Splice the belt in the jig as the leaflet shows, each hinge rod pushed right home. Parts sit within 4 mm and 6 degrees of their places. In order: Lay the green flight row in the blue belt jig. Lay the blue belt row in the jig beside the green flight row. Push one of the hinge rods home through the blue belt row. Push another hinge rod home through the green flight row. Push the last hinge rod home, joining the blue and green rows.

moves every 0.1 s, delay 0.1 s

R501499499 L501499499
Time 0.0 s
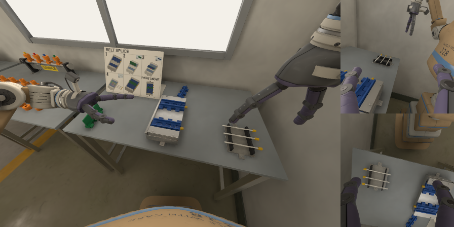C547 R553550293500600500400500503126t500426646i500574647e598479258 L461561317599509490493476403126t500575646i500426647e374572273 E501546

E503506
E509518
L501498498 E513526
E511522
hold
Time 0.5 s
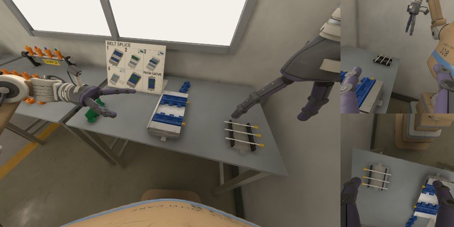C550 R555549293500600500400500506126t500426646i500574647e599478256 L463560319599509487490476404126t500575646i500426647e375571276 E503549

hold
hold
hold
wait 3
B506501500
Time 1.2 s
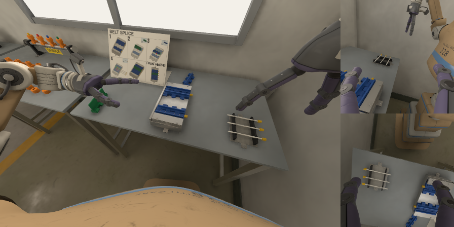C552 R556548292500600500400500508126t500426646i500574647e599478254 L465559320598509485488476404126t500575646i500426647e376570280 E504552

B516503501
B527505501
B534507502
B537507502
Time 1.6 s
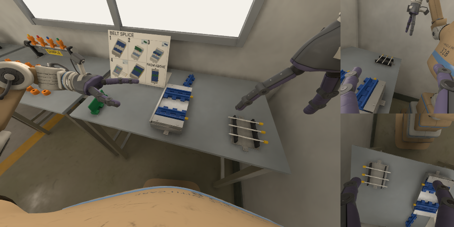C552 R556548293500600500400500508126t500426646i500574647e599478258 L465559321599509485488476404126t500575646i500426647e376570283 E504552

B536507502
B529505501
B519504500
hold
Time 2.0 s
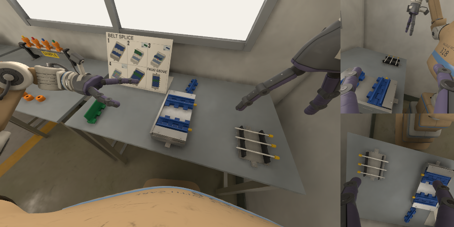C552 R556548292500600500400500508126t500426646i500574647e599477255 L465560320598509485488475404126t500575646i500426647e376570280 E504552

hold
hold
hold
hold
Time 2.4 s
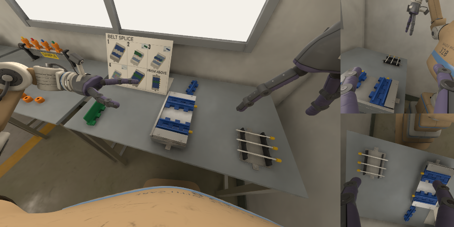C552 R556548291500600500400500508126t500426646i500574647e600478254 L465559319598509485488476404126t500575646i500426647e376570280 E504552

R501502502501497501500t500508500i500492500 L497501502503502502500t500492500i500508500
R501503502502493502500t500512500i500488500 L492503502507504504500t500488500i500512500
R502506504503488503500t500511500i500489500 L488506503511507507500t500489500i500511500
R502508506503485504500t500508499i500490499 L485508505513509509500t500491500i500511500e497462517
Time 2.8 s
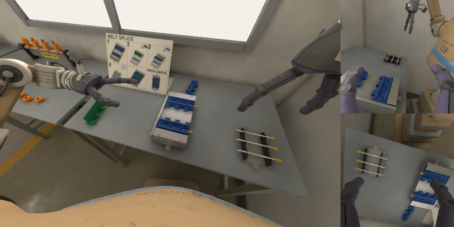C552 R556549292499600501400499504117t500433647i500566647e601478254 L463560320598512483486479403117t500567646i500434647e375567281 E504552

R502510508504483504500t500506500i500489500 L482509507515510511500t500494500i500511500e497453518
R502510508504482504500t500505500i500489500 L481509508517510512500t500495500i500511500e501451516
R502510508504481504500t500506500i500488500 L480510507518510512500t500495500i500511500e505454517
R502510509504481505500t500507500i500489500 L480510507518511512500t500493500i500511500e510454516
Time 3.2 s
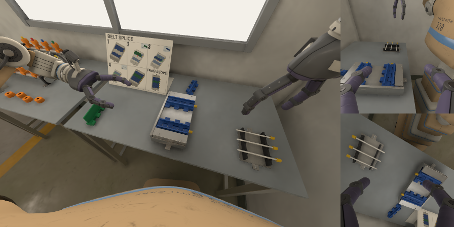C552 R557553296493600505402494480094t500442646i500553647e605482256 L456565323592529475474497403094t500557646i500447647e374550287 E504552

R502511509505481505500t500508500i500489500 L480511507517511512500t500492500i500511500e512456515
R503511509505481505500t500508500i500488500 L481511507517511513500t500492500i500511500e513459513
R502511508504481505500t500508500i500488500 L480510507518511513500t500492500i500512500e512460508
R502511508504482505500t500508500i500488500 L480510506518511512500t500492500i500512500e511465504
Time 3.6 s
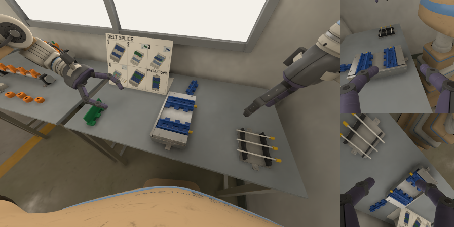C552 R557558300485599508412490454071t500452646i500540647e610486257 L447571327582550471459515410072t500548646i500460647e378533292 E504552

R502510509504482505500t500508500i500488500 L479510507517511512500t500492500i500512500e511469503
R501510509505481504500t500511500i500487500 L480511507517511512500t500491500i500513500e510473501
R501511509505481504500t500512500i500494500 L481511506517511513500t500488500i500512500e506478498
R501511509505481505500t500512500i500494500 L480511506518511513500t500488500i500506500e503480495
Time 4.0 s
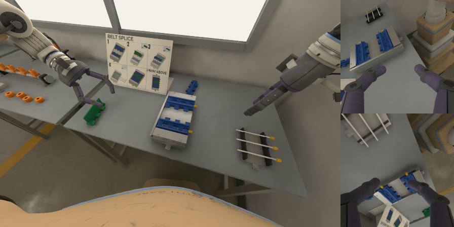C552 R557562304476597508428488432046t500463646i500525647e614491259 L438575331568568474443529423048t500538646i500474647e381520293 E504552

R502511509504481505500t500512500 L480511506518511512500t500487500i500505500e501484494
R502511509504481505500t500504499i500492498 L480512506517511512500t500493499i500502499
R502510510505482504500t500513495i500478491 L480512506517510512500t500491497i500515495
R502510510505482504500t500505499i500495498 L479511506517510512500t500495500i500501500
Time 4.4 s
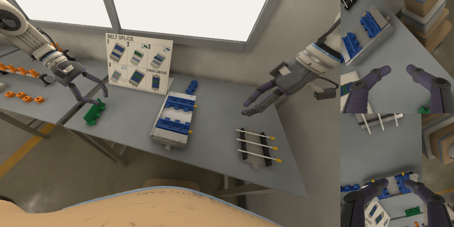C552 R557567309468594506450488414026t500476646i500519647e617496261 L429581334552584484427535442025t500523646i500482647e381514290 E504552

R501510509504481505500t500512497i500488495 L480510506518511511500t500491498i500512496
R501511509504481505500t500497503i500513505 L480511506517511511500t500499501i500494502
R501511509505481505500 L479512506517511512500
R501511509505481504500i500512504 L480512506518511512500
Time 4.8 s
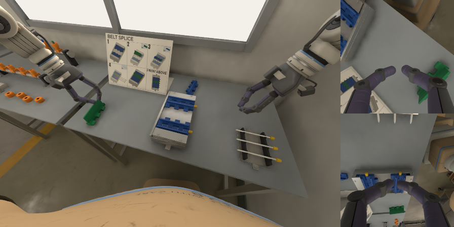C552 R558572313461592502472490404004t500486643i500507642e618500265 L421586337539592497415535460009t500516645i500490644e377513286 E504552

R501511509505481504500 L480511506518511512500
R501510510504481505500 L480511505517510511500e485515488
R501511510504481505500e494511517 L479512506517510511500
R501511510505481504500e494514518 L479513506517510511500
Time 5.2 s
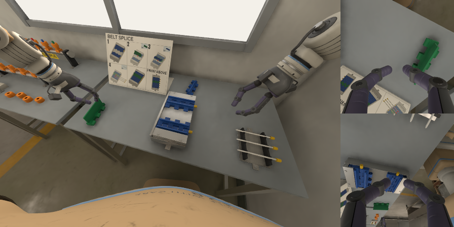C552 R558576317456590497499496400022t500480646i500519647e617503269 L412591341525596516405527482018t500518646i500483647e371517280 E504552

R501511509505482504500 L480512506517511512500
R501510509504482505500 L480512505517511512500e485522483
R501509509504483504500 L481511504516509510500e486522482
R501508507504486503500e488509515 L483509504514507508500
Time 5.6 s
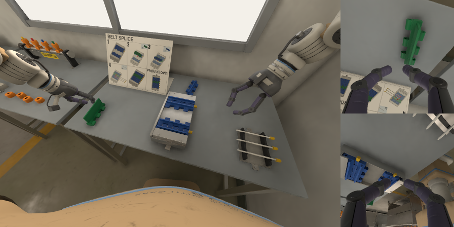C552 R558582322452587488529503404023t500480646i500519647e613507276 L402598345513592538401512505018t500518646i500483647e365524273 E504552

R501506505503489503500 L488506503511506507500
R501504503502492502500 L492504501507505505500
hold
L500499499
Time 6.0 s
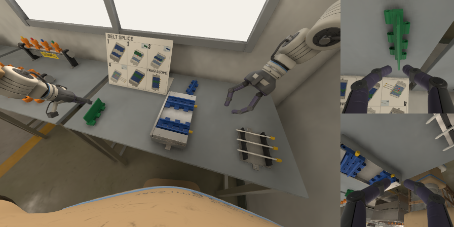C552 R559585324451585483545508411023t500480646i500519647e610509280 L397601347508586551401501515018t500518646i500483647e361530267 E504552

hold
hold
hold
R501499499 L500498499501500501500
L500504499
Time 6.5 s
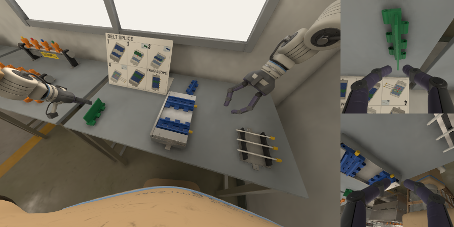C552 R558585325451586483545509411023t500480646i500519647e610509281 L396601347508585552401500515018t500518646i500483647e361530267 E504552

L500516500
L501523501
L501523502
L501519503t500499500i500503499
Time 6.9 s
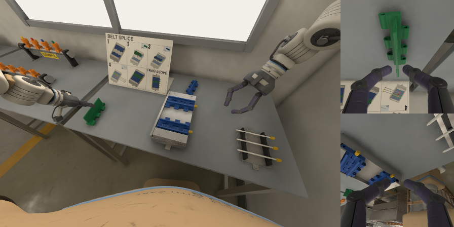C552 R559585325451586483545509411023t500480646i500519647e610509281 L396608348508585552401499515018t500518646i500483647e361532268 E504552

L501516503t500494498i500510497
L501511502t500498499i500504499
Lt500493498i500510497
L501500499t500500501i500501500
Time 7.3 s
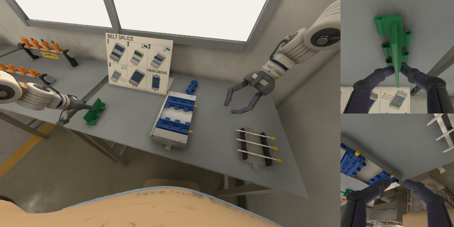C552 R558585325451586483545509411023t500480646i500519647e610509281 L396615350508585552401499515009t500514645i500489645e362533270 E504552

Lt500495498i500508497
Lt500492497i500511495
L501498499t500488495i500516492
L504492499501501500500t500490496
L509482499501504500500t500489496i500516493
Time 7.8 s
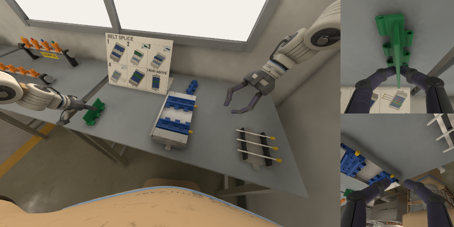C552 R559585325451586483545509411023t500480646i500519647e610509281 L396615350508585552401500515001t500511644i500493644e362534270 E504552

L519474498500508500500
L532472498500514500500
L541475498500517500500t500488495i500517492
L543480498500519500500
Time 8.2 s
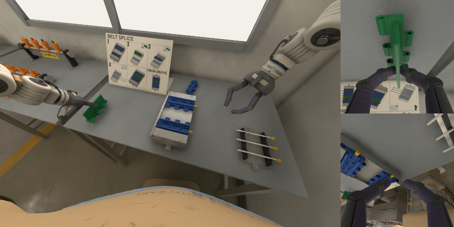C552 R559585325451586483545509411023t500480646i500519647e610509281 L404607349514585552404500527001t500510645i500493644e363531271 E504552

L544483498500519500500
L542486497500519500500
L543487497500519500500
L543489498499519500500
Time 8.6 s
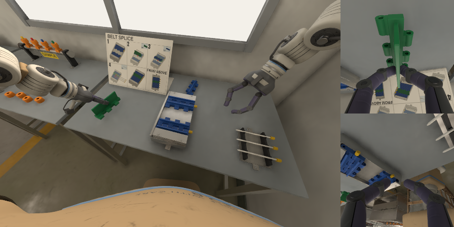C552 R558585325451586483545509411023t500480646i500519647e610509281 L419601349525585547412499548001t500510645i500493645e366527277 E504552

L542490498499519500500
L543490498500520499500
L543490498501519499500e522490522
L543491498500519500500
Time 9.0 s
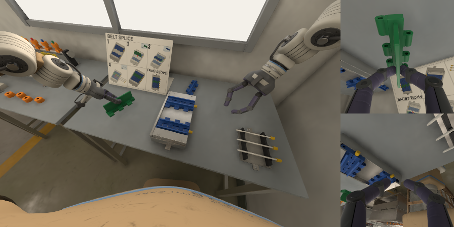C552 R558585325451586483545509411023t500480646i500519647e610509280 L439596347538585537431500573000t500510645i500493645e373524286 E504552

L544492498500519500500
L543493498500519499500
L542493498500519499500
L543493498500519500500
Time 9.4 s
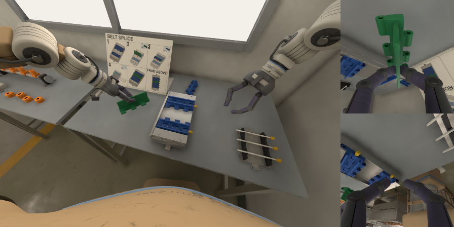C552 R558585324451586483545509411023t500480646i500519647e609509280 L457594347546585525453500588000t500510645i500493645e383520294 E504552

L543494498500519500500
L543494498500519500500
L542496498501519500500e540495518
L543497498501519500500
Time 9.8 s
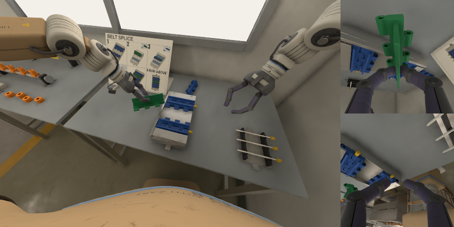C552 R558585324451586483545509411023t500480646i500519647e609509280 L475592346551585511479500598000t500510645i500493645e397519303 E504552

L542498498500518499500
L543499498500519499500
L542503498500519499500
L542508499501518500500
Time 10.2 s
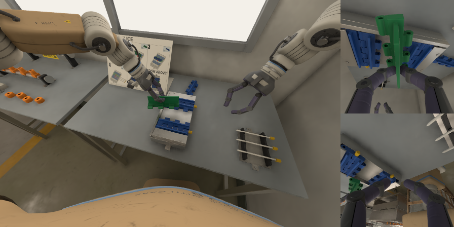C552 R558585324451586483545509411023t500480646i500519647e609509280 L493592345553585497506500600000t500510645i500493645e415518308 E504552

L534513499501515500500
L522516498501510500500
L510513498500505500500
L502507498
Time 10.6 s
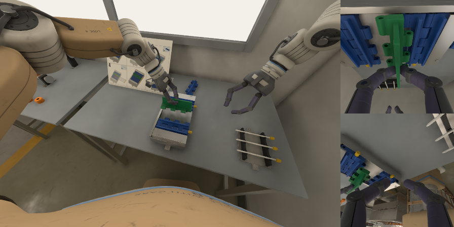C552 R558585324451585483545509411023t500480646i500519647e609509280 L507597344550585486527500596000t500510645i500493645e433522310 E504552

L499500499501500499500
hold
hold
hold
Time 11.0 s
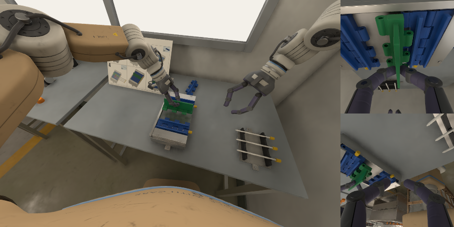C552 R558585324451585483545509411023t500480646i500519647e609509280 L508600344551585485529499596000t500510645i500493645e435524311 E504552

hold
hold
L498498497
hold
hold
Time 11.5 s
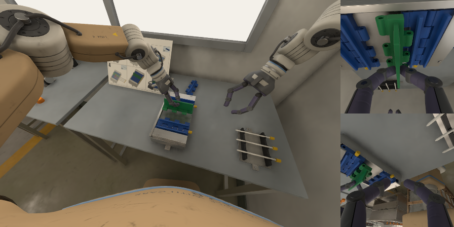C552 R558585324451585483545509411023t500480646i500519647e609509280 L508600344551585485529499596000t500510645i500493645e434524311 E504552

L498498499
hold
hold
L499501497
L499504496
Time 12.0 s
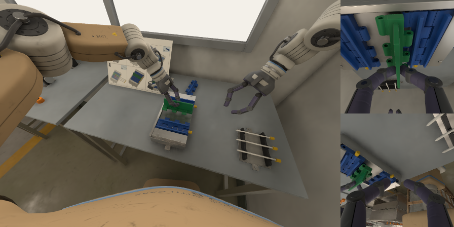C552 R558585324451585483545509411023t500480646i500519647e609509280 L508599344551585485529499596000t500510645i500493645e434524311 E504552

L499507497500499501500
L498508498
L499509498500500500500
L499508498
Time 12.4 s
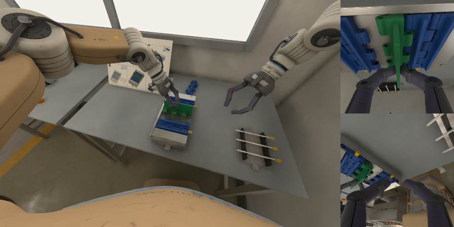C552 R558585324451585483545509411023t500480646i500519647e609509280 L508602343550585486528500596000t500510645i500493645e434525311 E504552

L499505498
hold
hold
hold
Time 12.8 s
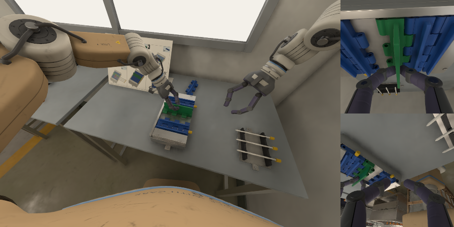C552 R558585324451585483545509411023t500480646i500519647e609509280 L508605343550585485529500596000t500510645i500493645e435527311 E504552

Lt500493497i500511495
Lt500499499i500502499
Lt500502500i500498500
Lt500504500i500496500
Li500497500
hold
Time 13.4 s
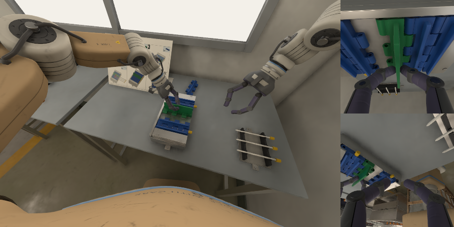C552 R558585324451585483545509411023t500480646i500519647e609509280 L508605343550585485528500596006t500513645i500491645e434527311 E504552

L496495499t500499501i500498501
L490487501500499500500t500500501i500498501
L482480504500495500500i500497501
L473479506499489501500
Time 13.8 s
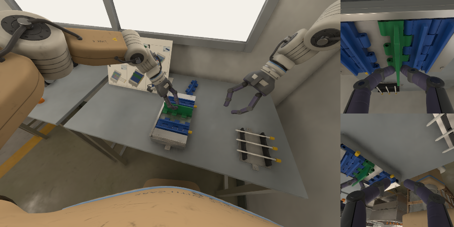C552 R558585324451585483545509411023t500480646i500519647e609509280 L506603344550585486528500596009t500514646i500488645e433526311 E504552

L468482507499484501500i500498501
L468486508498481501500
L470491507498481502500
L472493507498481502500
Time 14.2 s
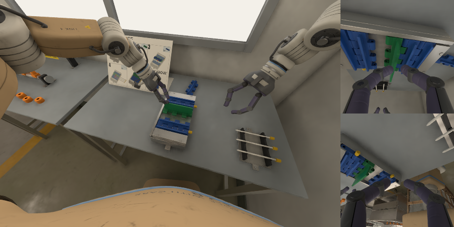C552 R558585324451585483545509411023t500480646i500519647e609509280 L494596348551586496505502600012t500514646i500486647e420521310 E504552

L472494507499481502500e478495494
L473495507499481502500e481495494
L473496507498481502500
L474496507498481501500
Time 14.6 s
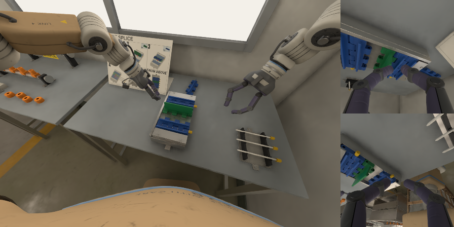C552 R558585324451585483545509411023t500480646i500519647e609509280 L483594352548587508477503597012t500514646i500485647e410519308 E504552

L474497506499481502500
L474497506499480502500
L475497507499481502500
L475497507498481502500
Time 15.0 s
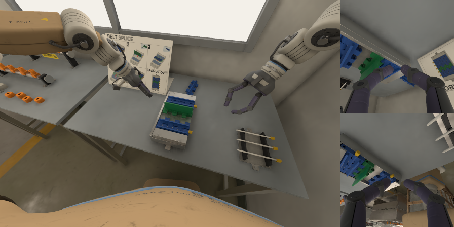C552 R558585324451585483545509411023t500480646i500519647e609509280 L472593356542588519451504587012t500514646i500485647e403519305 E504552

L476497507498481502500
L476497507499481502500
L475498507499480502500
L475498506499480502500
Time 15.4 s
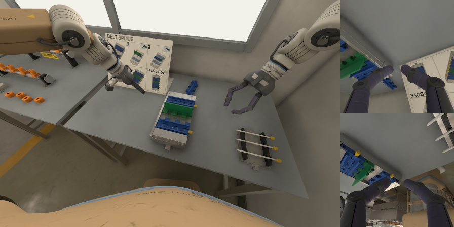C552 R558585324451585483545509411023t500480646i500519647e609509280 L463593359535590527432505573012t500514646i500485647e399518303 E504552

L475499507499481502500
L476499507499481502500e501496499
L476499507498480501500
L476499507499480502500
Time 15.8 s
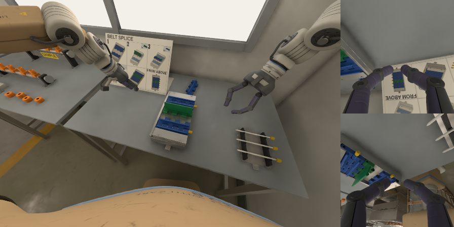C552 R558585324451585483545509411023t500480646i500519647e610509280 L452592363523591534413504548012t500514646i500485647e397517302 E504552

L476500507499481502500
L476501508499481502500
L476502508498481502500
L477502508499481502500
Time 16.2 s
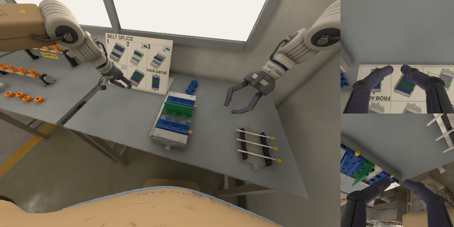C552 R558585324451585483545509411023t500480646i500519647e609509280 L443593366513592537403503526012t500514646i500485647e397517302 E504552

L476504508499481502500
L476507509499481502500
L478510509499482502500
L483513507499487501500
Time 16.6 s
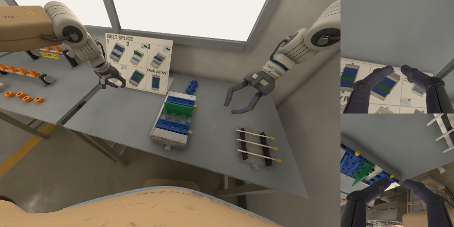C552 R558585324451586483545509411023t500480646i500519647e610509280 L431596371499593536400501496012t500514646i500485647e399518304 E504552

L489513505500492501500
L495508502500496501500
L499501499
hold
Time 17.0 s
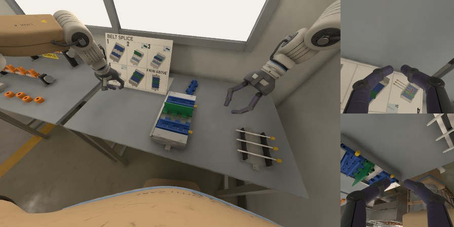C552 R558585324451586483545509411023t500480646i500519647e610509280 L427600373494593535401499485012t500514646i500485647e402521305 E504552

hold
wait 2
L501499499
hold
hold
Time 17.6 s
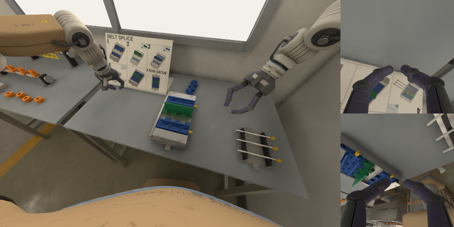C552 R558585324451585483545509411023t500480646i500519647e610509280 L428600373494593535401499485012t500514646i500485647e402521306 E504552

hold
B500500498
B501500490
B502500478
L501498499 B503500464
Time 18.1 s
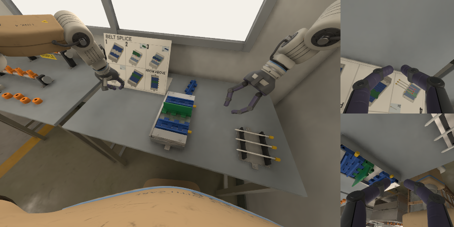C552 R558585324451586483545509411023t500480646i500519647e609509281 L428600373494593535401500485012t500514646i500485647e402522305 E504552

B504500452
B505500442
B506500432
B507500426
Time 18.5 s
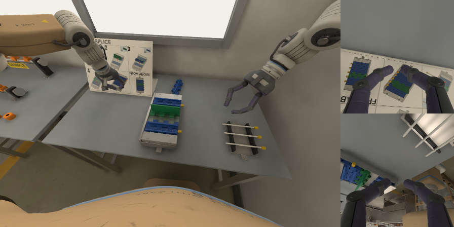C552 R558585324451586483545509411023t500480646i500519647e610509280 L428600373494593535401499485012t500514646i500485647e402521306 E504552

B507500422
B507500419
B507500420
B506499424
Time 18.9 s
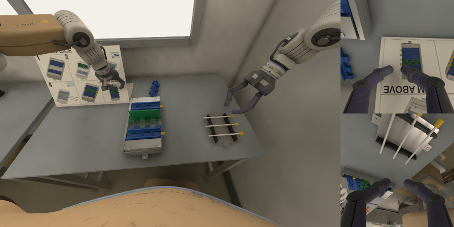C552 R558585324451585483545509411023t500480646i500519647e610509280 L428600373494593535401499485012t500514646i500485647e402521306 E504552

B506499431
B505500441
B504500450
B503500462
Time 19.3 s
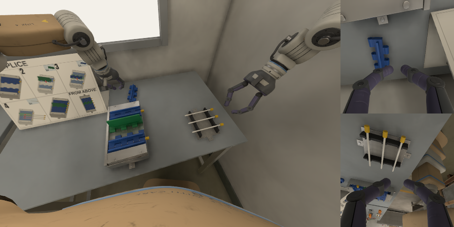C552 R558585324451585483545509411023t500480646i500519647e608509282 L428600373494593535401499485012t500514646i500485647e401521304 E504552

B502500475
hold
hold
L499499498
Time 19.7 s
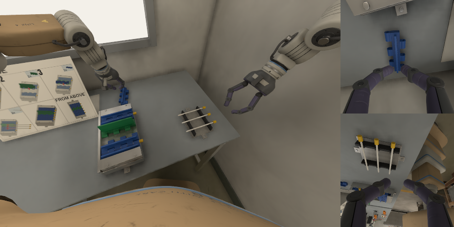C552 R558585324451585483545509411023t500480646i500519647e609509280 L428600373494593535401499485012t500514646i500485647e402521306 E504552

hold
hold
hold
L500505504
L499512511
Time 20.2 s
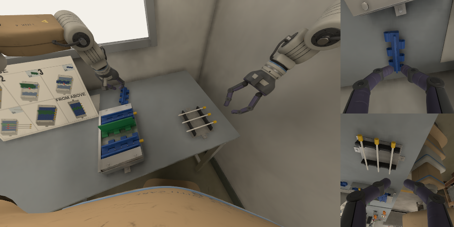C552 R558585324451585483545509411023t500480646i500519647e610509280 L428600373494593535401499485012t500514646i500485647e402521306 E504552

L498522517
L498527519
L498526515501499500500
L499519509
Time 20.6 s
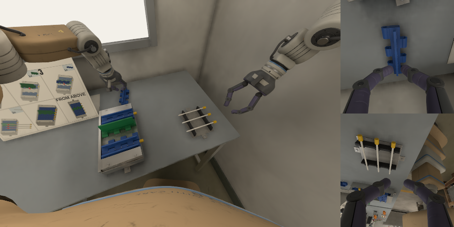C552 R558585324451586483545509411023t500480646i500519647e609509280 L427609380494594535401499485012t500514646i500485647e408527309 E504552

L500509502
L500502499
hold
hold
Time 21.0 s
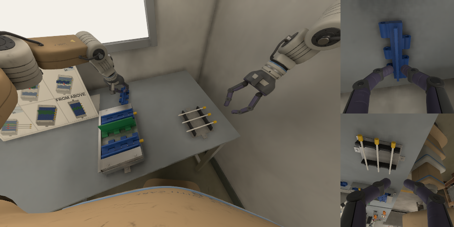C552 R558585324451585483545509411023t500480646i500519647e610509280 L427614383494593535401500484012t500514646i500485647e411532310 E504552

L500505500t500499500i500501500
L500512501500501499500t500497499i500506498
L500514501t500498500i500503500
L499510500t500497499i500504499
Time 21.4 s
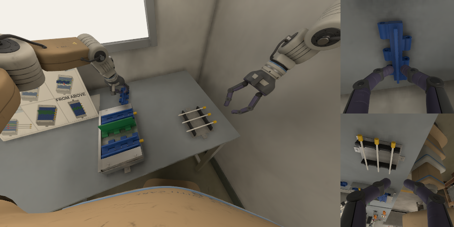C552 R558585324451585483545509411023t500480646i500519647e609509280 L427617383495593535401500485010t500513646i500487646e411533310 E504552

L499505499t500501501i500499501
Lt500497499i500504498
Lt500494498i500508497
Lt500495498i500506498
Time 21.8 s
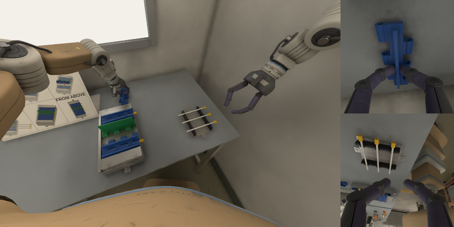C552 R558585324451585483545509411023t500480646i500519647e609509280 L427620384495593535401500485004t500511645i500490645e412536311 E504552

L500499498t500497499
L500497498t500499500i500502500
L501488497
L502477496500502500500t500498499
L506466493500505500500t500497499i500503499
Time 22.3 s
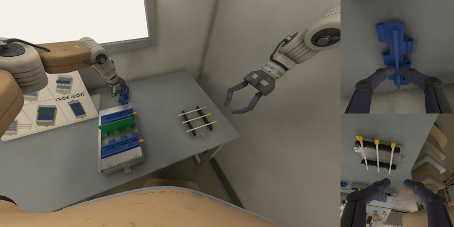C552 R558585324451585483545509411023t500480646i500519647e610509280 L428617384495593535401500486004t500511646i500491646e412535310 E504552

L511460489500509500500i500504499
L517460486500514501500t500497499i500505498
L520465483500517501500t500496498i500506497e494475493
L523471482500519500500t500495498i500507497
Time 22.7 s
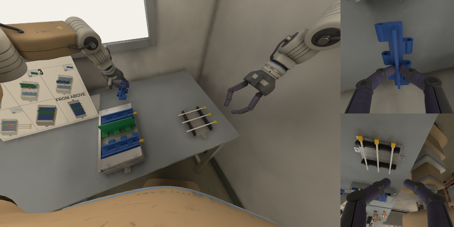C552 R558585324451585483545509411023t500480646i500519647e610509280 L432604380499593536400500497003t500510646i500491646e408525308 E504552

L523477481500519500500i500508497
L524480481500519500500t500494498i500509497
L524483482500519500500
L524485482500519500500
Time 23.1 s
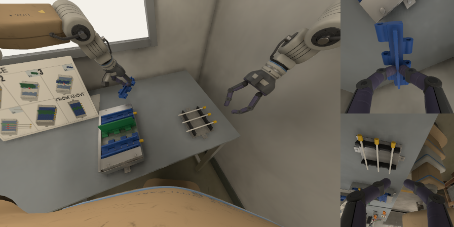C552 R558585324451585483545509411023t500480646i500519647e609509280 L443594373509593536404499527002t500510646i500492646e404518305 E504552

L523488482500519500500t500493497i500509496
L523488482500519500500
L523489482500519500500
L523491482500519500500
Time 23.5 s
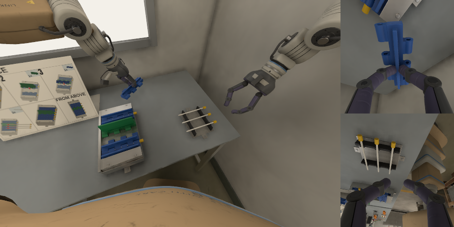C552 R558585324451585483545509411023t500480646i500519647e609509280 L451589366517593533413499549002t500510646i500492646e403514304 E504552

L524492482500520500500
L524492482500520500500
L523492483500519500500
L523493482500519500500e510493501
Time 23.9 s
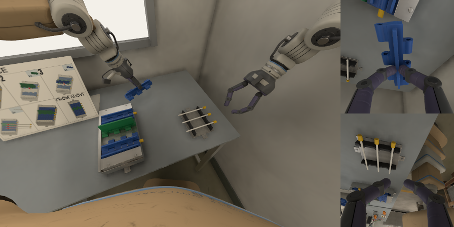C552 R558585324451585483545509411023t500480646i500519647e609509280 L462586359526593526432498573002t500510646i500492646e404512303 E504552

L523493483500519500500
L523494483500518500500
L524495482500519500500
L523495482501519500500
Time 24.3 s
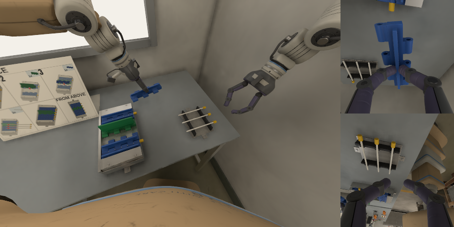C552 R558585324451585483545509411023t500480646i500519647e609509280 L471584353531593520451498587002t500510646i500492646e407510304 E504552

L523496483501519500500
L523497483500518500500
L523499483500518500500
L521502484500518500500
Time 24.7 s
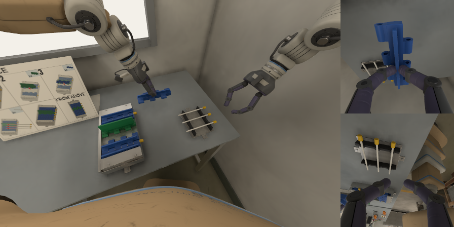C552 R558585324451585483545509411023t500480646i500519647e609509280 L482583345535593510479497598002t500510646i500492646e412509304 E504552

L519505485500516500500
L514509489500512500500
L509511492500507500500
L503508496500503500500
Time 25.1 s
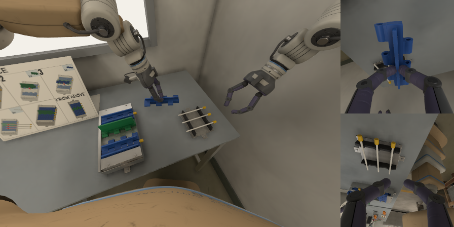C552 R558585324451585483545509411023t500480646i500519647e609509280 L489586340536593504499497600002t500510646i500492646e418509306 E504552

hold
hold
hold
hold
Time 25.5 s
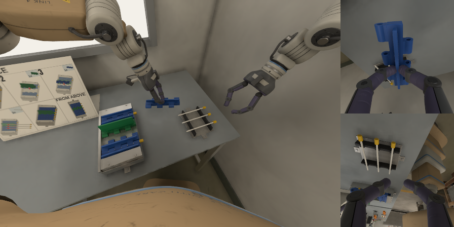C552 R558585324451585483545509411023t500480646i500519647e609509280 L490588339536593503501497600002t500510646i500492646e419511306 E504552

hold
L498498499
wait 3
B499501504
B494503516
L498499498 B488507533
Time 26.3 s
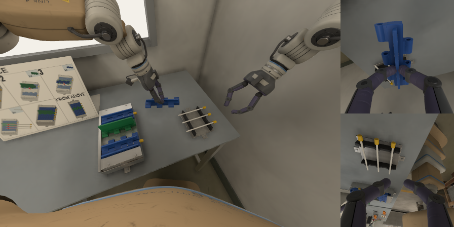C552 R558585324451585483545509411023t500480646i500519647e609509280 L490588339536593503501497600002t500510646i500492646e418511306 E504552

B482510549
B477513561
B474514569
B474514569
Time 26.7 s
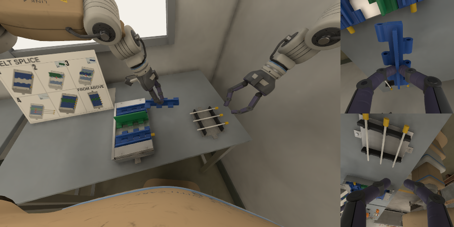C552 R558585324451585483545509411023t500480646i500519647e609509279 L489588338536593503501497600002t500510646i500492646e417511306 E504552

B476513566
B479511556
B485508541
B491505523
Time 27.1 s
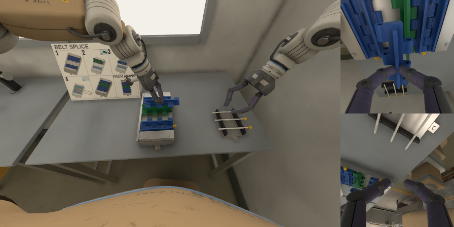C552 R558585324451586483546509411023t500480646i500519647e610509281 L490588339536593503501497600002t500510646i500492646e419511307 E504552

hold
hold
hold
hold
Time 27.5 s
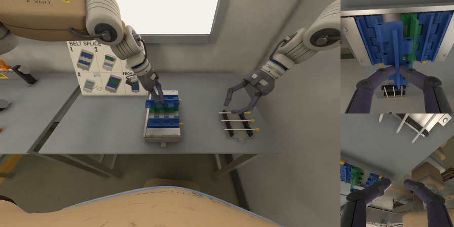C552 R558585325451586483546509411023t500480646i500519647e609509281 L490588339536593503501497600002t500510646i500492646e419511307 E504552

hold
hold
hold
hold
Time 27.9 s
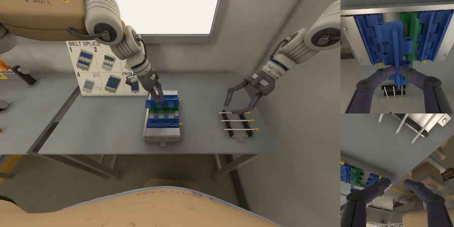C552 R558585324451585483545509411023t500480646i500519647e609509280 L490588339536593503501497600002t500510646i500492646e419511307 E504552

L499508499
L499519499
L499528499
L500532499
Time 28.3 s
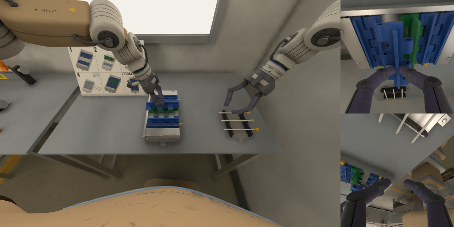C552 R558585324451585483545509411023t500480646i500519647e609509280 L490592339536593503501497600002t500510646i500492646e419513307 E504552

L500528500
L500520500
L499509499
Lt500496499i500507497
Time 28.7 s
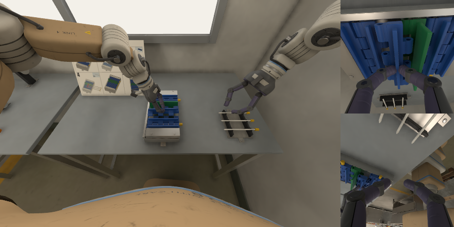C552 R558585324451585483545509411023t500480646i500519647e609509280 L490604339536593502501497600002t500510646i500492646e419520310 E504552

Lt500498499i500504498
hold
L499499499
L500501498502500501500
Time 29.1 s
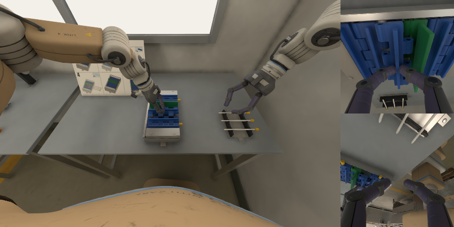C552 R558585324451585483545509411023t500480646i500519647e609509280 L490604339536593503501497600003t500511646i500492646e419521310 E504552

L500505497504501502500
L500507496506501501500
L499507496508500500500
L499506496508500500500
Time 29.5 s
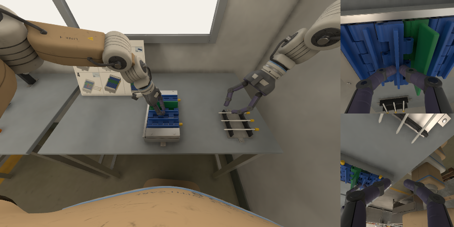C552 R558585324451585483545509411023t500480646i500519647e609509280 L490607339535594507502492600003t500511646i500492646e420521310 E504552

L499505496507500500500t500496499i500506498
Lt500495498i500507497
Li500508497
Lt500494498i500509496
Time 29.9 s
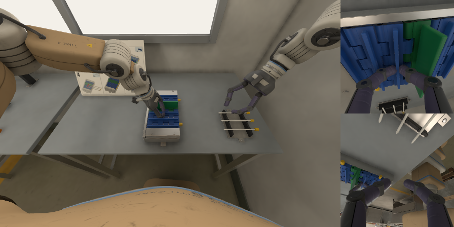C552 R558585324451585483545509411023t500480646i500519647e609509280 L490609338535593515502483599002t500510646i500492646e418522310 E504552

Li500510496
Lt500495498i500507497
Lt500499499i500502499
Lt500501500i500499500
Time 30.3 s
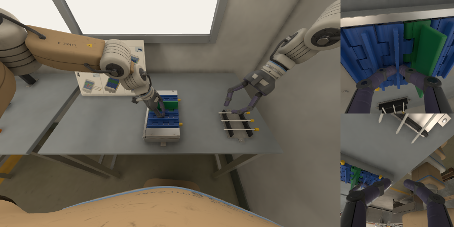C552 R558585324451585483545509411023t500480646i500519647e609509280 L490609338535593515502483599002t500510646i500492646e418522310 E504552

Lt500503500i500497500
Lt500503500i500497500
Li500497500
hold
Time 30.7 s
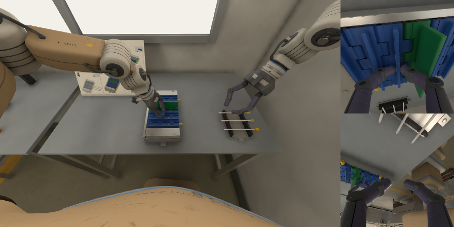C552 R558585324451585483545509411023t500480646i500519647e609509280 L490609338535593515502483599008t500514646i500489646e418522310 E504552

Li500498500
R501498498 L498497498t500501500
R511496498500503500500 L495489497i500498501
R523496497500506500500e513505492 L491478495
R537504494500510500500e523512486 L485466493
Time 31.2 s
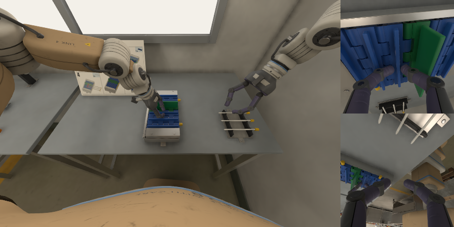C552 R560585324451585484544509411023t500480646i500519647e610509279 L490608338535592515502483599012t500515646i500487646e417521310 E504552

R546514492500513499500e529519482 L478460493
R548521491500514499500e529523480 L468467496
R547524492500514499500e526526481 L459474500
R546527492500514499500e523523480 L452481502
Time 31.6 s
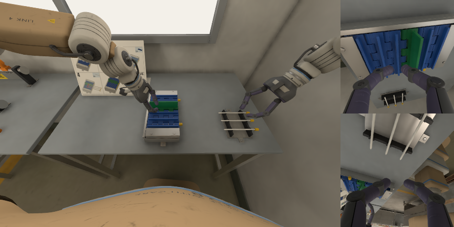C552 R577589322449585492529509405023t500480646i500519647e622516272 L481594336535592516502482598013t500515646i500486647e407513305 E504552

R545528492500514499500 L453483502
R543530492500514499500 L461487501
R540532492500513499500e513523486 L470490501e483495487
R528529495500510499500 L483494500
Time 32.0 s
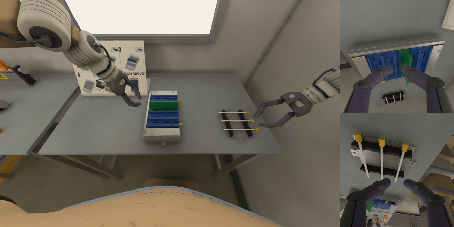C552 R594600320448586501512508401023t500480646i500519647e630525263 L465588338535592516502483598013t500515646i500486647e393511298 E504552

R516524497501506499500
R505513499501503499500
hold
R498498499
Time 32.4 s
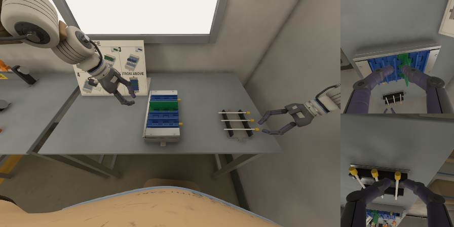C552 R605612318449586508499509400023t500480646i500519647e633531260 L459586338535592515502483599013t500515646i500486647e390509295 E504552

R499497499500500500500
R499498499
hold
hold
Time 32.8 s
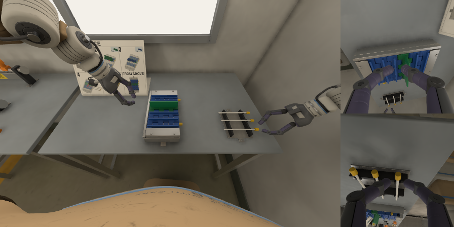C552 R605612318450586508499509400023t500480646i500519647e633531260 L459586338535593515502483599013t500515646i500486647e390509296 E504552

L499499499
R498497498
R497496498
hold
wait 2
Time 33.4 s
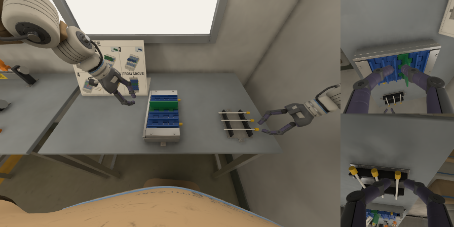C552 R604611318450586508499509400023t500480646i500519647e633531259 L459586338535593515502483599013t500515646i500486647e390509296 E504552

R498506499 L499499499
R497512499t500502500i500499500
R496515499t500505498i500493498
R496512500t500501500i500499500
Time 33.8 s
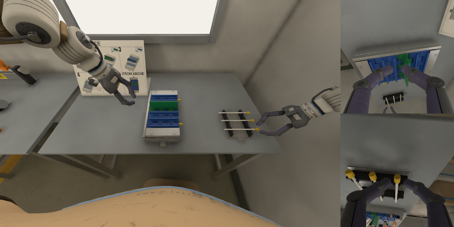C552 R604615318449586508499508400021t500481646i500519647e633532260 L459586338535593515502483599013t500515646i500486647e390509296 E504552

R497507499i500500501
Rt500499501i500502501
hold
Rt500506500i500494500
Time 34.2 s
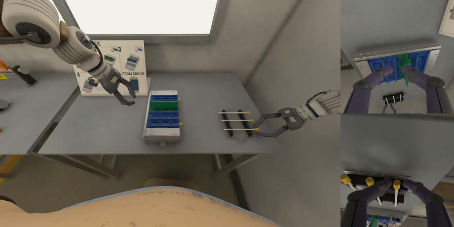C552 R603618318450586508499509400019t500482646i500518647e633534261 L459586338535593515502483599013t500515646i500486647e390509296 E504552

hold
Rt500506500i500494500
Rt500501500i500494500
Rt500513494i500481491
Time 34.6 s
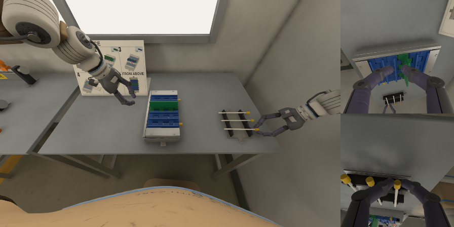C552 R603618318450586508499509400010t500487647i500514648e633534260 L459586338535593515502483599013t500515646i500486647e390509296 E504552

Rt500525486i500465478
R498496499t500534478i500455465
R492487502i500456466
R484479506499500500500
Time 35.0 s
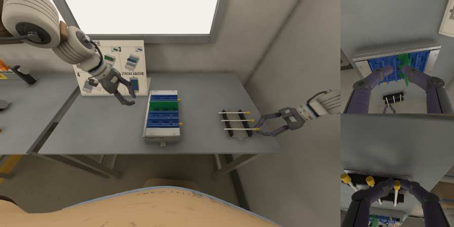C552 R603617318450586508499509400005t500489645i500511646e633534260 L459586338535593515502483599013t500515646i500486647e390509296 E504552

R470477512498500500500
R458481517497500500500
R449487520496500500500
R448493520496500500500
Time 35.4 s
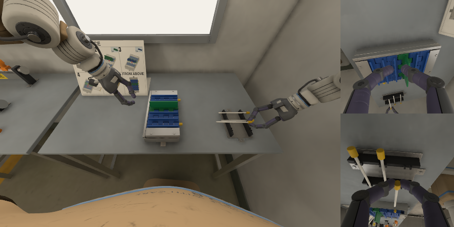C552 R590610324450586505499505400005t500489645i500511646e630531265 L459586338535593515502483599013t500515646i500486647e390509296 E504552

R449497518497500501500
R447501515498500501500
R447506511499500500500e475504527
R450510507499500500500
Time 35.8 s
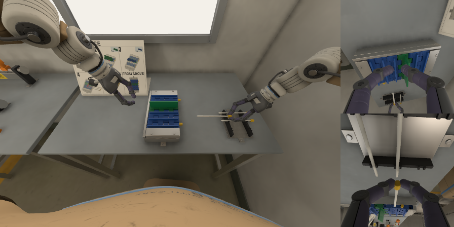C552 R569610332449586501499501400005t500489645i500511646e621531278 L459586338535593515502483599013t500515646i500486647e391509295 E504552

R459511504
R471509501
R485504499
hold
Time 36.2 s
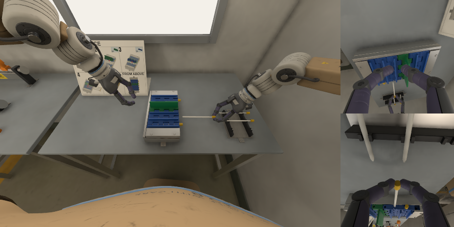C552 R553614334449586500499500400005t500489645i500511646e613534285 L459586338535593515502483599013t500515646i500486647e391509295 E504552

R500498499
hold
R499499499
R495500499500498501500
R490501499500497501500
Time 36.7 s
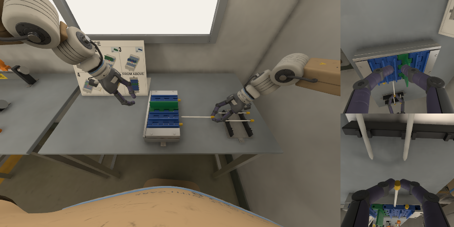C552 R553614334449586501499500400005t500489645i500511646e612534286 L459586338535592515502483599013t500515646i500486647e391509295 E504552

R486500500
R483499500
R477498499
R472498498
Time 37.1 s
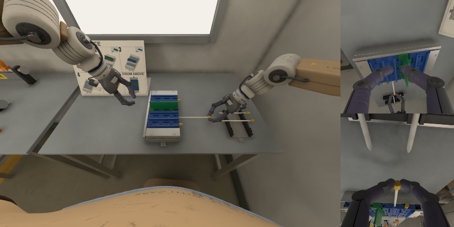C552 R549615334449586499501500400005t500489645i500511646e609535288 L459586338535593515502483599013t500515646i500486647e391509295 E504552

R468499498
R467499498
R467498499t500531480i500455465
R467498499
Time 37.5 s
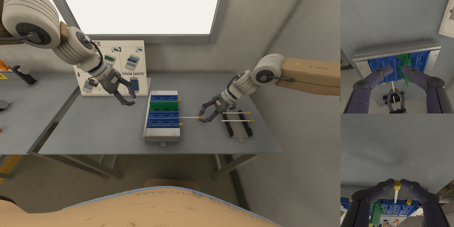C552 R536615334449586499502500400005t500489645i500511646e603536292 L459586338535593515502483599013t500515646i500486647e391509295 E504552

R467499499
R469499498
R472498499
R475498499
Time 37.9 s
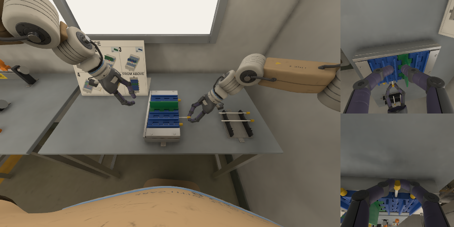C552 R522615334449586499502500400005t500489645i500511646e595538296 L459586338535592515502483599013t500515646i500486647e391509295 E504552

R482498498
R487499498
hold
R498499499
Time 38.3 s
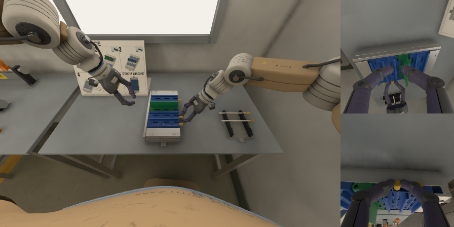C552 R514615335449586499502500400005t500489645i500511646e589538298 L459586338535592515502483599013t500515646i500486647e391509295 E504552

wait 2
Rt500524487i500463476
Rt500509496i500486494
Rt500499500i500501500
Rt500497500i500503500
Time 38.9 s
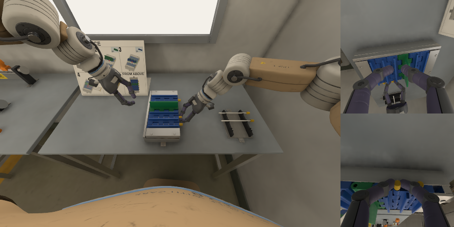C552 R513615335449586499501500400006t500489645i500511646e588538298 L459586338535592515502483599013t500515646i500486647e391509295 E504552

Rt500495500i500504500
Rt500493500i500506499
Rt500494501i500505500
Ri500505500
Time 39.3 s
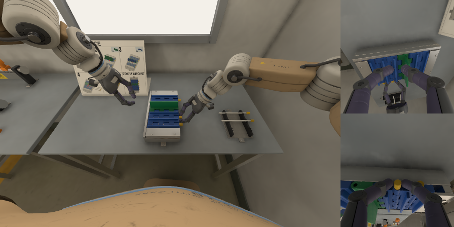C552 R513615335448586499501500400015t500483645i500515646e588538298 L459586338535592515502483599013t500515646i500486647e391509295 E504552

R502497498i500506501
R509490498i500506501
R518482498501500500500i500505501e514487495
R532479498502500500500i500501500e526484491
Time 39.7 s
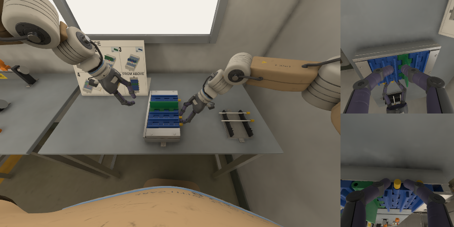C552 R514614334449586499502500400024t500480646i500520647e589537298 L459586338535592515502483599013t500515646i500486647e391509295 E504552

R544481497502500500500i500498500e533486486
R552485496502500500500
R553488496503500500500
R553492496503500500500
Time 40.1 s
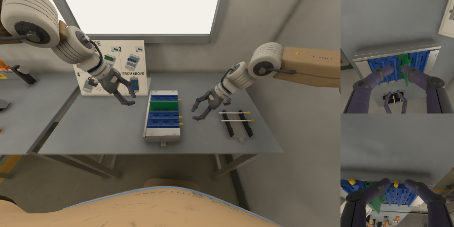C552 R530606334449586502501503400024t500480646i500520647e603531292 L459586338535592515502483599013t500515646i500486647e391509295 E504552

R553493496503501500500
R554495496503501500500
R552497496503500499500
R553498496503500499500
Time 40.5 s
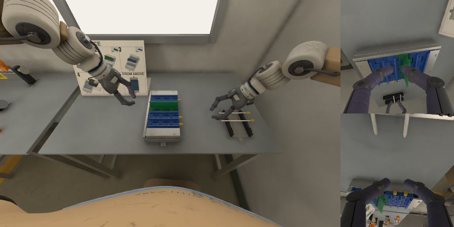C552 R552604333448585507500508400023t500480646i500520647e617530281 L459586338535592515502483599013t500515646i500486647e391509295 E504552

R553498497503500499500
R553498497503500500500
R552499496503500500500e513496482
R551501496503501499500
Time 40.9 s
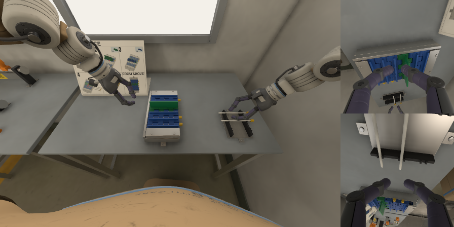C552 R574603332449585511500512401023t500480646i500520647e626530271 L459586338535592515502483599013t500515646i500486647e391509296 E504552

R552503497504501499500
R550508497
R546512498503500500500
R532516499503500499500
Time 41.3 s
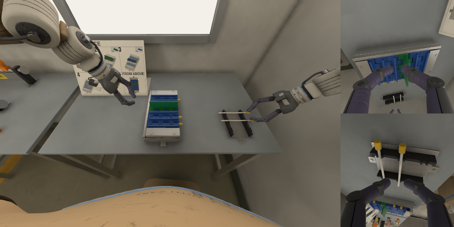C552 R593604331449585515499517401023t500480646i500520647e630530265 L459586338535592515502483599013t500515646i500486647e390509296 E504552

R517518499
R505511499
R501504499
hold
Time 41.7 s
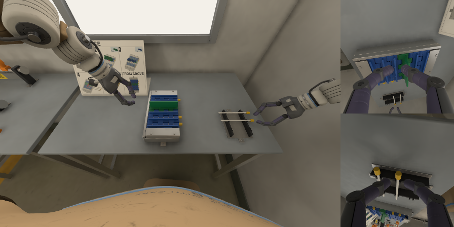C552 R605612330449585517499519402023t500480646i500520647e630533265 L459586338535593515502483599013t500515646i500486647e390509296 E504552

hold
R497504500
R495511500501501500500t500501500i500499500
R494514500t500506498i500492497
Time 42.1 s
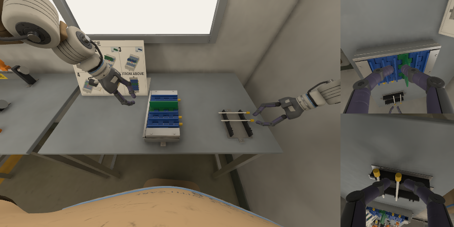C552 R604614331450585517499520402023t500480646i500520647e630533265 L459586338535593515502483599013t500515646i500486647e390509296 E504552

R495511499t500501500i500499500
R497505500500500500500t500506498i500491497
Rt500499501i500502501
R499499499
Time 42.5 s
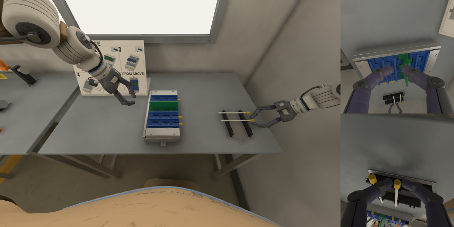C552 R603618331449584518499520402013t500484645i500514645e630536266 L459586338535593515502483599013t500515646i500486647e390509296 E504552

Rt500503501i500503502
Ri500502501
Rt500505500
Rt500505500
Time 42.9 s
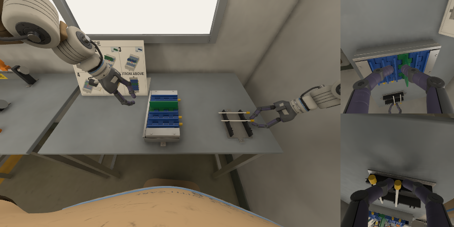C552 R603618331449584518499520402014t500487646i500517647e630536266 L459586338535593515502483599013t500515646i500486647e390509296 E504552

Rt500505500
Rt500504498i500494498
Rt500513493i500478491
Rt500524485i500464479
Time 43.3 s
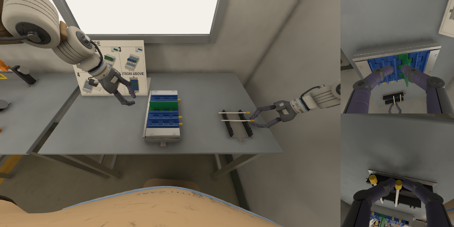C552 R603618331449584518499520402009t500490646i500515646e630536266 L459586338535593515502483599013t500515646i500486647e390509295 E504552

R498497499t500531479i500457469
R494489501499500500500i500458470
R488481505498500500500i500458470
R476480512497500500500i500457470
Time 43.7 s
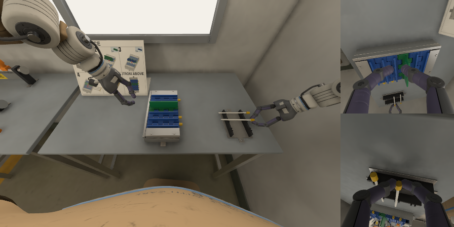C552 R602616332449585517499519402005t500492644i500513645e630535266 L459586338535593515502483599013t500515646i500486647e390509295 E504552

R465483519495500500500
R458489522494500500500
R457493523494500500500
R457496522495500500500
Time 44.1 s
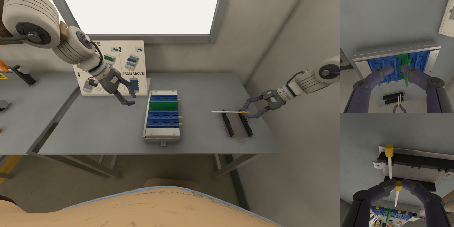C552 R590611339449585512499513401005t500492644i500513645e623532275 L459586338535593515502483599013t500515646i500486647e391509296 E504552

R456498523495500500500
R455500521495500500500
R455502519495500500500
R455504515496500500500
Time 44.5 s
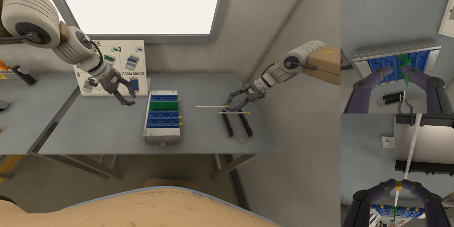C552 R571611349449586504499504400005t500492644i500513645e608533289 L459586338535593515502483599013t500515646i500486647e391509295 E504552

R458506512498500500500
R466507506499500500500
R477505502
R488503499500501500500
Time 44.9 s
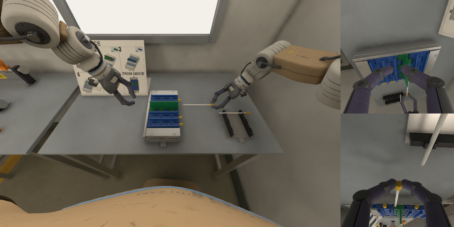C552 R556614354449586501499500400005t500492644i500513645e593536297 L459586338535592515502483599013t500515646i500486647e391509295 E504552

R496500498
hold
hold
hold
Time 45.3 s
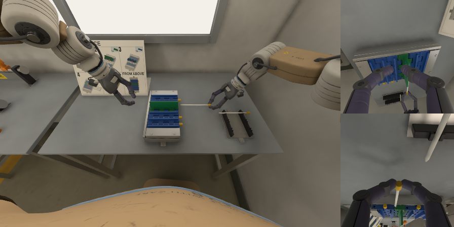C552 R553614354449586501498500400005t500492644i500513645e591537297 L459586338535592515502483599013t500515646i500486647e391509295 E504552

hold
R501499497
R502499496
hold
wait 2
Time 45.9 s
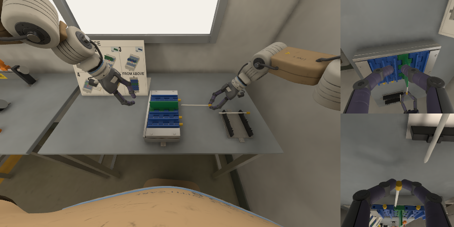C552 R554614354449586501498500400005t500492644i500513645e592537297 L459586338535592515502483599013t500515646i500486647e391509295 E504552

R495500499500498501500
R490501501500497502500
R486501500500497501500
R483499499
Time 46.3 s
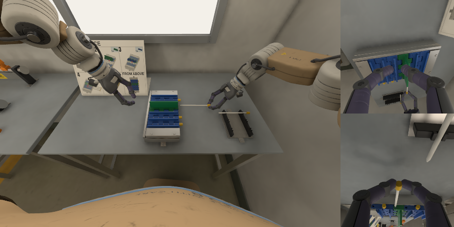C552 R552615355448585500501500400005t500492644i500513645e589537298 L459586338535592515502483599013t500515646i500486647e391509295 E504552

R478499497
R472499497t500529482i500457469
R469499497
R467498497
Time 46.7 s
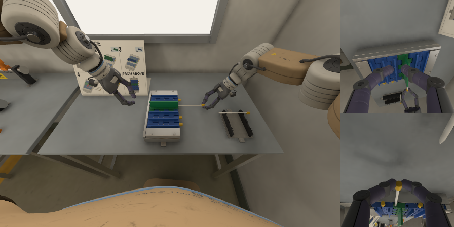C552 R543615355448585499502500400005t500492644i500513645e584538299 L459586338535592515502483599013t500515646i500486647e391509295 E504552

R466498497
R466499498
R466499498
R468498498
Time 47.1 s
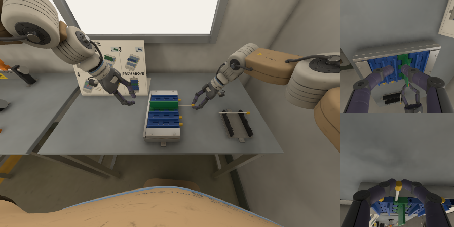C552 R529615355448585499502500400005t500492645i500513645e577539300 L459586338535592515502483599013t500515646i500486647e391509295 E504552

R471498497
R475499497
R480499497
R487498497
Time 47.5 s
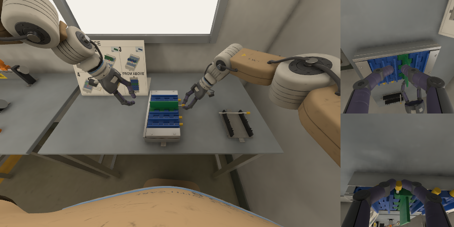C552 R518615355448586499502500400005t500492645i500513645e568540301 L459586338535592515502483599013t500515646i500486647e391509295 E504552

R494498498
hold
R501499497
hold
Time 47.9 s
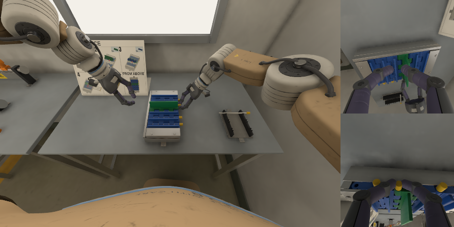C552 R513615355448586499502500400005t500492645i500513645e564540301 L459586338535592515502483599013t500515646i500486647e391509295 E504552

hold
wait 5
Rt500515492i500475487
Rt500499500i500499500
Rt500498500i500502500
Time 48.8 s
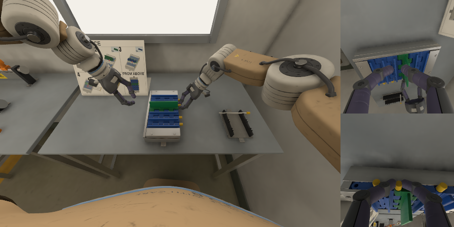C552 R513615355448585499502500400006t500491645i500514645e565540301 L459586338535592515502483599013t500515646i500486647e391509295 E504552

Rt500496500i500503500
Ri500503500
hold
Rt500498500
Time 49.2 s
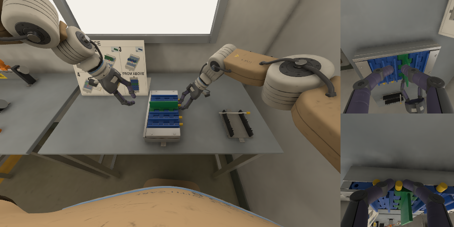C552 R513615355448585499502500400014t500487645i500518646e565540301 L459586338535592515502483599013t500515646i500486647e391509295 E504552

Rt500496500i500500501
R506494496t500495501i500501501
R514485496501500500500
R527479495502500500500t500497501
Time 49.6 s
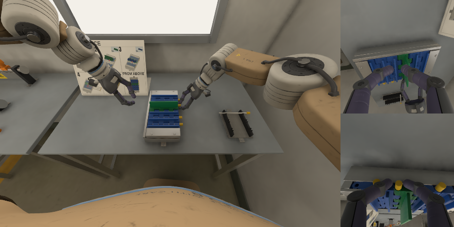C552 R514614355448585499502500400020t500483645i500519647e566540301 L459586338535592515502483599013t500515646i500486647e391509295 E504552

R540479493503501500500
R549483491503501500500
R553486490504500500500
R554490489504500500500
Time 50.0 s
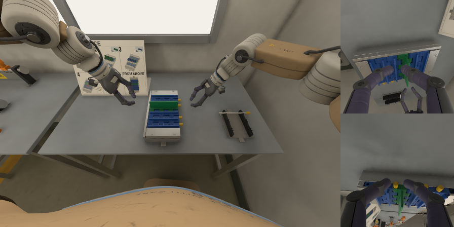C552 R531606353448586504501505400022t500481646i500519647e584534299 L459586338535592515502483599013t500515646i500486647e391509295 E504552

R553492490504500500500
R553494490504500500500
R553496490505500500500
R553497490505500500500
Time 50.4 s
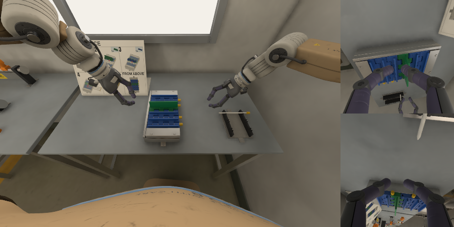C552 R553604350449585510501512401022t500481646i500519647e604532291 L459586338535592515502483599013t500515646i500486647e391509295 E504552

R552497490505500500500
R553498490505500499500e524494478
R552499490505500499500e521495479
R551500491505501500500
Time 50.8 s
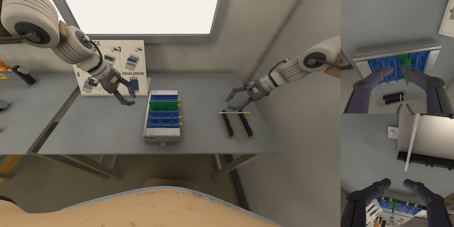C552 R574603346449584516500519402022t500481646i500519647e618531281 L459586338535592515502483599013t500515646i500486647e390509295 E504552

R551501491505501500500
R551505491505500499500
R550509492505500499500
R541515494504501499500
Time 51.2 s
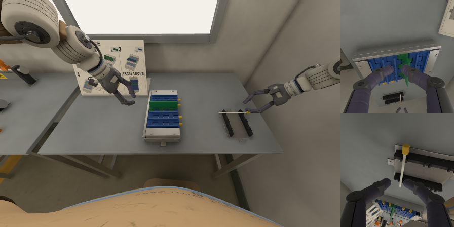C552 R596605343449583523500526404022t500481646i500519647e625531272 L459586338535592515502483599013t500515646i500486647e390509295 E504552

R524518497503501500500
R510515499502500500500
R502506499
hold
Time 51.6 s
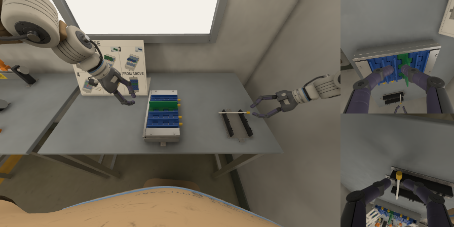C552 R605611342449582526499530405022t500481646i500519647e627535270 L459586338535593515502483599013t500515646i500486647e390509295 E504552

hold
hold
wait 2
R497498500
R496498501
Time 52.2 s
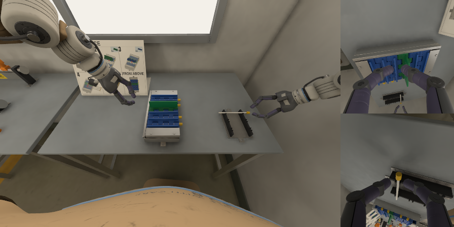C552 R605612342449582526499530405022t500481646i500519647e627535270 L459586338535593515502483599013t500515646i500486647e390509295 E504552

hold
hold
hold
R498505499
R497512500t500501500i500499500
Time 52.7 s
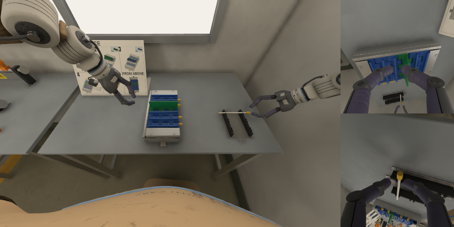C552 R605612343449582526499530405022t500481646i500519647e627535270 L459586338535593515502483599013t500515646i500486647e390509295 E504552

R496514500500501499500t500504499i500493498
R496511500t500501500i500499500
R496506499
hold
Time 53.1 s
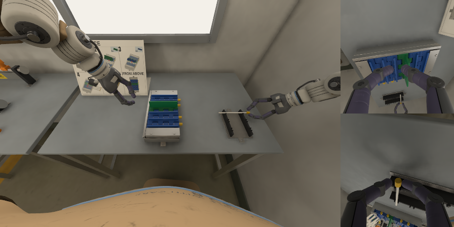C552 R604616343450583526499530405017t500483646i500516646e626538271 L459586338535593515502483599013t500515646i500486647e390509295 E504552

hold
Rt500505500i500495500
hold
Rt500505500i500495500
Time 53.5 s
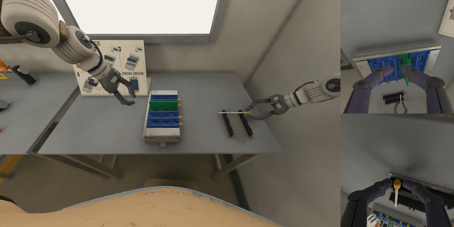C552 R603618343450583526499530405015t500484646i500515647e626538271 L459586338535593515502483599013t500515646i500486647e390509295 E504552

Rt500505500i500495500
Rt500506498i500490496
Rt500518491i500472485
Rt500528482i500458470
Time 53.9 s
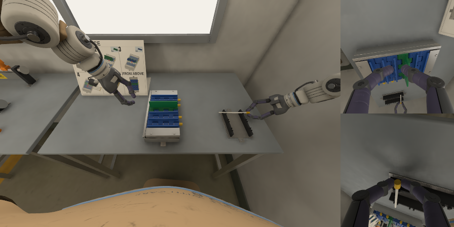C552 R603618343450583527499530405008t500488646i500512647e626538271 L459586338535593515502483599013t500515646i500486647e390509295 E504552

Rt500531479i500456466
R498497499t500531480i500455466
R493489499499500500500t500530481
R484480499497500500500
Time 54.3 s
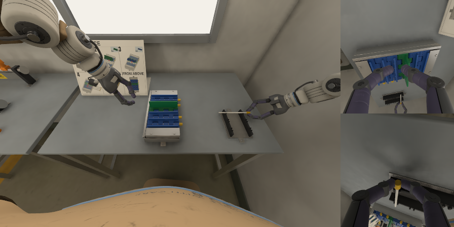C552 R603617343450583526499530405006t500490645i500512646e626538271 L459586338535593515502483599013t500515646i500486647e390509295 E504552

R469479500494500500500
R456484500491500500500
R448490500489499500500
R448494500488500500500
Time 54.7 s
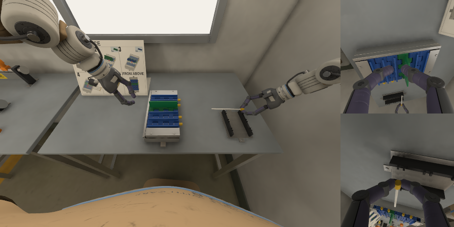C552 R592611344450584520499522403006t500490645i500512646e624535275 L459586338535593515502483599013t500515646i500486647e390509296 E504552

R446498500489500501500
R447501499490500501500
R448504499492499500500
R451506499493500500500
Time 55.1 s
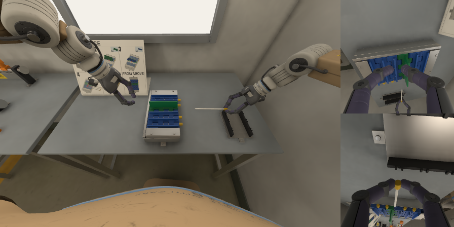C552 R571611344450586507499507400006t500490645i500512646e613534285 L459586338535593515502483599013t500515646i500486647e391509295 E504552

R460507499496500500500
R473506499
R486503498
R495500498500500501500
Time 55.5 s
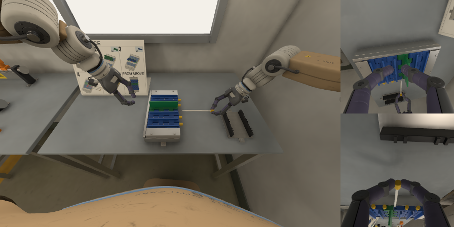C552 R555614344450587501499500400006t500490645i500512646e604536291 L459586338535592515502483599013t500515646i500486647e391509295 E504552

hold
hold
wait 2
R501499498
R502499498
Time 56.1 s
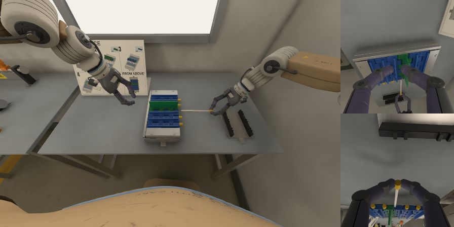C552 R553614344449586501499500400006t500490645i500512646e604537291 L459586338535592515502483599013t500515646i500486647e391509295 E504552

hold
hold
hold
R494499499500499500500
R489499499500498500500
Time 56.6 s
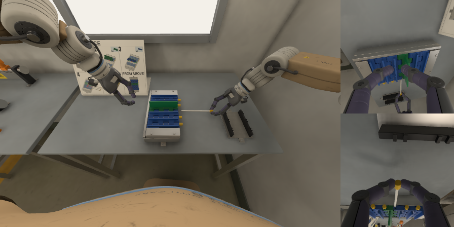C552 R554614344449586501499500400006t500490645i500512646e604537291 L459586338535592515502483599013t500515646i500486647e391509295 E504552

R485499499500498500500
R483499499
R477499498
R472499498
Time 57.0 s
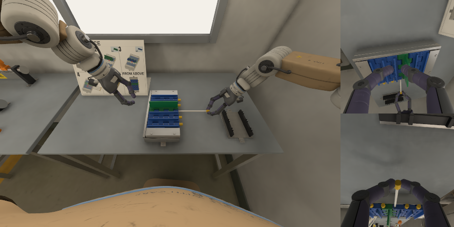C552 R548614344449586499501500400006t500490645i500512646e601537293 L459586338535592515502483599013t500515646i500486647e391509295 E504552

R468498498
R468498499
R467499499
R466499499
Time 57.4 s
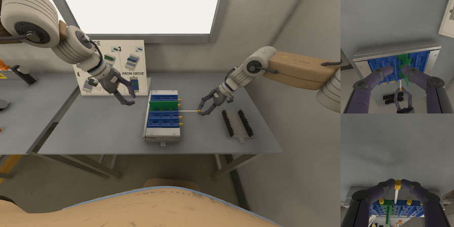C552 R538614344449586499501500400006t500490645i500512646e595538296 L459586338535592515502483599013t500515646i500486647e391509295 E504552

R467498498
R467498498
R471499498501500500500
R475499498
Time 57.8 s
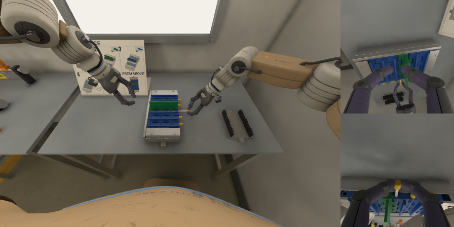C552 R524614345449586499501500400006t500490645i500512646e586539299 L459586338535592515502483599013t500515646i500486647e391509295 E504552

R481499498
R486499498500500500500
hold
R498499498
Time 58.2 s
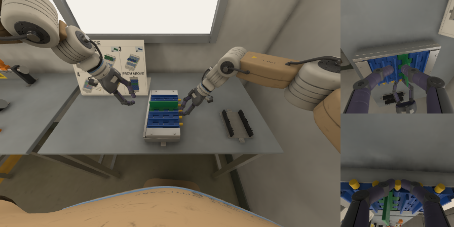C552 R514615345450586499501500400006t500490645i500512646e580540300 L459586338535592515502483599013t500515646i500486647e391509295 E504552

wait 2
Rt500516492i500473486
Rt500501500i500499500
Rt500498500i500502500
Rt500496500i500504500
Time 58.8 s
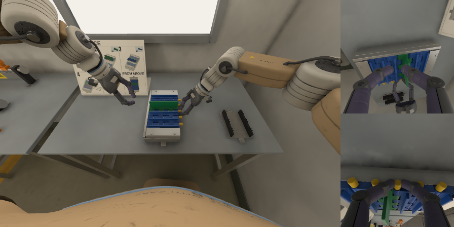C552 R513615345450586499501500400007t500489645i500512646e579540300 L459586338535592515502483599013t500515646i500486647e391509295 E504552

Rt500494500i500505500
Rt500493500i500505500
Rt500496501i500505500
Ri500505500
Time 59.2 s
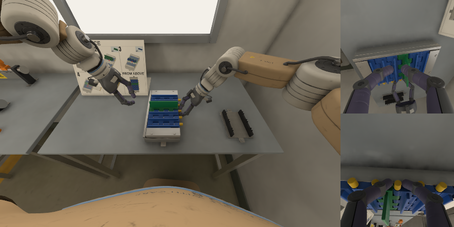C552 R513615345450586499501500400016t500484645i500516646e579540300 L459586338535592515502483599013t500515646i500486647e391509295 E504552

R504492498i500505501
R511481498i500505501
R520469499i500502501e515479497
R528464499i500499500
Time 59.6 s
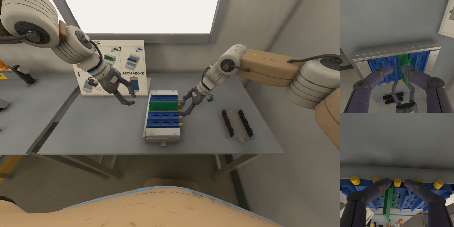C552 R514613344450586499501500400023t500481646i500520646e581538300 L459586338535592515502483599013t500515646i500486647e391509295 E504552

R531466498i500498500
R529474498i500498500
R521484498
R510492498
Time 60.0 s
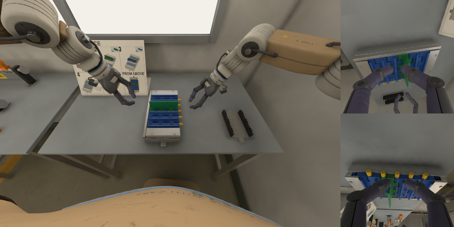C552 R526599345450586500501501400023t500481646i500520647e590529297 L459586338535592515502483599013t500515646i500486647e391509295 E504552

hold
hold
R500499498
hold
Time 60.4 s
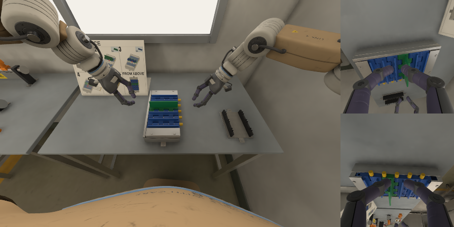C552 R528597345450586500501500400022t500481646i500519647e591528296 L459586338535592515502483599013t500515646i500486647e391509295 E504552

hold
hold
hold
hold
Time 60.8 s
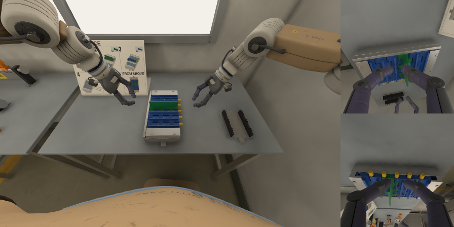C552 R528597345450586499501500400022t500481646i500519647e591528296 L459586338535592515502483599013t500515646i500486647e391509295 E504552

hold
hold
hold
hold
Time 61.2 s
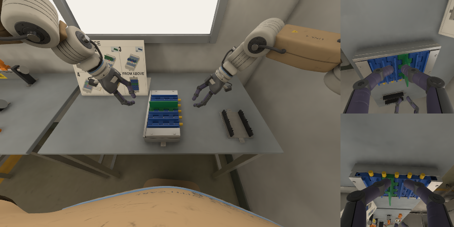C552 R528597345450586499501500400022t500481646i500519647e591528296 L459586338535592515502483599013t500515646i500486647e391509295 E504552

done
